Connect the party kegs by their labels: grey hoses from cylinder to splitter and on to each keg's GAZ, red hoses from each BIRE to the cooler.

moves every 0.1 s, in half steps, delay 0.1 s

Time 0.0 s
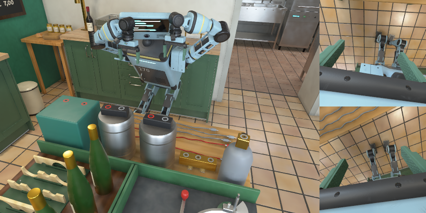C533 R452617555500600500409500542110e395597594 L518609550500600499410500543110e589576575

hold
R500496500 L500496500
R501486502e502486503 L501486502e501492497
R501472502e503472505 L501472502e502480496
R501460502e504460507 L501462502e501468497
R500452500498500501500e507456508 L501452502e499462498
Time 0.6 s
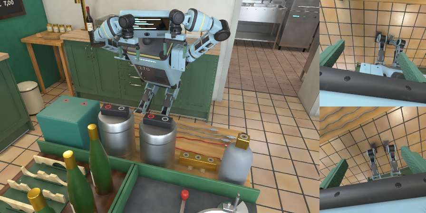C533 R452612555500600500409500542110e395594594 L519605550500600499410500543110e589574574

R500448500e509454507 L500448500498500501500e498458501
R500452500e507454508 L500452500e499458503
R500456500e504456507 L500456500e499458503
R500458500e504458507 L500458500e498458501
R500458500e504456507 L500458500e499458503
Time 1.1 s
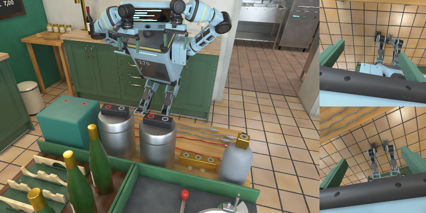C533 R452599555500600499409500542110e397582596 L519592551500600499410500543110e589563575

R500458500e504458507 L500458500e498458504
R500458500e506458506 L500458500e498458504
R500458500e506458506 L500460500e499458503
R500458500e504458507 L500458500e500456504
R500458500e504458507 L500458500e500456504
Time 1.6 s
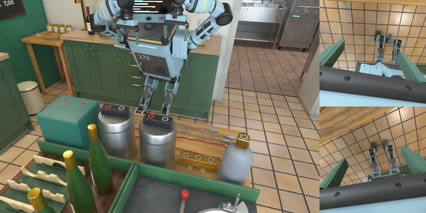C533 R452586555500600499409500542110e399568598 L519579551500600499410500543110e588549576

R500460500e504458507 L500460500e500456504
R500460500e506460506 L500460500e500454504
R499466498e503462505 L499466498e499454503
R499480498e500470504 L498478497502500499500e500460500
R498496497502500499500 L498494497
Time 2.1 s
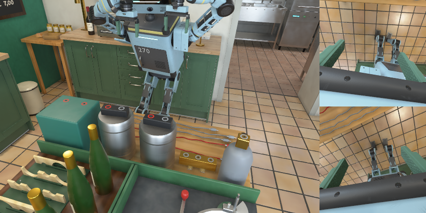C533 R452577555500600499409500542110e400558600 L519570550500600499410500543110e588537577

hold
hold
hold
L501498502
hold
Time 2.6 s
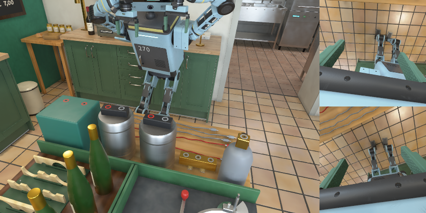C533 R452578555500600500409500542110e400558600 L518570550500600499410500543110e588537577

B501501500
B502504502
B503508503
B504511504
B505514505
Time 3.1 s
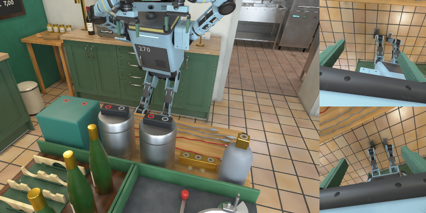C533 R455578552500600500409500541110e402558597 L521570548500600499409500543110e591537575

B507518507
B508521508
B509524509
B510526510
B511529511
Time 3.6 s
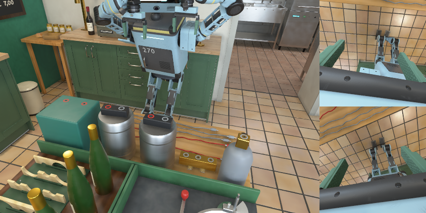C533 R467578542500600500408500538110e413558585 L533570540500600499408500540110e602537569

B512531512
B513533512
B514535513
B514536514
B514538514
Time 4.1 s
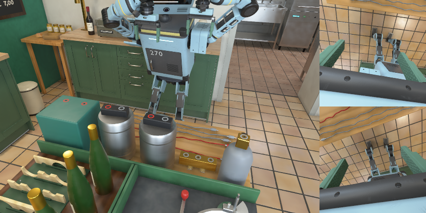C533 R485578527500600500406500534110e430558568 L552570528500600499406500535110e619537561

B515539514
B515539515
B515540515
B515540515
B516540515
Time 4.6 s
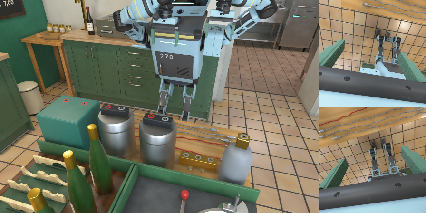C533 R508578511500600500404500529110e450558548 L575570515500600499405500530110e640537552

B515539515
B514537514
B514536514
B514535513
B513534512
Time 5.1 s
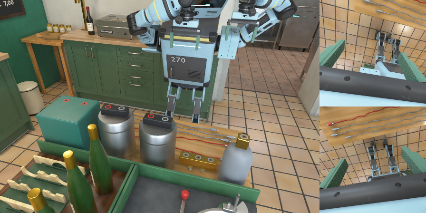C533 R529577498500600500403500524110e467558534 L595570506500600499403500525110e657537546

B512532512
B511529511
B510526510
R497500502 B509524509
B508521508
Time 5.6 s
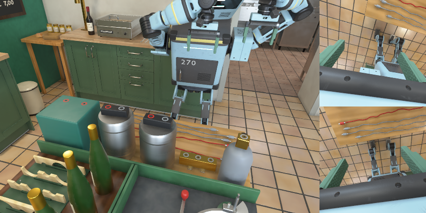C533 R549577486500600500402500520110e488558518 L615570497500600499402500521110e677537539

B507518507
B506515506
B505511504
B504508503
hold
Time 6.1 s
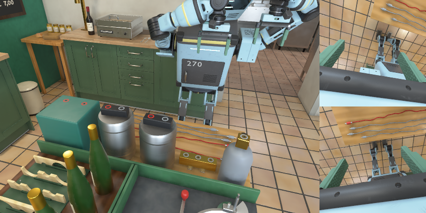C533 R558578482500600500402500518110e496558512 L623570494500600499402500519110e684537537

hold
hold
hold
hold
hold
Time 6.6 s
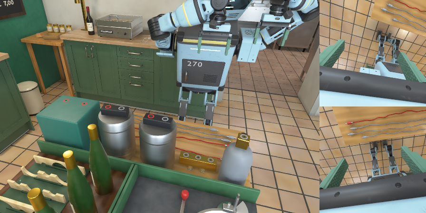C533 R558578482500600500402500518110e496558512 L623570494500600499402500519110e684537537

R500500500500500500460 L500500500500500500460
R497502499501502497460e493494504 L501504502503498501460
R491514496511506487460e477514497 L511530507519488501460
R484528489522512473460e459542489 L524558514537478499460
R478540483531518461463e442560488 L529572518548470499460
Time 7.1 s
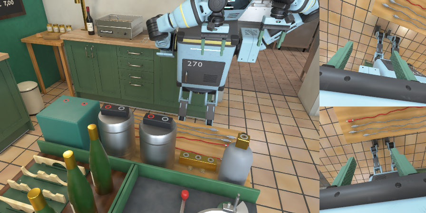C533 R557579481507600505402505521065e494559512 L625574495500600508401498513071e685538536

R475542482533522457500e435570492 L528574523553466499472
R474542487534522455500e436582493 L524570530554464501500
R475540489534524455500 L522564534552462502500
R473540490534526455500 L518560531550460503500
R472540488534526455500 L514558529549458504500
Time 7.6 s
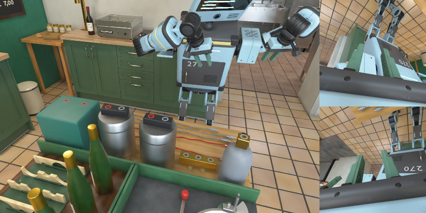C533 R550590477548583529417531546036e477578510 L632593502487584552402498478036e692549530

R469538486535528454500 L508554525547456505500
R467536487535530454500 L504550523544456504500
R463536489535532456500 L498546517542456505500
R462534490535534456500 L493544511542452508500e536566518
R458532488533534457500 L489544504542450508500
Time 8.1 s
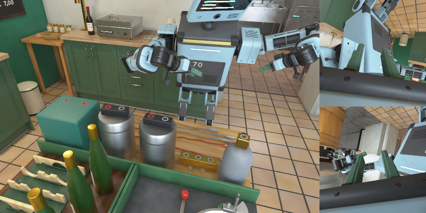C533 R540601473586540530454538580036e458608519 L633608508452553570422512438036e704569532

R455532487532536460500 L485544497539452507500
R457528490528532465500 L483538491532456507500
R461522493524528470500 L481532488526462505500e522570526
R464520493523526472500 L481530483525464506500e508526518
R455524491527532470500 L478536474529458506500e505500516
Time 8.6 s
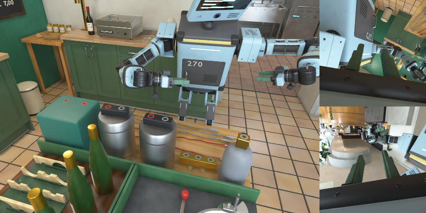C533 R530607470599508511487525596036e449622532 L629617506425530559447527420036e710586538

R447532492530538468500e463546580 L471544462535450508500
R439526494530542468500e464534588 L466546450536448509500
R436528493530542468500e469530590 L464548442537448508500
R439534494533542469500 L458552432539448507500
R437530495532544472500 L454552425539448507500
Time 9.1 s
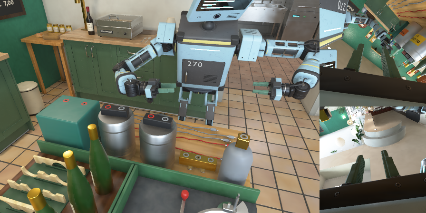C533 R513616467593480469530491595036e438634558 L620630492402507521486555417036e711596540

R434532499531544475500 L450554418540450509500
R433534500532544476500 L442554413542452508500
R437534500532544479500 L437550412542458505500
R439534503530542480500 L433548414543462503500
R440538505529540483500 L427548420542464501500
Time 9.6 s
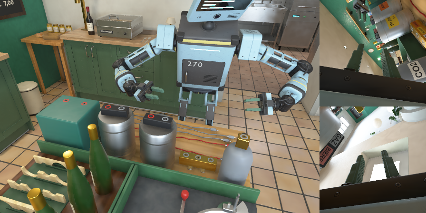C533 R496625467567479429558456568036e434636579 L605645469402500481511582444036e704625538

R443540506530540485500 L423546424542466501500
R443542510531540486500 L419542429543470498500
R444544512531540489500 L417540437541474495500
R447544512529536490500 L420536450537478492500
R450544513527534491500 L426534460536480490500
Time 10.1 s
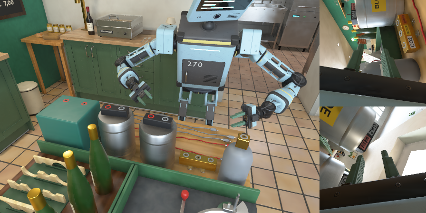C533 R480636469536497407570434528036e435638594 L584656451410513459522596483036e692633521

R451544515525532492500 L431532466534482487500
R449546520526532494500 L435532476532482484500e447442410
R448548521527534495500e511506526 L438532481531484482500e439446420
R442554527530538496500e510506522 L437540488534482478500e428444421
R431564536536542495500e506502522 L436544493537478472500e410434418
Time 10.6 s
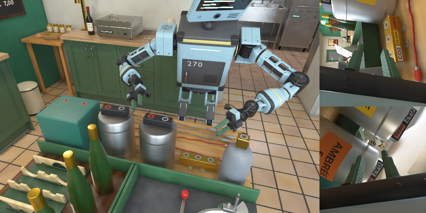C533 R466649475506522402569428488036e437639601 L566665444421538452533593518036e677620498

R421574546541548495500e503498517 L442552504542476464500
R416574554541550495500e502496511 L460552512539474459500
R415574561542550496500e499498505 L482552520534470455500
R416572566543548498500e499500498 L503552528530468452500
R418568569541550499500e499500494 L520548535528468449500
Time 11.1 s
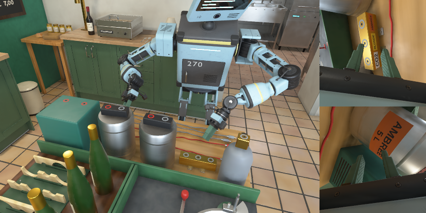C533 R444669489467556424549441435036e438639604 L558679448455577455552564557036e651604482

R417562572540550497500e498500489 L537542536524466449500
R421558574540550497500 L553540539521466448500
R426550576538548498500 L565534540518464448500
R431542575539548500500 L575526542515464447500
R435536575537548499500 L582522545511464447500
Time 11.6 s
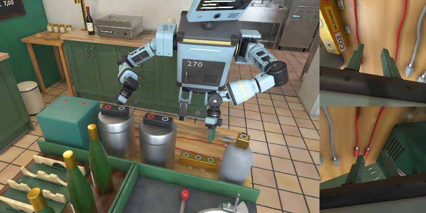C533 R423684509444577470512471405036e437639601 L572688458510593466550525583036e634600479

R442530571534546499500 L583516546509466448500
R453522562531542498500 L577510545508468454500
R461514553527536498500 L567504539505472460500
R471510542521530500500 L555502535504478467500
R480506530515522498500 L538500526503484477500
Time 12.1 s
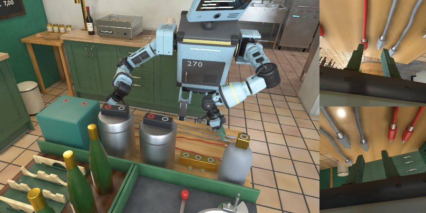C533 R411690524441580512476497403036e437641595 L591690470553583480531503595036e627603479

L520500514502492487500
R498500504
R500500500
hold
hold
R499518498501502502492 L498518497500500500492
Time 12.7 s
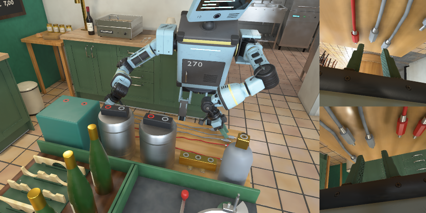C533 R410690526442580517472500404036e438641594 L594690471558580483528500596036e626604479

R497536499 L499536494e488518503
R500544500 L500542496
R500538500 L499536498
R500528500 L498526501
R500518500 L500516500
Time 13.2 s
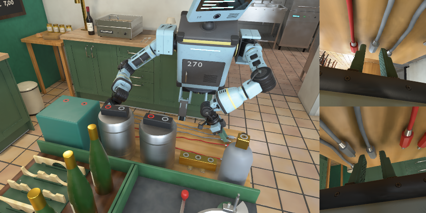C533 R409699526442580518471500404028e440645593 L594699471558580483528500596028e623610480

L500508500
hold
R500500500500500500472 L500502500501500502472
hold
hold
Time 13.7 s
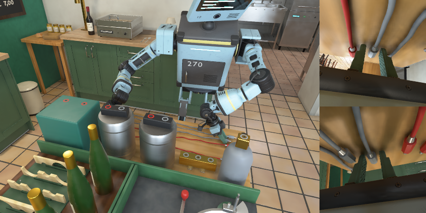C533 R409700526442579518471500404018e440646593 L594700471558580483528500596028e623610480

hold
hold
hold
hold
hold
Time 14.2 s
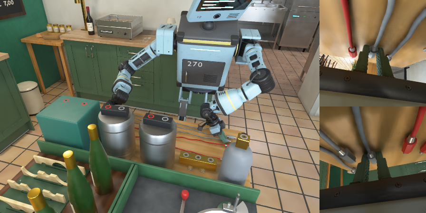C533 R409700526442580518471500404016e440646593 L594700471558580483528500596016e623610480

hold
hold
R504484519494502497500e497490527 L496484489499496505500
R509470534488506491500e494478552 L490466478497492511500
R514464536481510483500 L485452474495488519500
R521466527476512479500 L484450472495484526500
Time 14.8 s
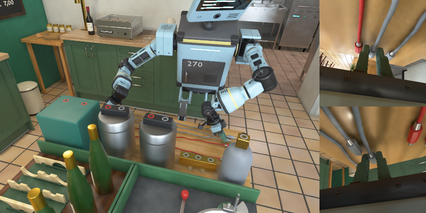C533 R411695532448585513467494406016e439642602 L592694467552584484523504597016e627606480

R529468513475514477500 L486446469496480528500
R535468500476514475500 L488440468496480528500
R540468488476516475500 L487436466496480528500e548458499
R546468480476516475500 L489432465497480530500
R553470469476516475500 L490430464497480530500
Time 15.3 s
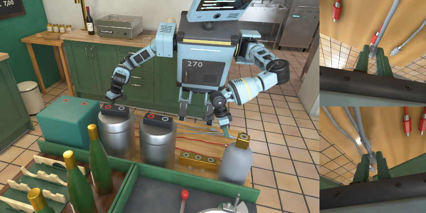C533 R420687532468595499453483413016e442643609 L589679459533594487505512599016e638598479

R559468458477516476500e509518483 L491428461497480530500
R568468451479516475500e497506479 L493428460496478528500
R577470446478516474500e490494478 L492428458496476528500
R583470440478516474500e496506470 L495432459497478530500
R585470436479516475500e498512462 L495432459496478528500
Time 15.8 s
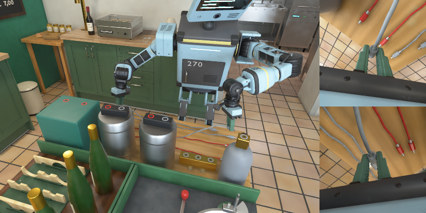C533 R438678520489598482437479425016e443646605 L586660449509599487481515597016e651590482

R591472433480516477500e499512454 L496438458495478526500
R590474431481516479500 L495440459495480526500
R590478431483514480500 L497446463494480525500
R590480431484512481500 L496450465494480522500
R590480431485512483500 L498452464496482521500
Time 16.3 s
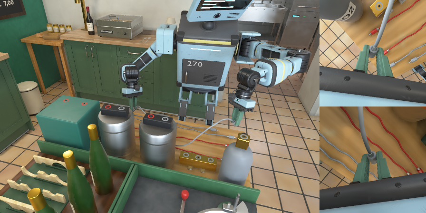C533 R465671501506594466422483440016e447653587 L586643437487597480457512589016e660586485

R588482432485512483500 L495454464496484521500
R588484432488512484500e550538427 L498458464495484519500
R587486431489512485500e555534424 L497462467494484517500e507488505
R587488431490510487500e556528425 L497464467494484517500
R589490430490510487500 L496464465494484517500
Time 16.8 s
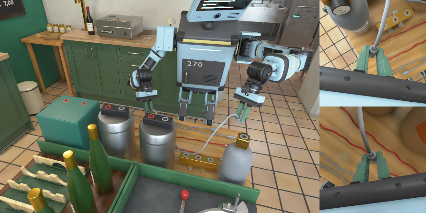C533 R487667484514589456414489450016e457661571 L585632429475593474443508582016e662584486

R587492431490510487500 L496466465495484515500
R587492431491508489500 L494466466495484515500
R587496431493508488500 L494470466495484515500
R586498429493508488500 L494472466495486515500
R584498430494508490500 L494472466495486512500
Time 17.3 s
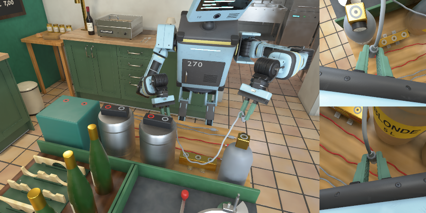C533 R511665466520584449410496457016e473664553 L584623419467588465431503572016e662583486

R584500430495508491500 L491472466495486512500
R584502430495508491500 L491474466494486513500
R584504430495508491500 L491476466494486513500
R583506428492508491500 L490478464491488512500e489492497
R582508426490506492500 L489478462489486513500
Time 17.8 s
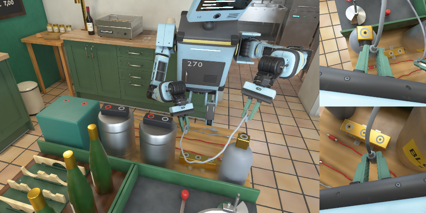C533 R534665447523580444407502464016e491662539 L582617410462582456422498563016e659583485

R580510427485506495500 L489480462483486515500
R579514428481506495500 L489484462478486518500
R573520431476506495500 L491490466477490516500
R566526438476506495500 L492498470477494511500
R547532454477504497500 L491514477479498508500
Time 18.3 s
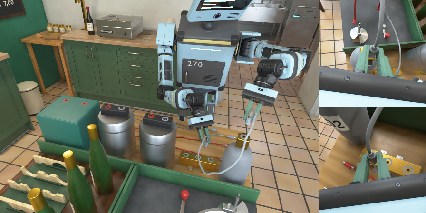C533 R558670427524568430405502470016e511657530 L580613399458565437416498554016e659585485

R527532470480504498500 L494522485485500506500
R511524487 L496516493490500503500
hold
L500500500500500500500
hold
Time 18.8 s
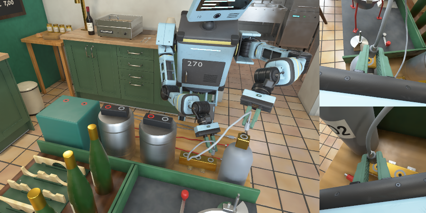C533 R562674423523561424404501471016e514658532 L579616397457559432416500554016e660588485

L500500500
hold
hold
hold
R498500501
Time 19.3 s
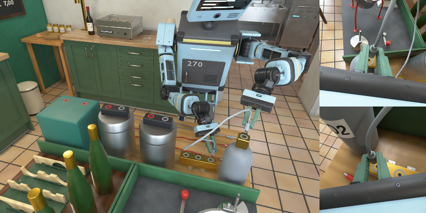C533 R562674423523561424404501472016e514658532 L579616397457559432416500554016e660588485

hold
hold
hold
hold
hold
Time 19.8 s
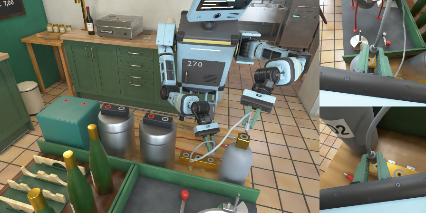C533 R562674423523561424404501472016e514658532 L579616397457559432416500554016e660588485

hold
R498518501498500501500 L501514502
R498532504 L504526502498500501500
R499532503497500499500 L504528502
R501520502 L501518502
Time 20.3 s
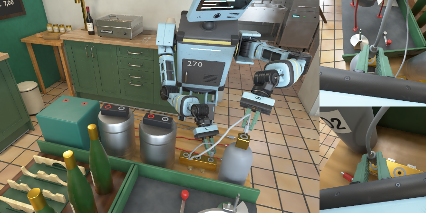C533 R561679423523560423404500472016e514659533 L579620397457559432416500554016e661590485

R499516503 L500514500e500498500
R498514501 L500514500
R499514498 L500514500
R500516500501500502500 L500516500502500499500
R500514500 L500516500
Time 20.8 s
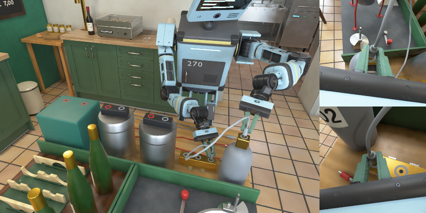C533 R561682424523559423404500471016e514660534 L579623397456558431416500554016e661591485

R500512500503500501500
hold
hold
hold
hold
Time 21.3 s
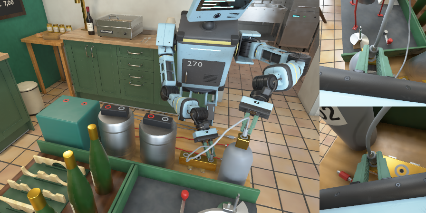C533 R561683424523560423404500471016e514660534 L579624397457559432416500554016e661591485

hold
R500514500505500501500 L502514499503500498500
R499524498508500502500 L500524500507500496500
R499534498508500502500 L499534498509500495500
R499540498508500502500 L499542498509500495500
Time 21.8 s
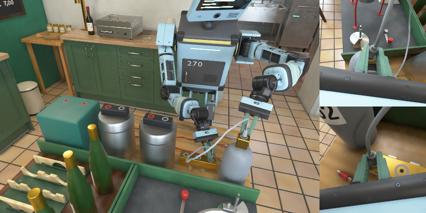C533 R562684423523561424404500471016e514659533 L579624397457560432416501554016e660591484

R499542498 L500542500507500496500
R498536501504500500500 L500536500503500498500
R498536501500500500500 L500534500500500500500
R498534501500500500500 L501532502501500502500
R498524501 L501524502
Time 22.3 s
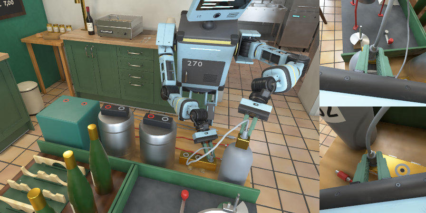C533 R562685423523558422404500471016e514660534 L579626397456557430415501553016e661593485

R498514501 L500512500
R498506501 L500504500
R498498501 L503498501
L503496501502500499500
hold
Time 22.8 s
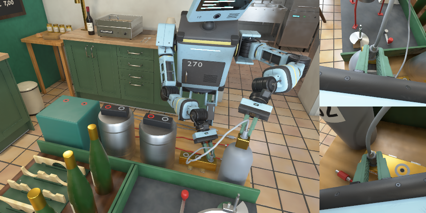C533 R561685423523560424404500471016e514661534 L579626397456559432416500554016e661592485

hold
R498498501500500500514 L501498502500500500514
hold
R498500501
R500502507500500500506 L502500503501500497506
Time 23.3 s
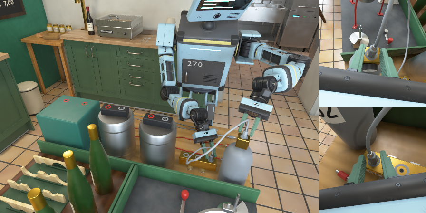C533 R561684423523560424404500471030e514660534 L579625398456559432416500554030e661592485

R492492530504498502500 L518496522501502495500
R483480558507496505500 L532490546504506491500e544476520
R475474584511492507500 L545494564508512482500e552472525
R466474601515486510500 L547508572511518475500e547476526
R458480606519484512500 L546526570513520471500e542486524
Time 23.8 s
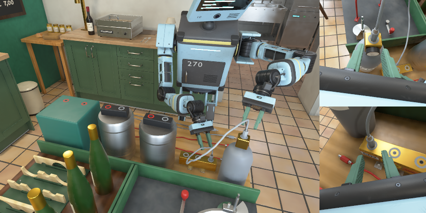C533 R555679440524567430406498465036e505667543 L587624410459567438421507561036e671587490

R451484603520486514500 L541538566512520470500
R442490599521486516500 L535550563512520470500
R435488594520486514500 L528552560513518471500
R425492590520486514500 L522554557512518472500
R418494585520486514500 L513550555510518473500
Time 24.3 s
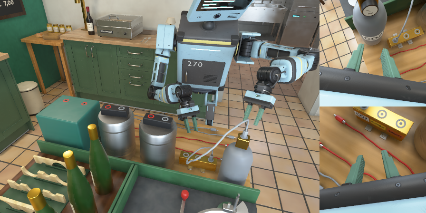C533 R539676466523580445412492453036e489670553 L596636427469583453436519575036e677587494

R413494577518486515500 L508548553511516475500
R407494575518486515500 L505548553511514475500e493496495
R404496570518488515500 L502546550509514476500e486494492
R402498567518488515500 L499542549509514476500
R399498566518488515500e408460537 L496542549510514478500
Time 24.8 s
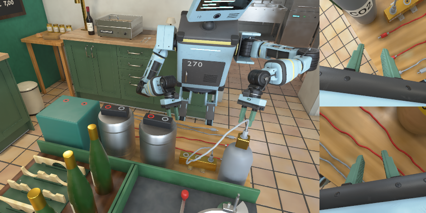C533 R514674485517590460420489441036e469666562 L597648441483592465452524585036e675587492

R400498563518488515500e396444540 L495542547508514479500
R396498561516488516500e390426546 L491542547508514479500
R395500559516490516500e406426553 L490538546508514479500
R395504559516490516500 L491540547507514477500
R396502556516488516500 L490538546507514477500
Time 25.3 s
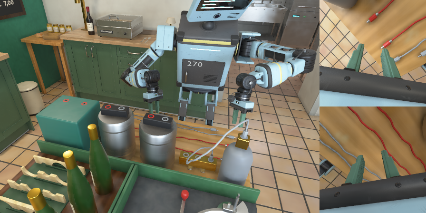C533 R489674499507596474428487432036e447652572 L594658452496596473467524591036e669587489

R396504556517488518500 L490538546508514479500
R396506556517488518500 L487536545508514479500
R396508556517488518500 L488536547507514477500
R394508557517488518500 L486538548507514477500e441506482
R396510556518486519500 L485538546507514477500
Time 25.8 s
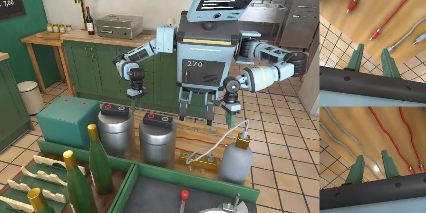C533 R458676515492599490439487422036e430628591 L590669466515597480486522597036e654590482

R398512555519486521500e475418540 L487536545507514477500
R404514554517488520500e484428535 L489534544507514477500
R410516553517488520500e488436530 L489532541507514477500
R412518552518486522500e498472529 L489532541507514477500
R407520555519484524500e508500533 L489534544506516475500
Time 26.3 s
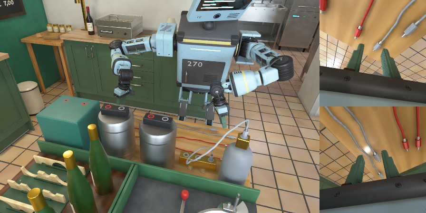C533 R432680529473596503452489413036e426611600 L587678477533593484504516599036e638594479

R404528561521484525500 L486538548508518474500
R402530562523484528500 L487538549509518472500
R403530557522484529500 L488538547509518472500
R409530551521484527500 L486536543508516474500
R422528541518486522500 L487530538507514480500
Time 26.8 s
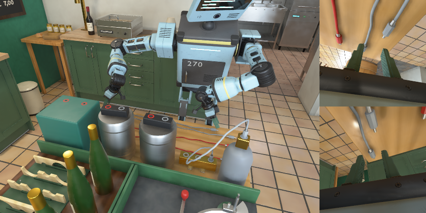C533 R405688544449585514468497405036e427612607 L583688490553584484522504597036e618604480

R439524531512490516500 L489524529505510485500
R462516518506496510500 L494516517502504492500
L498508508501502497500
R497500499501500502500 L499502503
hold
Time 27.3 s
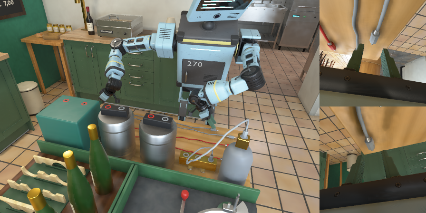C533 R396692548442580517472500404036e427611606 L582692494558580484527500596036e611608482

hold
hold
R499516503499502498492 L499514498500500500492
R499530503 L498528497
R499534503 L497534499
R498532501 L498530501
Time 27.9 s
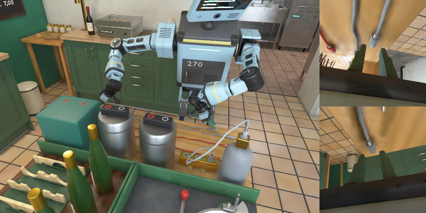C533 R396696548443580517472500404028e427611604 L581696494558580484527500596028e610611483

R500524500 L500522500
R500514500 L500514500
R500506500
hold
hold
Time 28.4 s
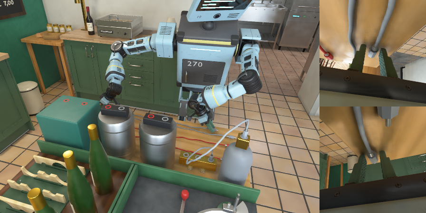C533 R396700548443580517472500404028e428615604 L581700494558580484527500596028e610613484

R500500500500500500472 L500500500500498500472
Le496494500
hold
hold
hold
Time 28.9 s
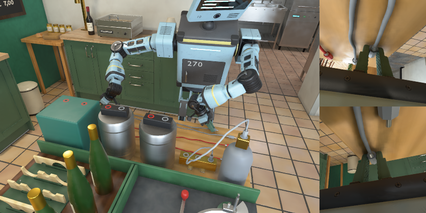C533 R396700548443580517472500404016e428616604 L581700494558580484526500596016e609613484

hold
R505484476495504496500 L510484497498498504500
R512468449489506490500 L518468492494494510500
R522458434485510483500 L519460489493488520500
R532456432481512476500 L517460490494484525500
R541452432478514474500 L513456490493482527500
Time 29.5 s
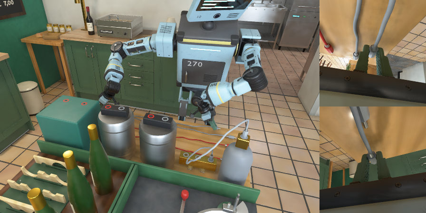C533 R400694537451586513466495406016e427617601 L584693492550585484520507598016e620605480

R548450432479516473500 L508454490493482527500
R556448430481518472500 L505454488496480528500
R562446429481518472500 L502456487496480528500
R571446431481518472500 L498458485496480528500e563468500
R574446433481518472500 L494460482496478528500
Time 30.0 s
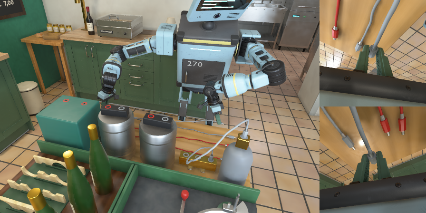C533 R415679519477597502450490414016e428623594 L586681489529594485500516599016e638597479

R575448435482520473500 L491464477496478528500
R575448435482522473500 L488468472496478528500
R576450437482522473500e509522455 L485474467496478528500
R579452437480522474500e505510458 L482478464497476530500
R577452438481524476500e507512457 L477484460496476528500
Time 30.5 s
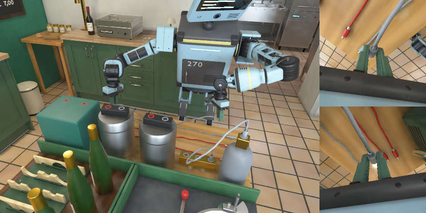C533 R436665502501599488432491427016e431630582 L583672482507599484475517595016e652594482

R577454438481524476500e507508457 L474490455496476528500
R577456438482526478500e510510454 L471494450496474528500
R579456437483526480500 L467496448496474528500
R578454436483526480500 L464502442493474527500
R577452434484528481500 L462504439493474527500
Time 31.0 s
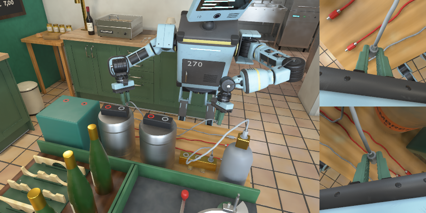C533 R458652486516594471416497446016e435635568 L575670469486597479449511585016e657598483

R576452432485528483500 L459504438495474526500e495520499
R573452431486528485500 L457504439496474525500e486520496
R570450429487526486500 L457506439495474524500e482522497
R568448426488526488500e529480423 L457504439494476522500
R562448424492526491500e529470423 L458502444495478519500
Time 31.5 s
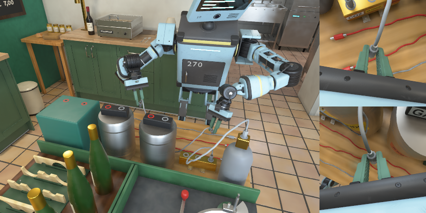C533 R478639468520587456405506469016e445636547 L565672452472591469428502570016e653604482

R559446423492524491500 L460502447495478519500
R556446421491522493500 L461498449494478517500
R553446420491522496500 L463498452493480516500
R549446421484516500500 L464496454486484515500
R544448421474510504500 L466498457477490516500
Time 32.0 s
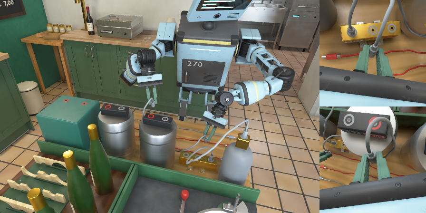C533 R493626449515584447401510488016e456630530 L556672439465584459417493556016e646608482

R542454422469506507500 L467500459469496514500
R540462426466502509500 L469504463466498513500e481530504
R530486441465500511500 L476516470467500510500
R516504460467498510500 L483524480468500509500
R505510481478498506500 L490520492480500505500
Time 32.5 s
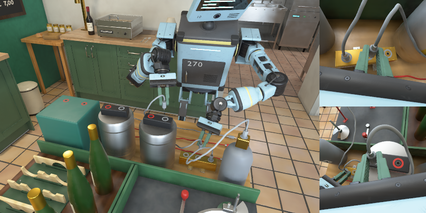C533 R505616428507565424400501492016e466628521 L547674427459564435415499553016e641620483

L499506498492500502500
hold
hold
hold
hold
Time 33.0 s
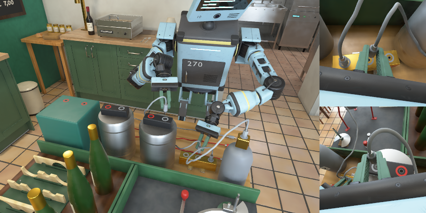C533 R505617427507560420400499491016e466630522 L547676427458559431415501553016e641622484

R500500500
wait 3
R501518502 L501514502498500501500
R502536503497500499500 L501526502
R499534503 L501528502499500503500
R499520503 L498518501
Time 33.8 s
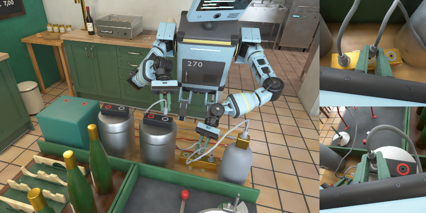C533 R505622427507559420400500492016e465633524 L547680427457558431415500553016e641625485

R500514500 L500514500
R500516500 L500514500
R500516500 L500516500
R500516500503500501500 L498516501
R500518500 L500514500502500499500
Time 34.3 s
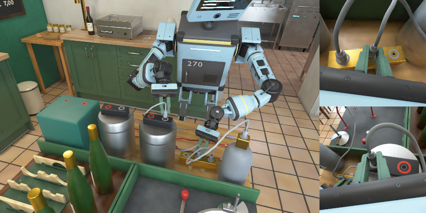C533 R505624427507558419400500492016e465635526 L547683427457558431415500553016e640627486

R500518500504500500500
hold
R500506500
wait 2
R500514500504500500500 L498514501503500498500e494494497
R502524499509500499500 L497522499505500497500
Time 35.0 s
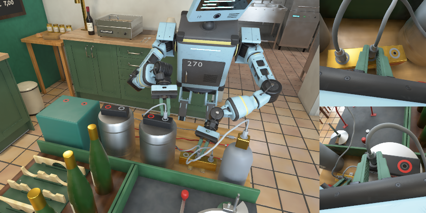C533 R505626428507559420400500492016e465636526 L547684427457558431415500553016e640627486

R501534497512500500500 L497532499506500494500
R501540497 L500540500509500495500
R501542497 L500542500507502496500
R502542499507498500500 L501544502504502500500
R500536500503498501500 L501538502500500500500
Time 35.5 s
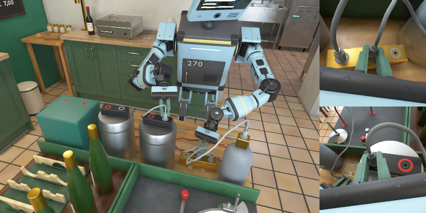C533 R505628427506560420400500492016e465637526 L547686427457559432415501553017e639628486

R501534502502500499500 L501528502500500500500
R500524500 L501518502
R500514500 L501508502
R500506500 L501500502
R501498502 L501492502502500499500
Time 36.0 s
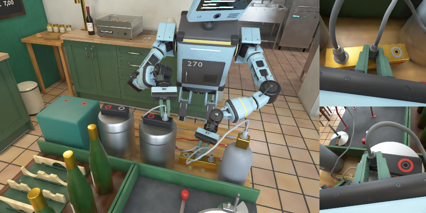C533 R505628427507557418400500492016e465638527 L547686427457557430415501553016e639629486

hold
R501496502
hold
hold
R501498502498500501514 L499492503500500500514
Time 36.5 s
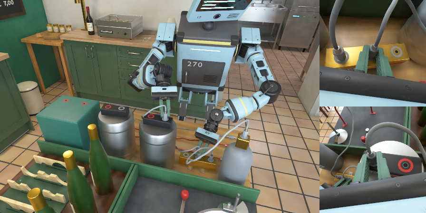C533 R505628427506560420400500492016e465636526 L547686427457558431415501553016e640629486

hold
L502498503
R499506505502498499506 L505504504500500500506
R497494530504494500500 L516494523502502496500e520486498
R497482562510490501500 L530484547503506489500e535472493
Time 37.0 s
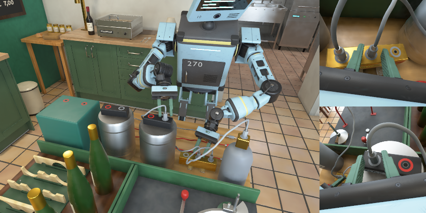C533 R505627429507560420400500491036e464636527 L548685428457558431415501553036e642627486

R494478592517484502500e453486527 L542482564507510480500e542462492
R491488607524476502500e446482534 L547490572510514473500e539458491
R483492614527474503500 L545494569510516469500e532452491
R478504617530472503500 L545502564511518468500e521456492
R473514616529472506500 L543506558513518467500e514458492
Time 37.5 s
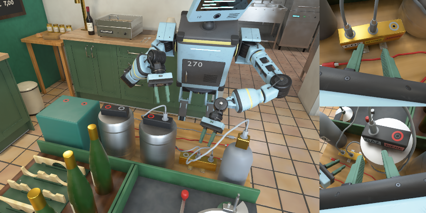C533 R502623452518571432403500475036e453633534 L557682443462570439422512562036e650618484

R466522612528474509500e441478562 L540510553513518467500e508462493
R456532607529474511500e437468574 L540514548512520465500e500466493
R447538603529474511500e443470580 L540510541510520466500e498464492
R441550597529474513500 L540510537513518467500
R437556590528476516500 L540510532513518467500
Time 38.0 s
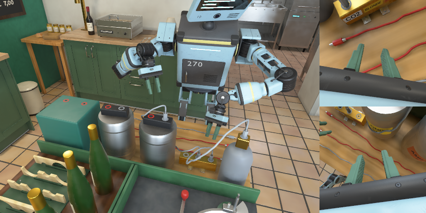C533 R490631483524588460413501451036e435627556 L569684459478586455442526577036e652607482

R432558582528476516500 L538510529513520467500
R429562576526476517500 L537508524511520468500
R425566570525478518500 L538508522511518468500
R424568563524478521500 L537506520511518468500
R420570558523478524500 L535506516511520468500
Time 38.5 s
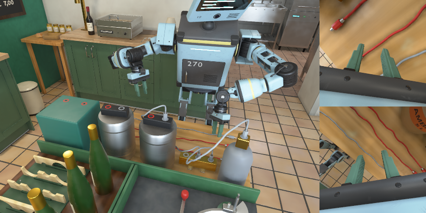C533 R470648503514598486425501433036e427620577 L579686466498595468465529589036e649601481

R420572554523478524500 L537504515513520467500
R423570547521478525500 L537504515513520467500
R423570543521478527500 L536502514511520468500
R426566536519480528500 L535502512511518468500e472484496
R428564531519480528500 L534500510512518470500
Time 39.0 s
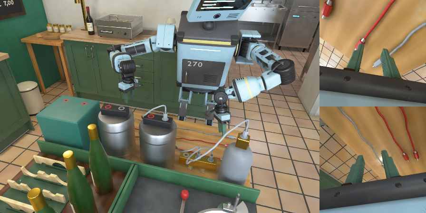C533 R451665515494600504439500421036e425615584 L588687470519595477489526596036e645598480

R433560528519478528500 L532500511512520470500
R438556525517478529500 L533500513511520471500
R442552527515480530500 L533502513511518471500
R444548531515480530500 L531506514511518471500
R445544537513480530500 L530512515511518471500
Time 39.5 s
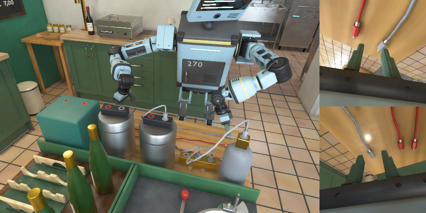C533 R432682523463592516458499409036e426618586 L597687474543589483514513598036e636596479

R448542542512480528500 L527516514512518472500
R455534542510484524500 L524520514508514479500
R467524538507488517500 L520520511505510485500
R482512525503494510500 L510512506e498518501
R495504507 L503504501
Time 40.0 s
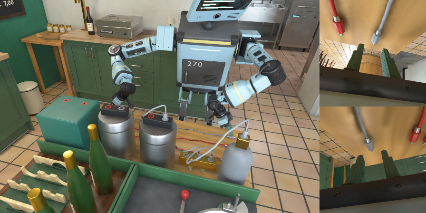C533 R419691533443580517472500404036e426616590 L604692477557580483528500596036e632600479

hold
hold
R501516497502502499492 L498514501502500499492
R501530497 L498528504
R501536497 L498534504
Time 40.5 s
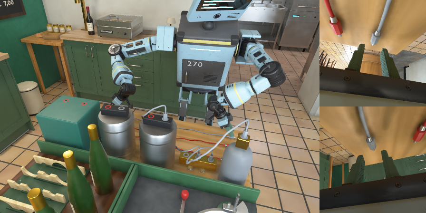C533 R420694533443580518471501404028e427619589 L604694478558580483528500596028e631603479

R501532497 L498532501e498530504
R500524500 L500522500e505530504
R500514500 L500514500e509524504
Le505514501
L500502500
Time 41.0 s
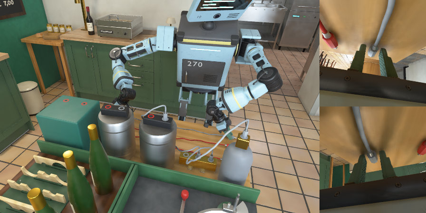C533 R419700533442580518471501404028e428623589 L603700478558580484528499596028e632609480

R500500500
R500500500500500500472 L500500500500500500472
hold
hold
hold
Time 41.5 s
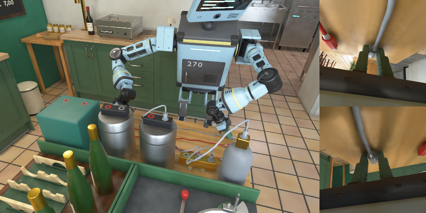C533 R420700533442580518471501404016e428623589 L603700478558580483528500596016e632609480

hold
hold
R500482477493504495500 L502482496497496506500
R502462452486508492500 L504466495494492513500
R507446436480512486500 L500456493489488520500
R512444433475516482500 L494458494486484527500
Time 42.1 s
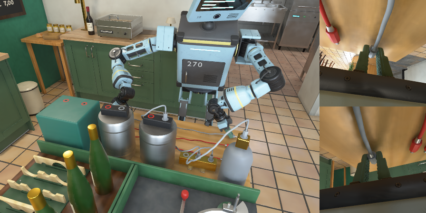C533 R420695526447583515467496406016e427621587 L604695477553583483524505597016e638605480

R515436431474518480500 L487456494488482530500
R520434431475520477500 L483458494490480531500
R522432434477520476500 L475462494493480532500
R524430437477522476500 L468466493493480532500
R526430441477522476500 L461470488493478532500e522486506
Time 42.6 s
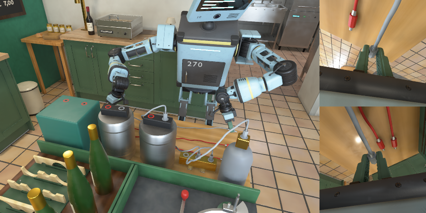C533 R425677508467594503449484416016e427620582 L599684475531593481503519598016e651599481

R526430445478522478500 L454474485495478531500
R525430448478522478500 L447476480495476531500
R527434452480524477500 L441482479495476531500
R528432453480524477500 L435484473495476531500
R529434455481524479500 L432488470497476530500
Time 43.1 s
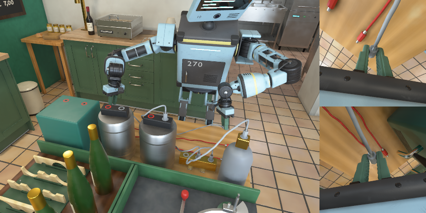C533 R433658494487598489428483432016e428621574 L585678470509597479476523594016e652599482

R528434456481524479500 L427490466496476528500
R529436455481526479500 L422492462496476528500e471512494
R530436452482526478500e504494463 L419492457497474530500e467512496
R529436451483526480500e502480464 L420492454497474530500e465518495
R529434446483526480500e505482458 L419492452498474529500e461522497
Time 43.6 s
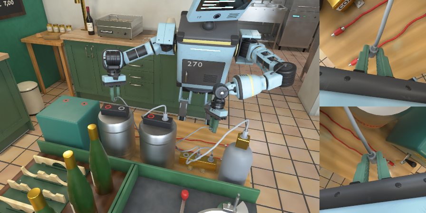C533 R440642484501597475413488452016e430621567 L567676461490596475452517586016e646602481

R531434442483526480500 L419494448498472529500e457522497
R531436433484526481500 L421492444498472529500
R531436426484528481500e521486437 L424490442497474527500
R528442426481524483500e516478451 L434490446493476527500
R524450430475520489500e511486468 L446490451487478526500
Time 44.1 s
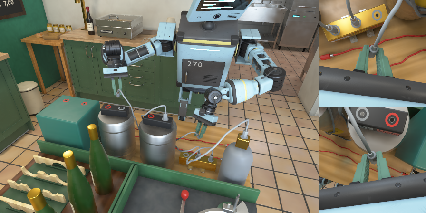C533 R450623465511591459402502478016e434616550 L545673444472590468427502569016e632609480

R518464441469518495500 L457494458480482526500
R515472450466514497500 L465496465473486525500
R511480456463512496500 L471498471470488524500
R509488460461510497500 L476504475472488523500
R506506466463508501500 L482516478470492520500
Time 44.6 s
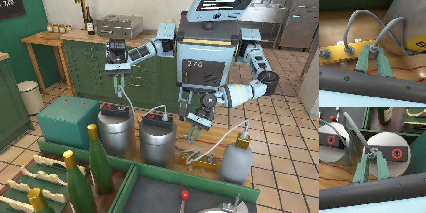C533 R454615452509576436401504490016e436618548 L535672435461575447419498558016e630615481

R504516475468504505500 L487524482471498514500
R504512486481500504500 L492518491481500507500
hold
R500500500498500501500
hold
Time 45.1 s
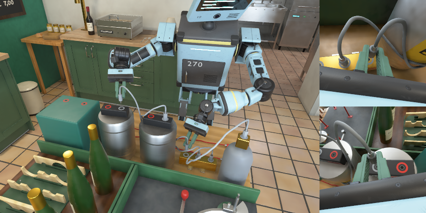C533 R455616446506560421400501493016e436625553 L532676431456559433417500555016e629624484

hold
hold
hold
hold
hold
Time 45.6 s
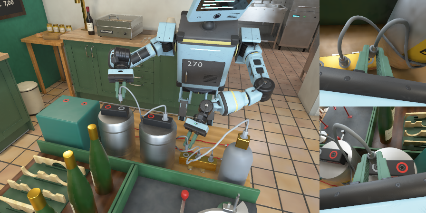C533 R455617446506560420400500493016e436625553 L532676431456560433417500555016e629624484

hold
hold
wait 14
R499518503 L500514500e498502501
R499534505497500499500 L500526500498500501500e496512505
R499534505 L498526501e497516506
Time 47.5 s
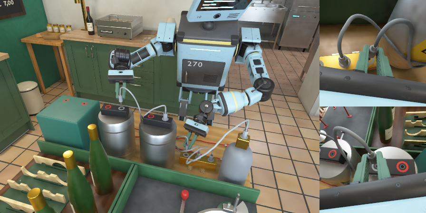C533 R455620446506560420400501493016e436627555 L533679431456559433417501555016e629625484

R499520503 L498518501e499512505
R500514500 L500514500e500508504
R502514499 L502514499e499506503
R500516500502500499500 L500516500e498506504
R500516500 L500516500
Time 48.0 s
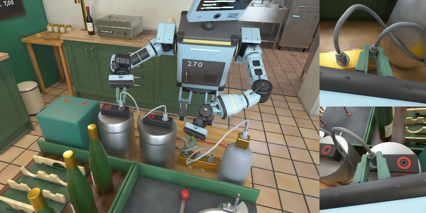C533 R455624447506559420400501493016e436629557 L533683431456559432417501555016e628628485

R500514500503500501500 L500514500
hold
hold
hold
hold
R500520500506500499500 L498514501505500497500
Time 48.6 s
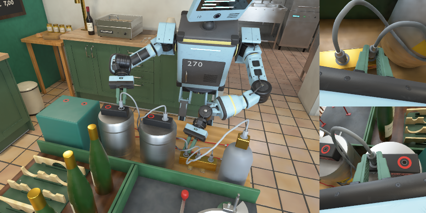C533 R455625447505559419400500494016e436629557 L533684431455558432417501555016e628628486

R499530498509500499500 L497524499507500496500
R499534498512500500500 L497532499509500495500
R499540498512500500500 L498540501
R499542498 L500542500
R500538500506498499500 L500540500503500498500
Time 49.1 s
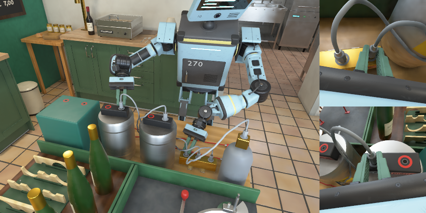C533 R455628446505561421400500494016e436630557 L532686430456560433417501555017e626629486

R500534500502498499500 L499532503500500500500
R500532500502500499500 L499530503499500503500
R500524500 L499520503
R500514500 L499510503507500496500
R500504500 L499502503
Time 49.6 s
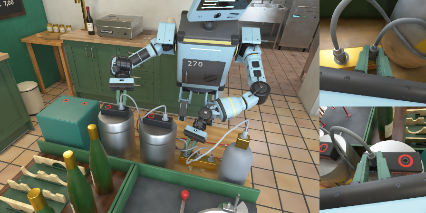C533 R455628447505557418400500494016e436631559 L532686430455557431417500555016e627631487

R500498500 L499494503
Le500488496
R499496503
hold
hold
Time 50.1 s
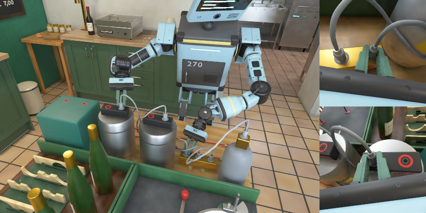C533 R455628446506560420400501493016e436630558 L532686430456559433417500555016e627629486

hold
R501498502500500500514 L499494503498500501514
hold
hold
R500506504500498500506 L505506504502502499506
R497496527503496505500 L519496524504504495500
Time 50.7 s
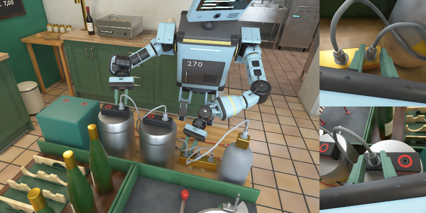C533 R455627447506560420400501493030e436630557 L532685431455559432417500555030e627629486

R497486555508492509500 L533484545507504491500
R498486571514486515500 L544482563510506485500e544468488
R497498574519480521500 L548488567513510479500e540460486
R496508568523478524500 L549492564515512478500e537460488
R497516562523478524500 L550498561516512477500e532462491
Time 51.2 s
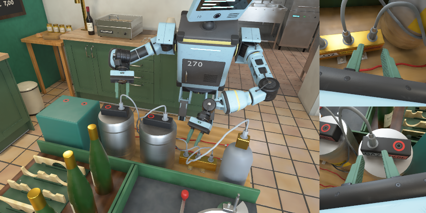C533 R454625460506567426402490483036e430623567 L540681443458567439420505560036e636623484

R499522554520478523500 L550500559515512475500e528464493
R499532549520478523500 L554504556515512475500e526468494
R502538543523478524500 L558506552515512475500e527470495
R503540537523480524500 L562506550515512475500e528470497
R506542529520478523500 L567504547515512475500
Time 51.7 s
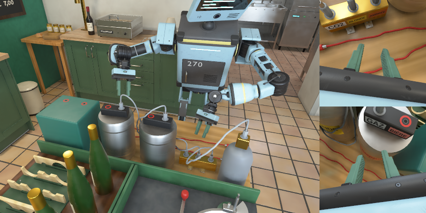C533 R454632475503581441412474460036e427617574 L554681459468583454429512570036e645614482

R508546525520478523500 L574506543515512475500
R511548519520478523500 L577506541515510475500
R513550514521478525500 L582506540517510474500
R512550509521478525500 L584504537517512474500e539470507
R513552506522478522500 L589504534515512475500e543470510
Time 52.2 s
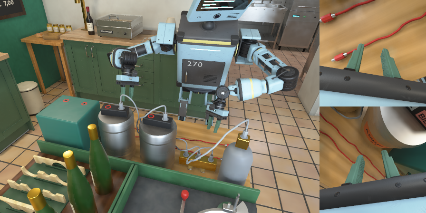C533 R456644481494590457429466438036e428619571 L573682471484594469440515578036e655608483

R513554502520478523500 L593504532515512475500e545474513
R516556500520478523500 L593504532515512475500
R515554498520480523500 L593502529514512473500
R514554496520480523500 L595506528516512472500
R513554495520478523500 L595504528516512472500
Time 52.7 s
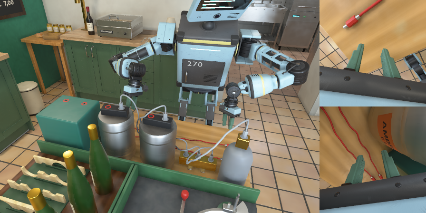C533 R460660482479594473454467418036e433626560 L600683481506599485455516588036e669601489

R512552493520476523500 L595502528514512473500e539484519
R510550494520478523500 L594502526514512473500e537484520
R509548495520478523500 L593502524514512473500e535488521
R504544495519478524500 L590504526514512473500e530492520
R503544498520478523500 L586504528514512473500e526496517
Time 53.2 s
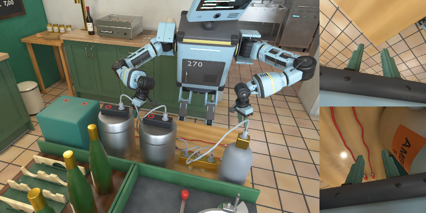C533 R463674480463592485480476405036e440631551 L625684489528596498468512594036e679598495

R502542499520476523500 L583504528514512473500e527504519
R501542497520476523500 L582508529514512473500e529518522
R501538495520478523500 L579514528514512473500e520522518
R502540492519478521500 L573520527514512473500
R503536489515482517500 L562524522512512477500
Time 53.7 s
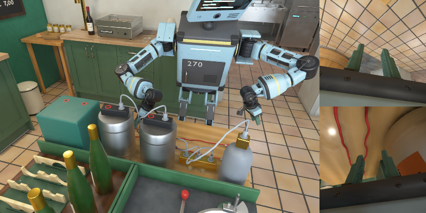C533 R463685479446584491504492400036e446634544 L647686498551586506481504598036e685601500

R505530488511486515500 L548524518509508483500
R505518493507492508500 L528514512504504491500
hold
hold
hold
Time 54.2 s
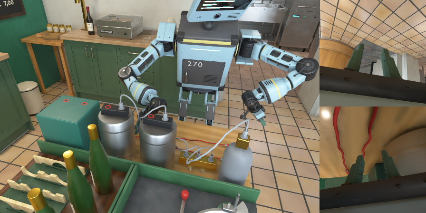C533 R464690477440580492513500401036e449636541 L655690501559580508487500599036e686603500

hold
B500499499
B504498491
B510495476
B517491460
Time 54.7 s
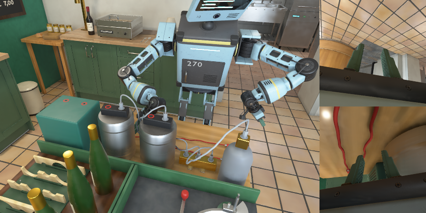C533 R462690479440580493511500401036e448636542 L653690499559580507488500599036e684603499

B522487446
B526484437
B528483432
B527483433
B525485438
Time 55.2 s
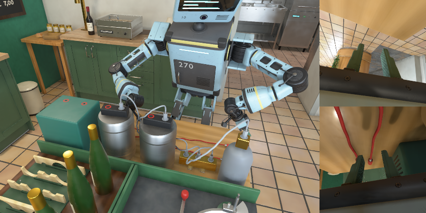C533 R426690496440580508487500401036e428636563 L617690470559580492513500599036e646603461

L501500502 B521487448
B515491462
B509495479
hold
hold
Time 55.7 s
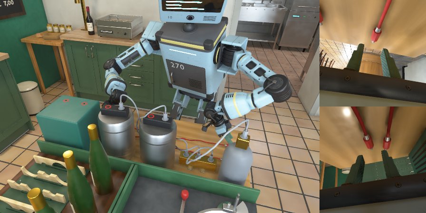C533 R410690508442580515475500403036e420636574 L596690459558580485525500597036e624603447

hold
hold
hold
hold
hold
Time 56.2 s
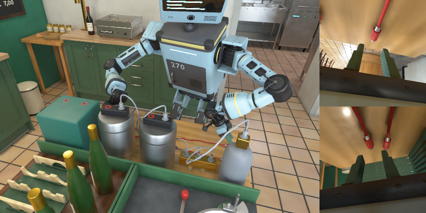C533 R411690508442580515475500403036e420636574 L597690459558580485524500597036e625603447

R502516503500500500492 L497518502500502500492e496518500
R501534506 L492534502e491532501
R500542504500502500500 L494540501e489534502
R498536501 L497536499500502500500
R501528502 L500528500
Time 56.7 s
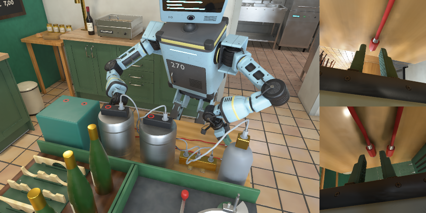C533 R411698509442580515474500403028e422639574 L596698459558580485526500597028e623609447

R501516502 L500518500
R502508499
hold
hold
R498500501500500500472 L500500500500500500472
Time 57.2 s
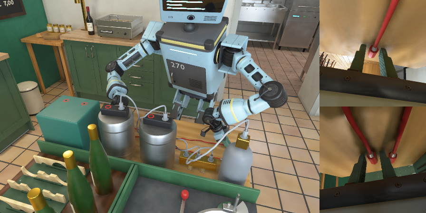C533 R411700509442580515474500403028e423640574 L596700459558580484526500597028e622611447

hold
hold
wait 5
R502500499
hold
hold
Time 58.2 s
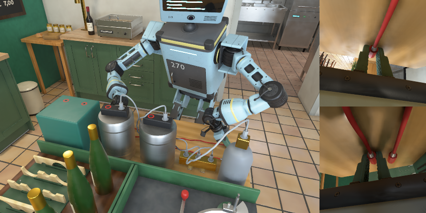C533 R411700509442580515474500403016e423640574 L596700459558580484526500597016e622611447

hold
R507478512494502497500 L486478492497496506500
R512456521484508493500 L471456482493492516500
R510444522477512488500 L457444479488486523500
R505444516473516486500 L447440480488484528500
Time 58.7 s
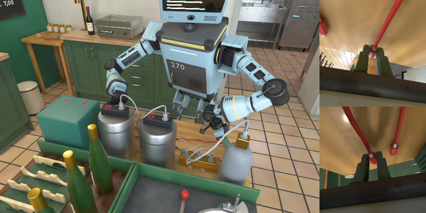C533 R413692512447584510470492405016e419637581 L590692456551584483520507598016e626606448

R496438505473518481500 L433434481490482531500
R492436498474518480500 L425430486492482530500e502462496
R489432490474520480500 L421428491494480529500
R489432485476520479500 L417426493495480531500
R489432481478520478500 L415428497495478531500
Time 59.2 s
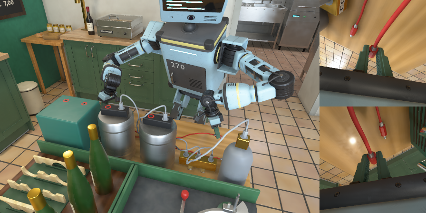C533 R411676512462592498452478415016e416631588 L573675453531594483501518598016e627599447

R490432478477520481500 L413428498494478529500
R494434474479522480500 L414430499494478529500
R495434473479522480500 L413430502497478530500e467470491
R498432469478522478500 L413430502497476530500e463468492
R499432466480524477500 L410430501497476530500e457472493
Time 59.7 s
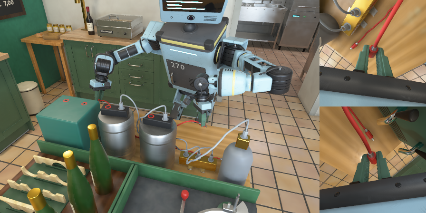C533 R409656504480597483430474433016e413626588 L547654452506598481473520594016e617590445

R499432459482526478500 L409430500496476528500e452474493
R500436456482526478500 L411432499497474527500e455472494
R500438453482524478500 L411434494497474527500
R498436450482526478500 L409432491497474527500
R496440446485526479500e500474456 L410434485499474526500
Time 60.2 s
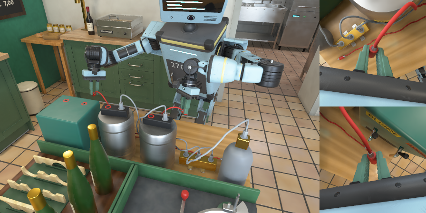C533 R410638492496596471412483456016e414623577 L522635450486596476447513584016e604583443

R495442445485526479500e496460461 L412438477499472526500
R492444440485526479500e500464456 L412440468499472526500
R491450441485526479500e507476452 L415442462498474524500
R491458445478522485500 L427454462489478525500
R491470452470518492500 L442466464479484524500
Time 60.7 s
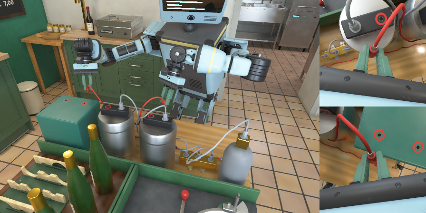C533 R408624477506590457402496479016e414616566 L500620441472590468426501568016e590578444

R491480461466514494500 L456476468474486522500
R491486466465512495500 L462480471472486523500
R492494470464512493500 L469490474470488524500e488498503
R494500474464510493500 L472500477472488523500
R497510479466508494500 L480508482474490522500
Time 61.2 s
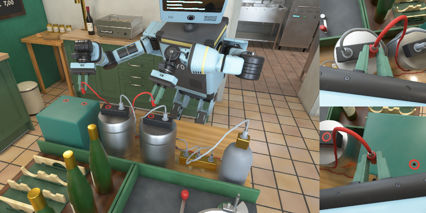C533 R406621468505572431400498491016e416624570 L490616433460572443418501558016e586578444

R498518485469506495500 L487516486477492520500
R498512492479504496500 L494512494485496514500
R499504498 L499504498
hold
hold
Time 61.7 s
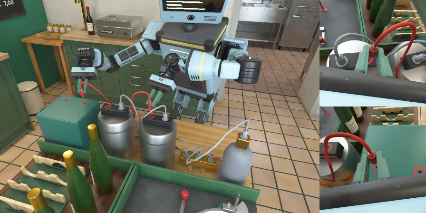C533 R406623466504560420400500495016e417630575 L489618432456560433416500555016e585581444

hold
hold
hold
hold
hold
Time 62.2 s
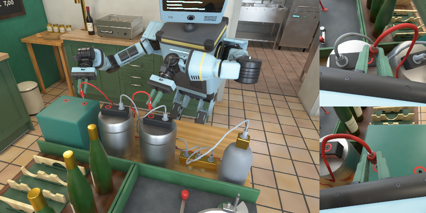C533 R406624466504560420400500495016e417630575 L489618432456560433416500555016e585581444

R500502500 L500502500
R498520504 L502512499
R497536506 L503524498
R498532504497500499500 L502524499
R498522501 L500518500
R500516500 L500514500
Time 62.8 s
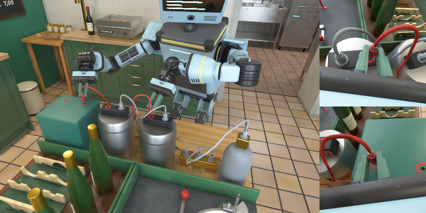C533 R405630467505560420400501495016e418633578 L489623431456560433416500554016e585584443

R500514500 L500514500e500500500
R502514499502500499500 L500516500
R500516500 L500516500
R500516500503500501500 L501516502
hold
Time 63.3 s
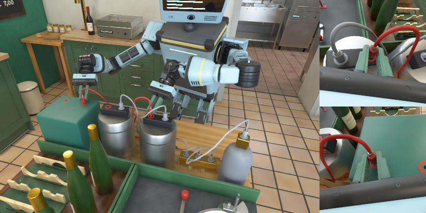C533 R405632466504559419400500495016e419634578 L489625431456559432416500554016e585585443

hold
hold
hold
R500514500504500500500 L500514500505500497500
R500524500509500499500 L500524500508500493500
R500534500511500498500 L498532501508500493500
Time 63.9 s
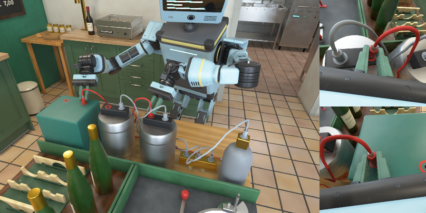C533 R405633466504560420400500495016e419634578 L489627431456560433416499554016e585586443

R500540500511500498500 L500540500509500492500
R500542500 L500540500507500496500
R500534500503500498500 L501534502505500497500
R500534500502500499500 L501536502502500496500
R501532502502498499500 L499534503501500497500
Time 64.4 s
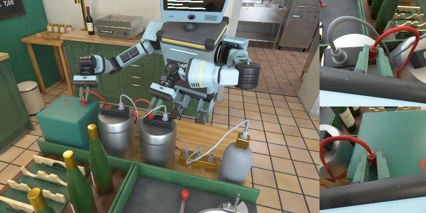C533 R405635466503559419400500496016e419636579 L489628431456559432416499554016e585587443

R500524500 L499524503
R500512500 L501514502
R500504500508500498500 L500504500e503486501
R500498500 L500496500e503486501
R501496502
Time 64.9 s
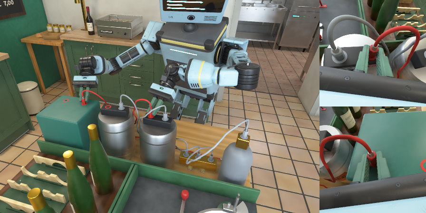C533 R405635466504559419400500495016e419636579 L489628431456559432416500554016e585586443

hold
hold
R501498502500500500514 L501496502500500500514
L501498502
hold
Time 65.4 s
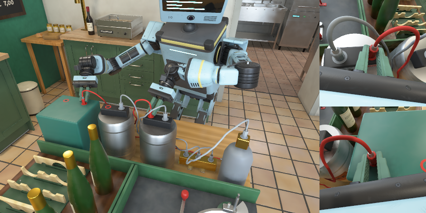C533 R405635466504560420400500495026e419635579 L489627431457560433416500554029e585586443

R500502504502500499506 L503504505500500500506
R497496527505496504500 L514494524501504495500
R497488555511492510500 L529488546503508489500
R498488571517488518500 L540488560505514481500e517470502
R499496570522484522500 L543500561508518474500
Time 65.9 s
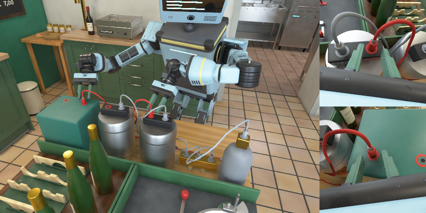C533 R405633472504563422400497492036e417633583 L492626436457562435418503557036e586584443

R499508561525480523500 L540512556509520472500
R497518555525480523500 L538522549509520472500
R497524550526482524500 L537528543509520472500
R500528547526482524500 L539532540509520472500
R501534541525482523500 L541538534509520472500e511498498
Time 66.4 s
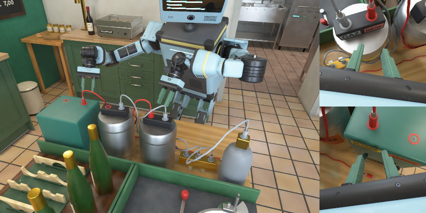C533 R404635489500578437406479474036e413627592 L502629451463577448432516571036e590580443

R501538537523482524500e495488515 L542542524509520472500e513498499
R503542533526480524500 L546542515509520472500
R504538530526480524500 L549540508507520473500
R506546526525482523500 L553546504508520470500
R504542523523482524500 L553544499508520470500
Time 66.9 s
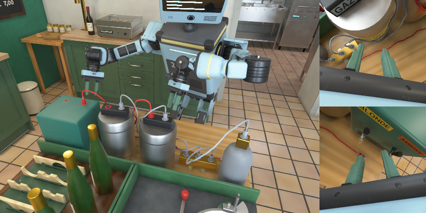C533 R404647499489590457421466450036e412624596 L516641457477589461454525585036e596581443

R506544522526482524500 L556546493506520471500
R507544519526482524500 L559546486507520473500
R508546514525482523500 L562546482507520473500e531512501
R508546514523482524500 L564546479506518471500e532508500
R509546511524482525500 L566548475506518471500e529512502
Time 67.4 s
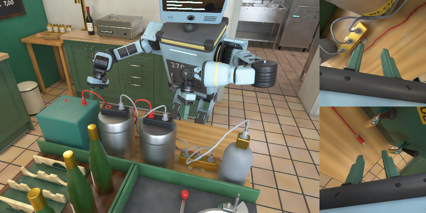C533 R406659504473593474439463430036e413626593 L531653455496596471479528594036e604585443

R508548509526482524500 L567550472508520470500e531516501
R507546505526482524500 L568550470508520470500e524516502
R506546503525482523500 L569550467506520471500
R505542501523484524500 L569550467504522472500
R505542501526482524500 L570552468505520469500
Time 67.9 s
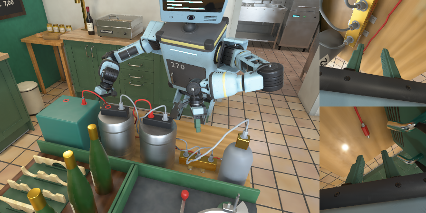C533 R408671506455589489461469413036e415630587 L550666447517596477504523597036e612590443

R504540500526482524500 L571550470505520469500
R503538498523482524500 L569550471506520471500
R500538496525482523500 L569550471506522471500e503514501
R496536493526482524500 L565550473503522470500e497514499
R490538487526482524500 L562550471503520470500e503532501
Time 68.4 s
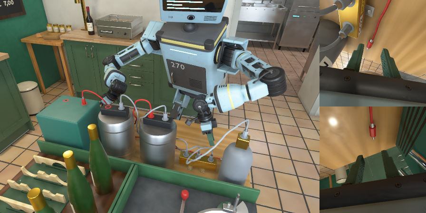C533 R408681506439579498480482404036e417633580 L567679441536590478526513596036e614593444

R485536483523484524500 L560548472504520472500e504542502
R482534481518486519500 L552544474504518475500e508536502
R480532482515488514500 L540536477502514480500e506536503
R486518488510494508500 L521518485
L507506496501502497500
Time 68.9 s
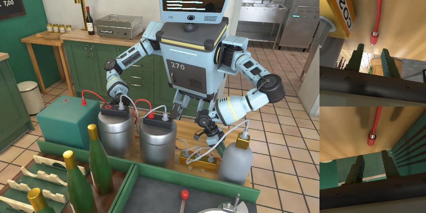C533 R404690501424565503496499400036e421636571 L582691434553580474544501590036e615603444

hold
hold
R497516502497500499500 L501516502500500500494
R494530501 L499530503
R497536502 L499534503
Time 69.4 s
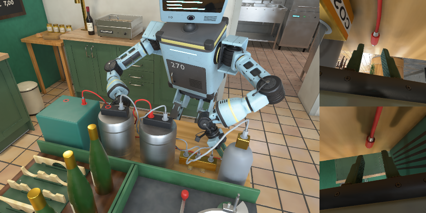C533 R404692501423564503496500400036e422637571 L583693433554580473544500590033e615604444

R500532500 L498530501
R500524500 L500524500
R500514500 L500514500
R500508500 L500506500
hold
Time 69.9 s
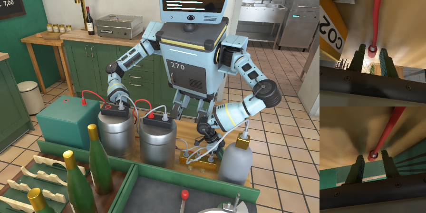C533 R403699501423564502496499400036e424640570 L583700434554580473544500590030e613608444

hold
R500502500500502500464 L500502500500500500470
hold
R502502499499500498500
hold
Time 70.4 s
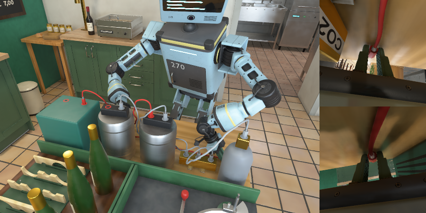C533 R403699501423564503495499400016e424640570 L583700434554580473544500590016e613608444

hold
hold
R514486520496502498500 L493484504499496505500
R526470540490506494500 L484468512497492511500
R524458553481514491500 L472452519495486519500
R517456553474520487500 L462446522494480525500
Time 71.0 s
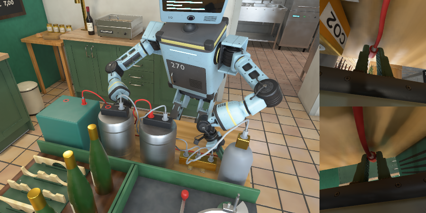C533 R406697505425566502494496400016e422639575 L581697435552581474542503591016e615607444

R504454546475522485500 L451440524495476526500
R494452541475524482500 L443436529497474527500e506470499
R484450535477524481500 L433432532498474529500e496470498
R478448529477524481500 L425430535498474529500e488474495
R471448522477524481500e482460541 L422432537500474528500e478478494
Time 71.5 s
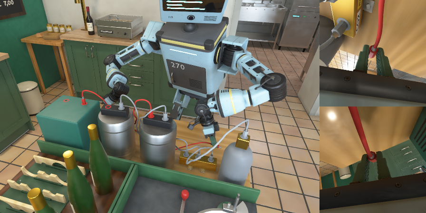C533 R405682518438578500469475408016e415631593 L565678443533592479516516597016e617598444

R468450516480524482500 L418434539500476528500e471478494
R466446509480524482500 L414436539500476528500
R470450504482522481500 L413442542499474526500
R468446498482522481500 L410444544499474526500
R470446492482524481500 L407448543499476526500e440480496
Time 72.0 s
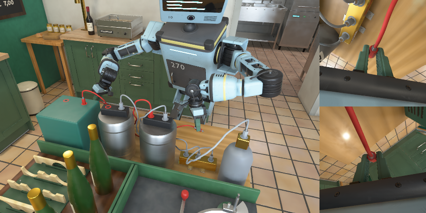C533 R397668521453588496445467423016e412623600 L542661453514598483488519597016e606594442

R471446487482524481500 L407450543499476526500
R474448483483522480500 L405452544499474526500
R475446477483522480500 L402454543496474525500
R478448474483524480500 L402458539496474525500
R479446468485524479500 L400458535497474527500e425482514
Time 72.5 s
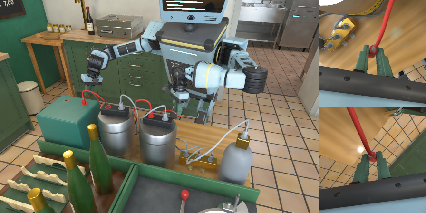C533 R391655517467594491426469440016e411620598 L519649463497598482464516592016e591590442

R480446463485524479500 L397458535499474526500e421482519
R480446458486524480500 L395460531496474525500e423482522
R481448456486526480500 L396462524496474525500e423486527
R482446450485526479500 L395456515496474525500
R486452448486526476500 L394460509496472525500
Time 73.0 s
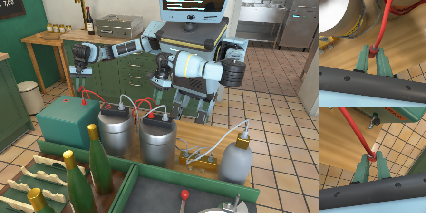C533 R385639505486598484408481465016e411616582 L488637471478594474438507578016e565585449

R486450444486524476500 L393456495495472526500
R487454443487524478500 L396456484495472526500
R491458441489526477500 L399452471495472526500e448480538
R492462440487524478500 L405452461494474525500
R492468440479520484500 L413454451486480520500
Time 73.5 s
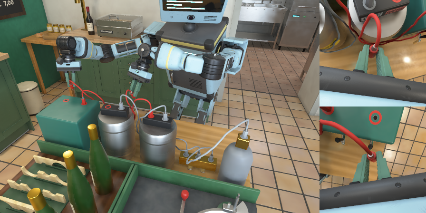C533 R382628492502597475401499486016e413609567 L463626468467587464420495560016e551582457

R492476442473514493500 L422462446478488518500
R490484448466508501500 L431468441468496516500
R492494451465502507500 L440476440463500512500
R493512460464500510500 L455496450462500511500e475500524
R494522474468500509500 L471512466467500510500e485506514
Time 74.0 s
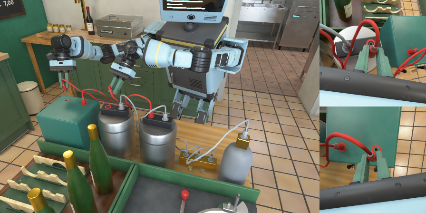C533 R381622477505587452400503496016e415609562 L443617453459572443415494553016e539580466

R497518488481500507500 L487512482478502506500e493508504
R500502496 L496502493e498502501
hold
hold
hold
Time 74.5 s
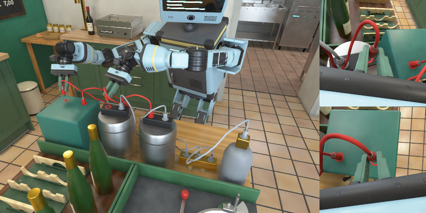C533 R380625473501579439400498496016e414617566 L439618449456560433416499554016e537581468

R499516503496500498500 L501512497
R500528504495500496500 L501522495
R500528504496500498500 L500524496
R500520500 L499516498
R500516500 L502514499
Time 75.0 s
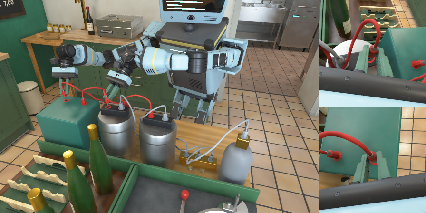C533 R380630474502578437400500496016e415620569 L439622448456560433416499554016e537583468

R500514500 L503514501
R500514500 L500516500
R500516500503500501500 L500516500
L500516500502500499500
R499512503
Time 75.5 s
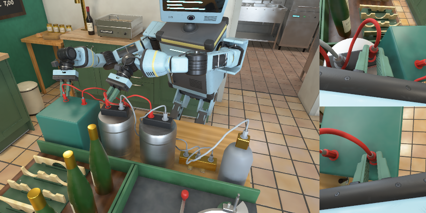C533 R380633473502577437400499496016e415622569 L439625448456559432416499554016e537585467

hold
hold
R499520503506500499500 L500514500503500498500
R500530500509500499500 L500524500507500496500
R500534500511500498500 L500532500508500493500
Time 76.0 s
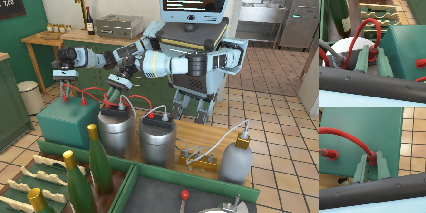C533 R380634473502578437400499496016e415622569 L439626448456560433416498554016e537586467

R500540500511500498500 L499538498508500493500e491510505
R498542501 L500540500
R499538503505500497500 L500534500502500496500
R499534503501500497500 L501534502501500497500
R499532503501500497500 L501532502501498497500
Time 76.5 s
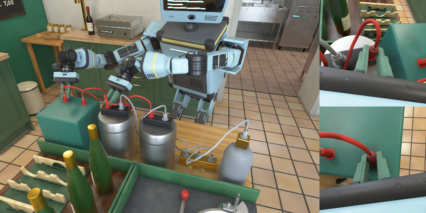C533 R380636473501577436400499497016e416623570 L439628448455558432416499554016e537586468

R499524503 L500524500
R498512501 L500512500
R498504501 L500504500
R501498502 L501498502
R499496503 L501496502
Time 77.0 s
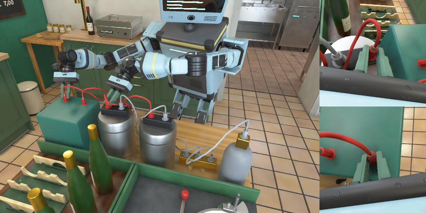C533 R380636473502577436400500496016e415623570 L439628448456559432416499554016e537586468

hold
hold
R499498503500500500514 L501498502500500500514
hold
hold
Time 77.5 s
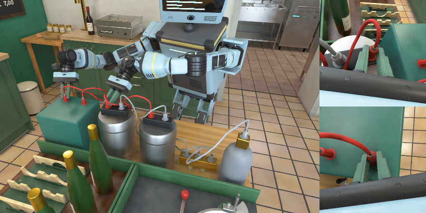C533 R380635474503577437400500496026e415623570 L439627448457560432416499554030e537586468

R500500504500500500506 L505502504500500500506
R498486524e492494526 L518494522
R494472550e485490546 L534482543
R483474577 L557480557e527470479
R475488591 L573492561e533476474
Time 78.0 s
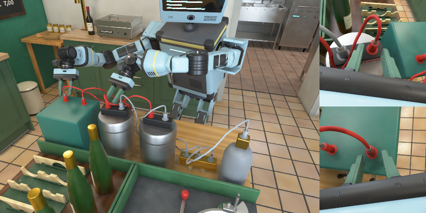C533 R379631481502577437400500496036e413621578 L444624454456559433416499554036e541582465

R470494594 L577494557e534476475
R473500588 L573494553
R480502572 L557494546
R488504555 L540500541
R495502531 L520500523
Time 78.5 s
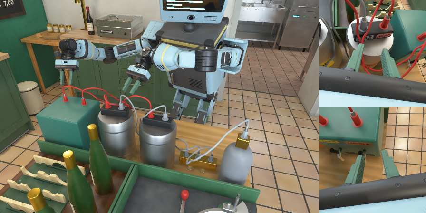C533 R372630503502577437400500496036e411621596 L462622469456559432416499554036e546578461

L507502508
hold
hold
hold
hold
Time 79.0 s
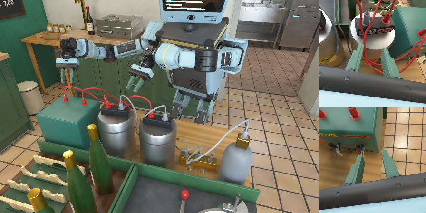C533 R371630506502577437400500496036e411621597 L463622471456559432416499554036e546578461

hold
hold
hold
hold
hold
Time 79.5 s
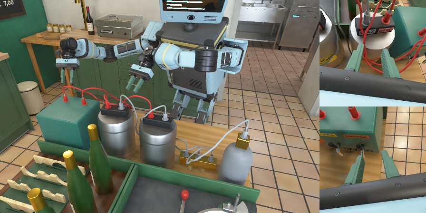C533 R371630506502577437400500496036e411621597 L463622471456559432416499554036e546578461

hold
hold
hold
hold
hold
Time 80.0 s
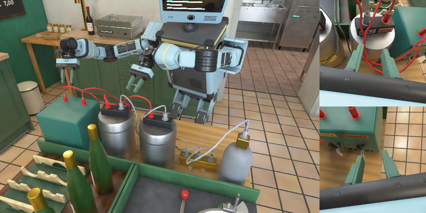C533 R371630506502577437400500496036e411621597 L463622471456559432416499554036e546578461

done
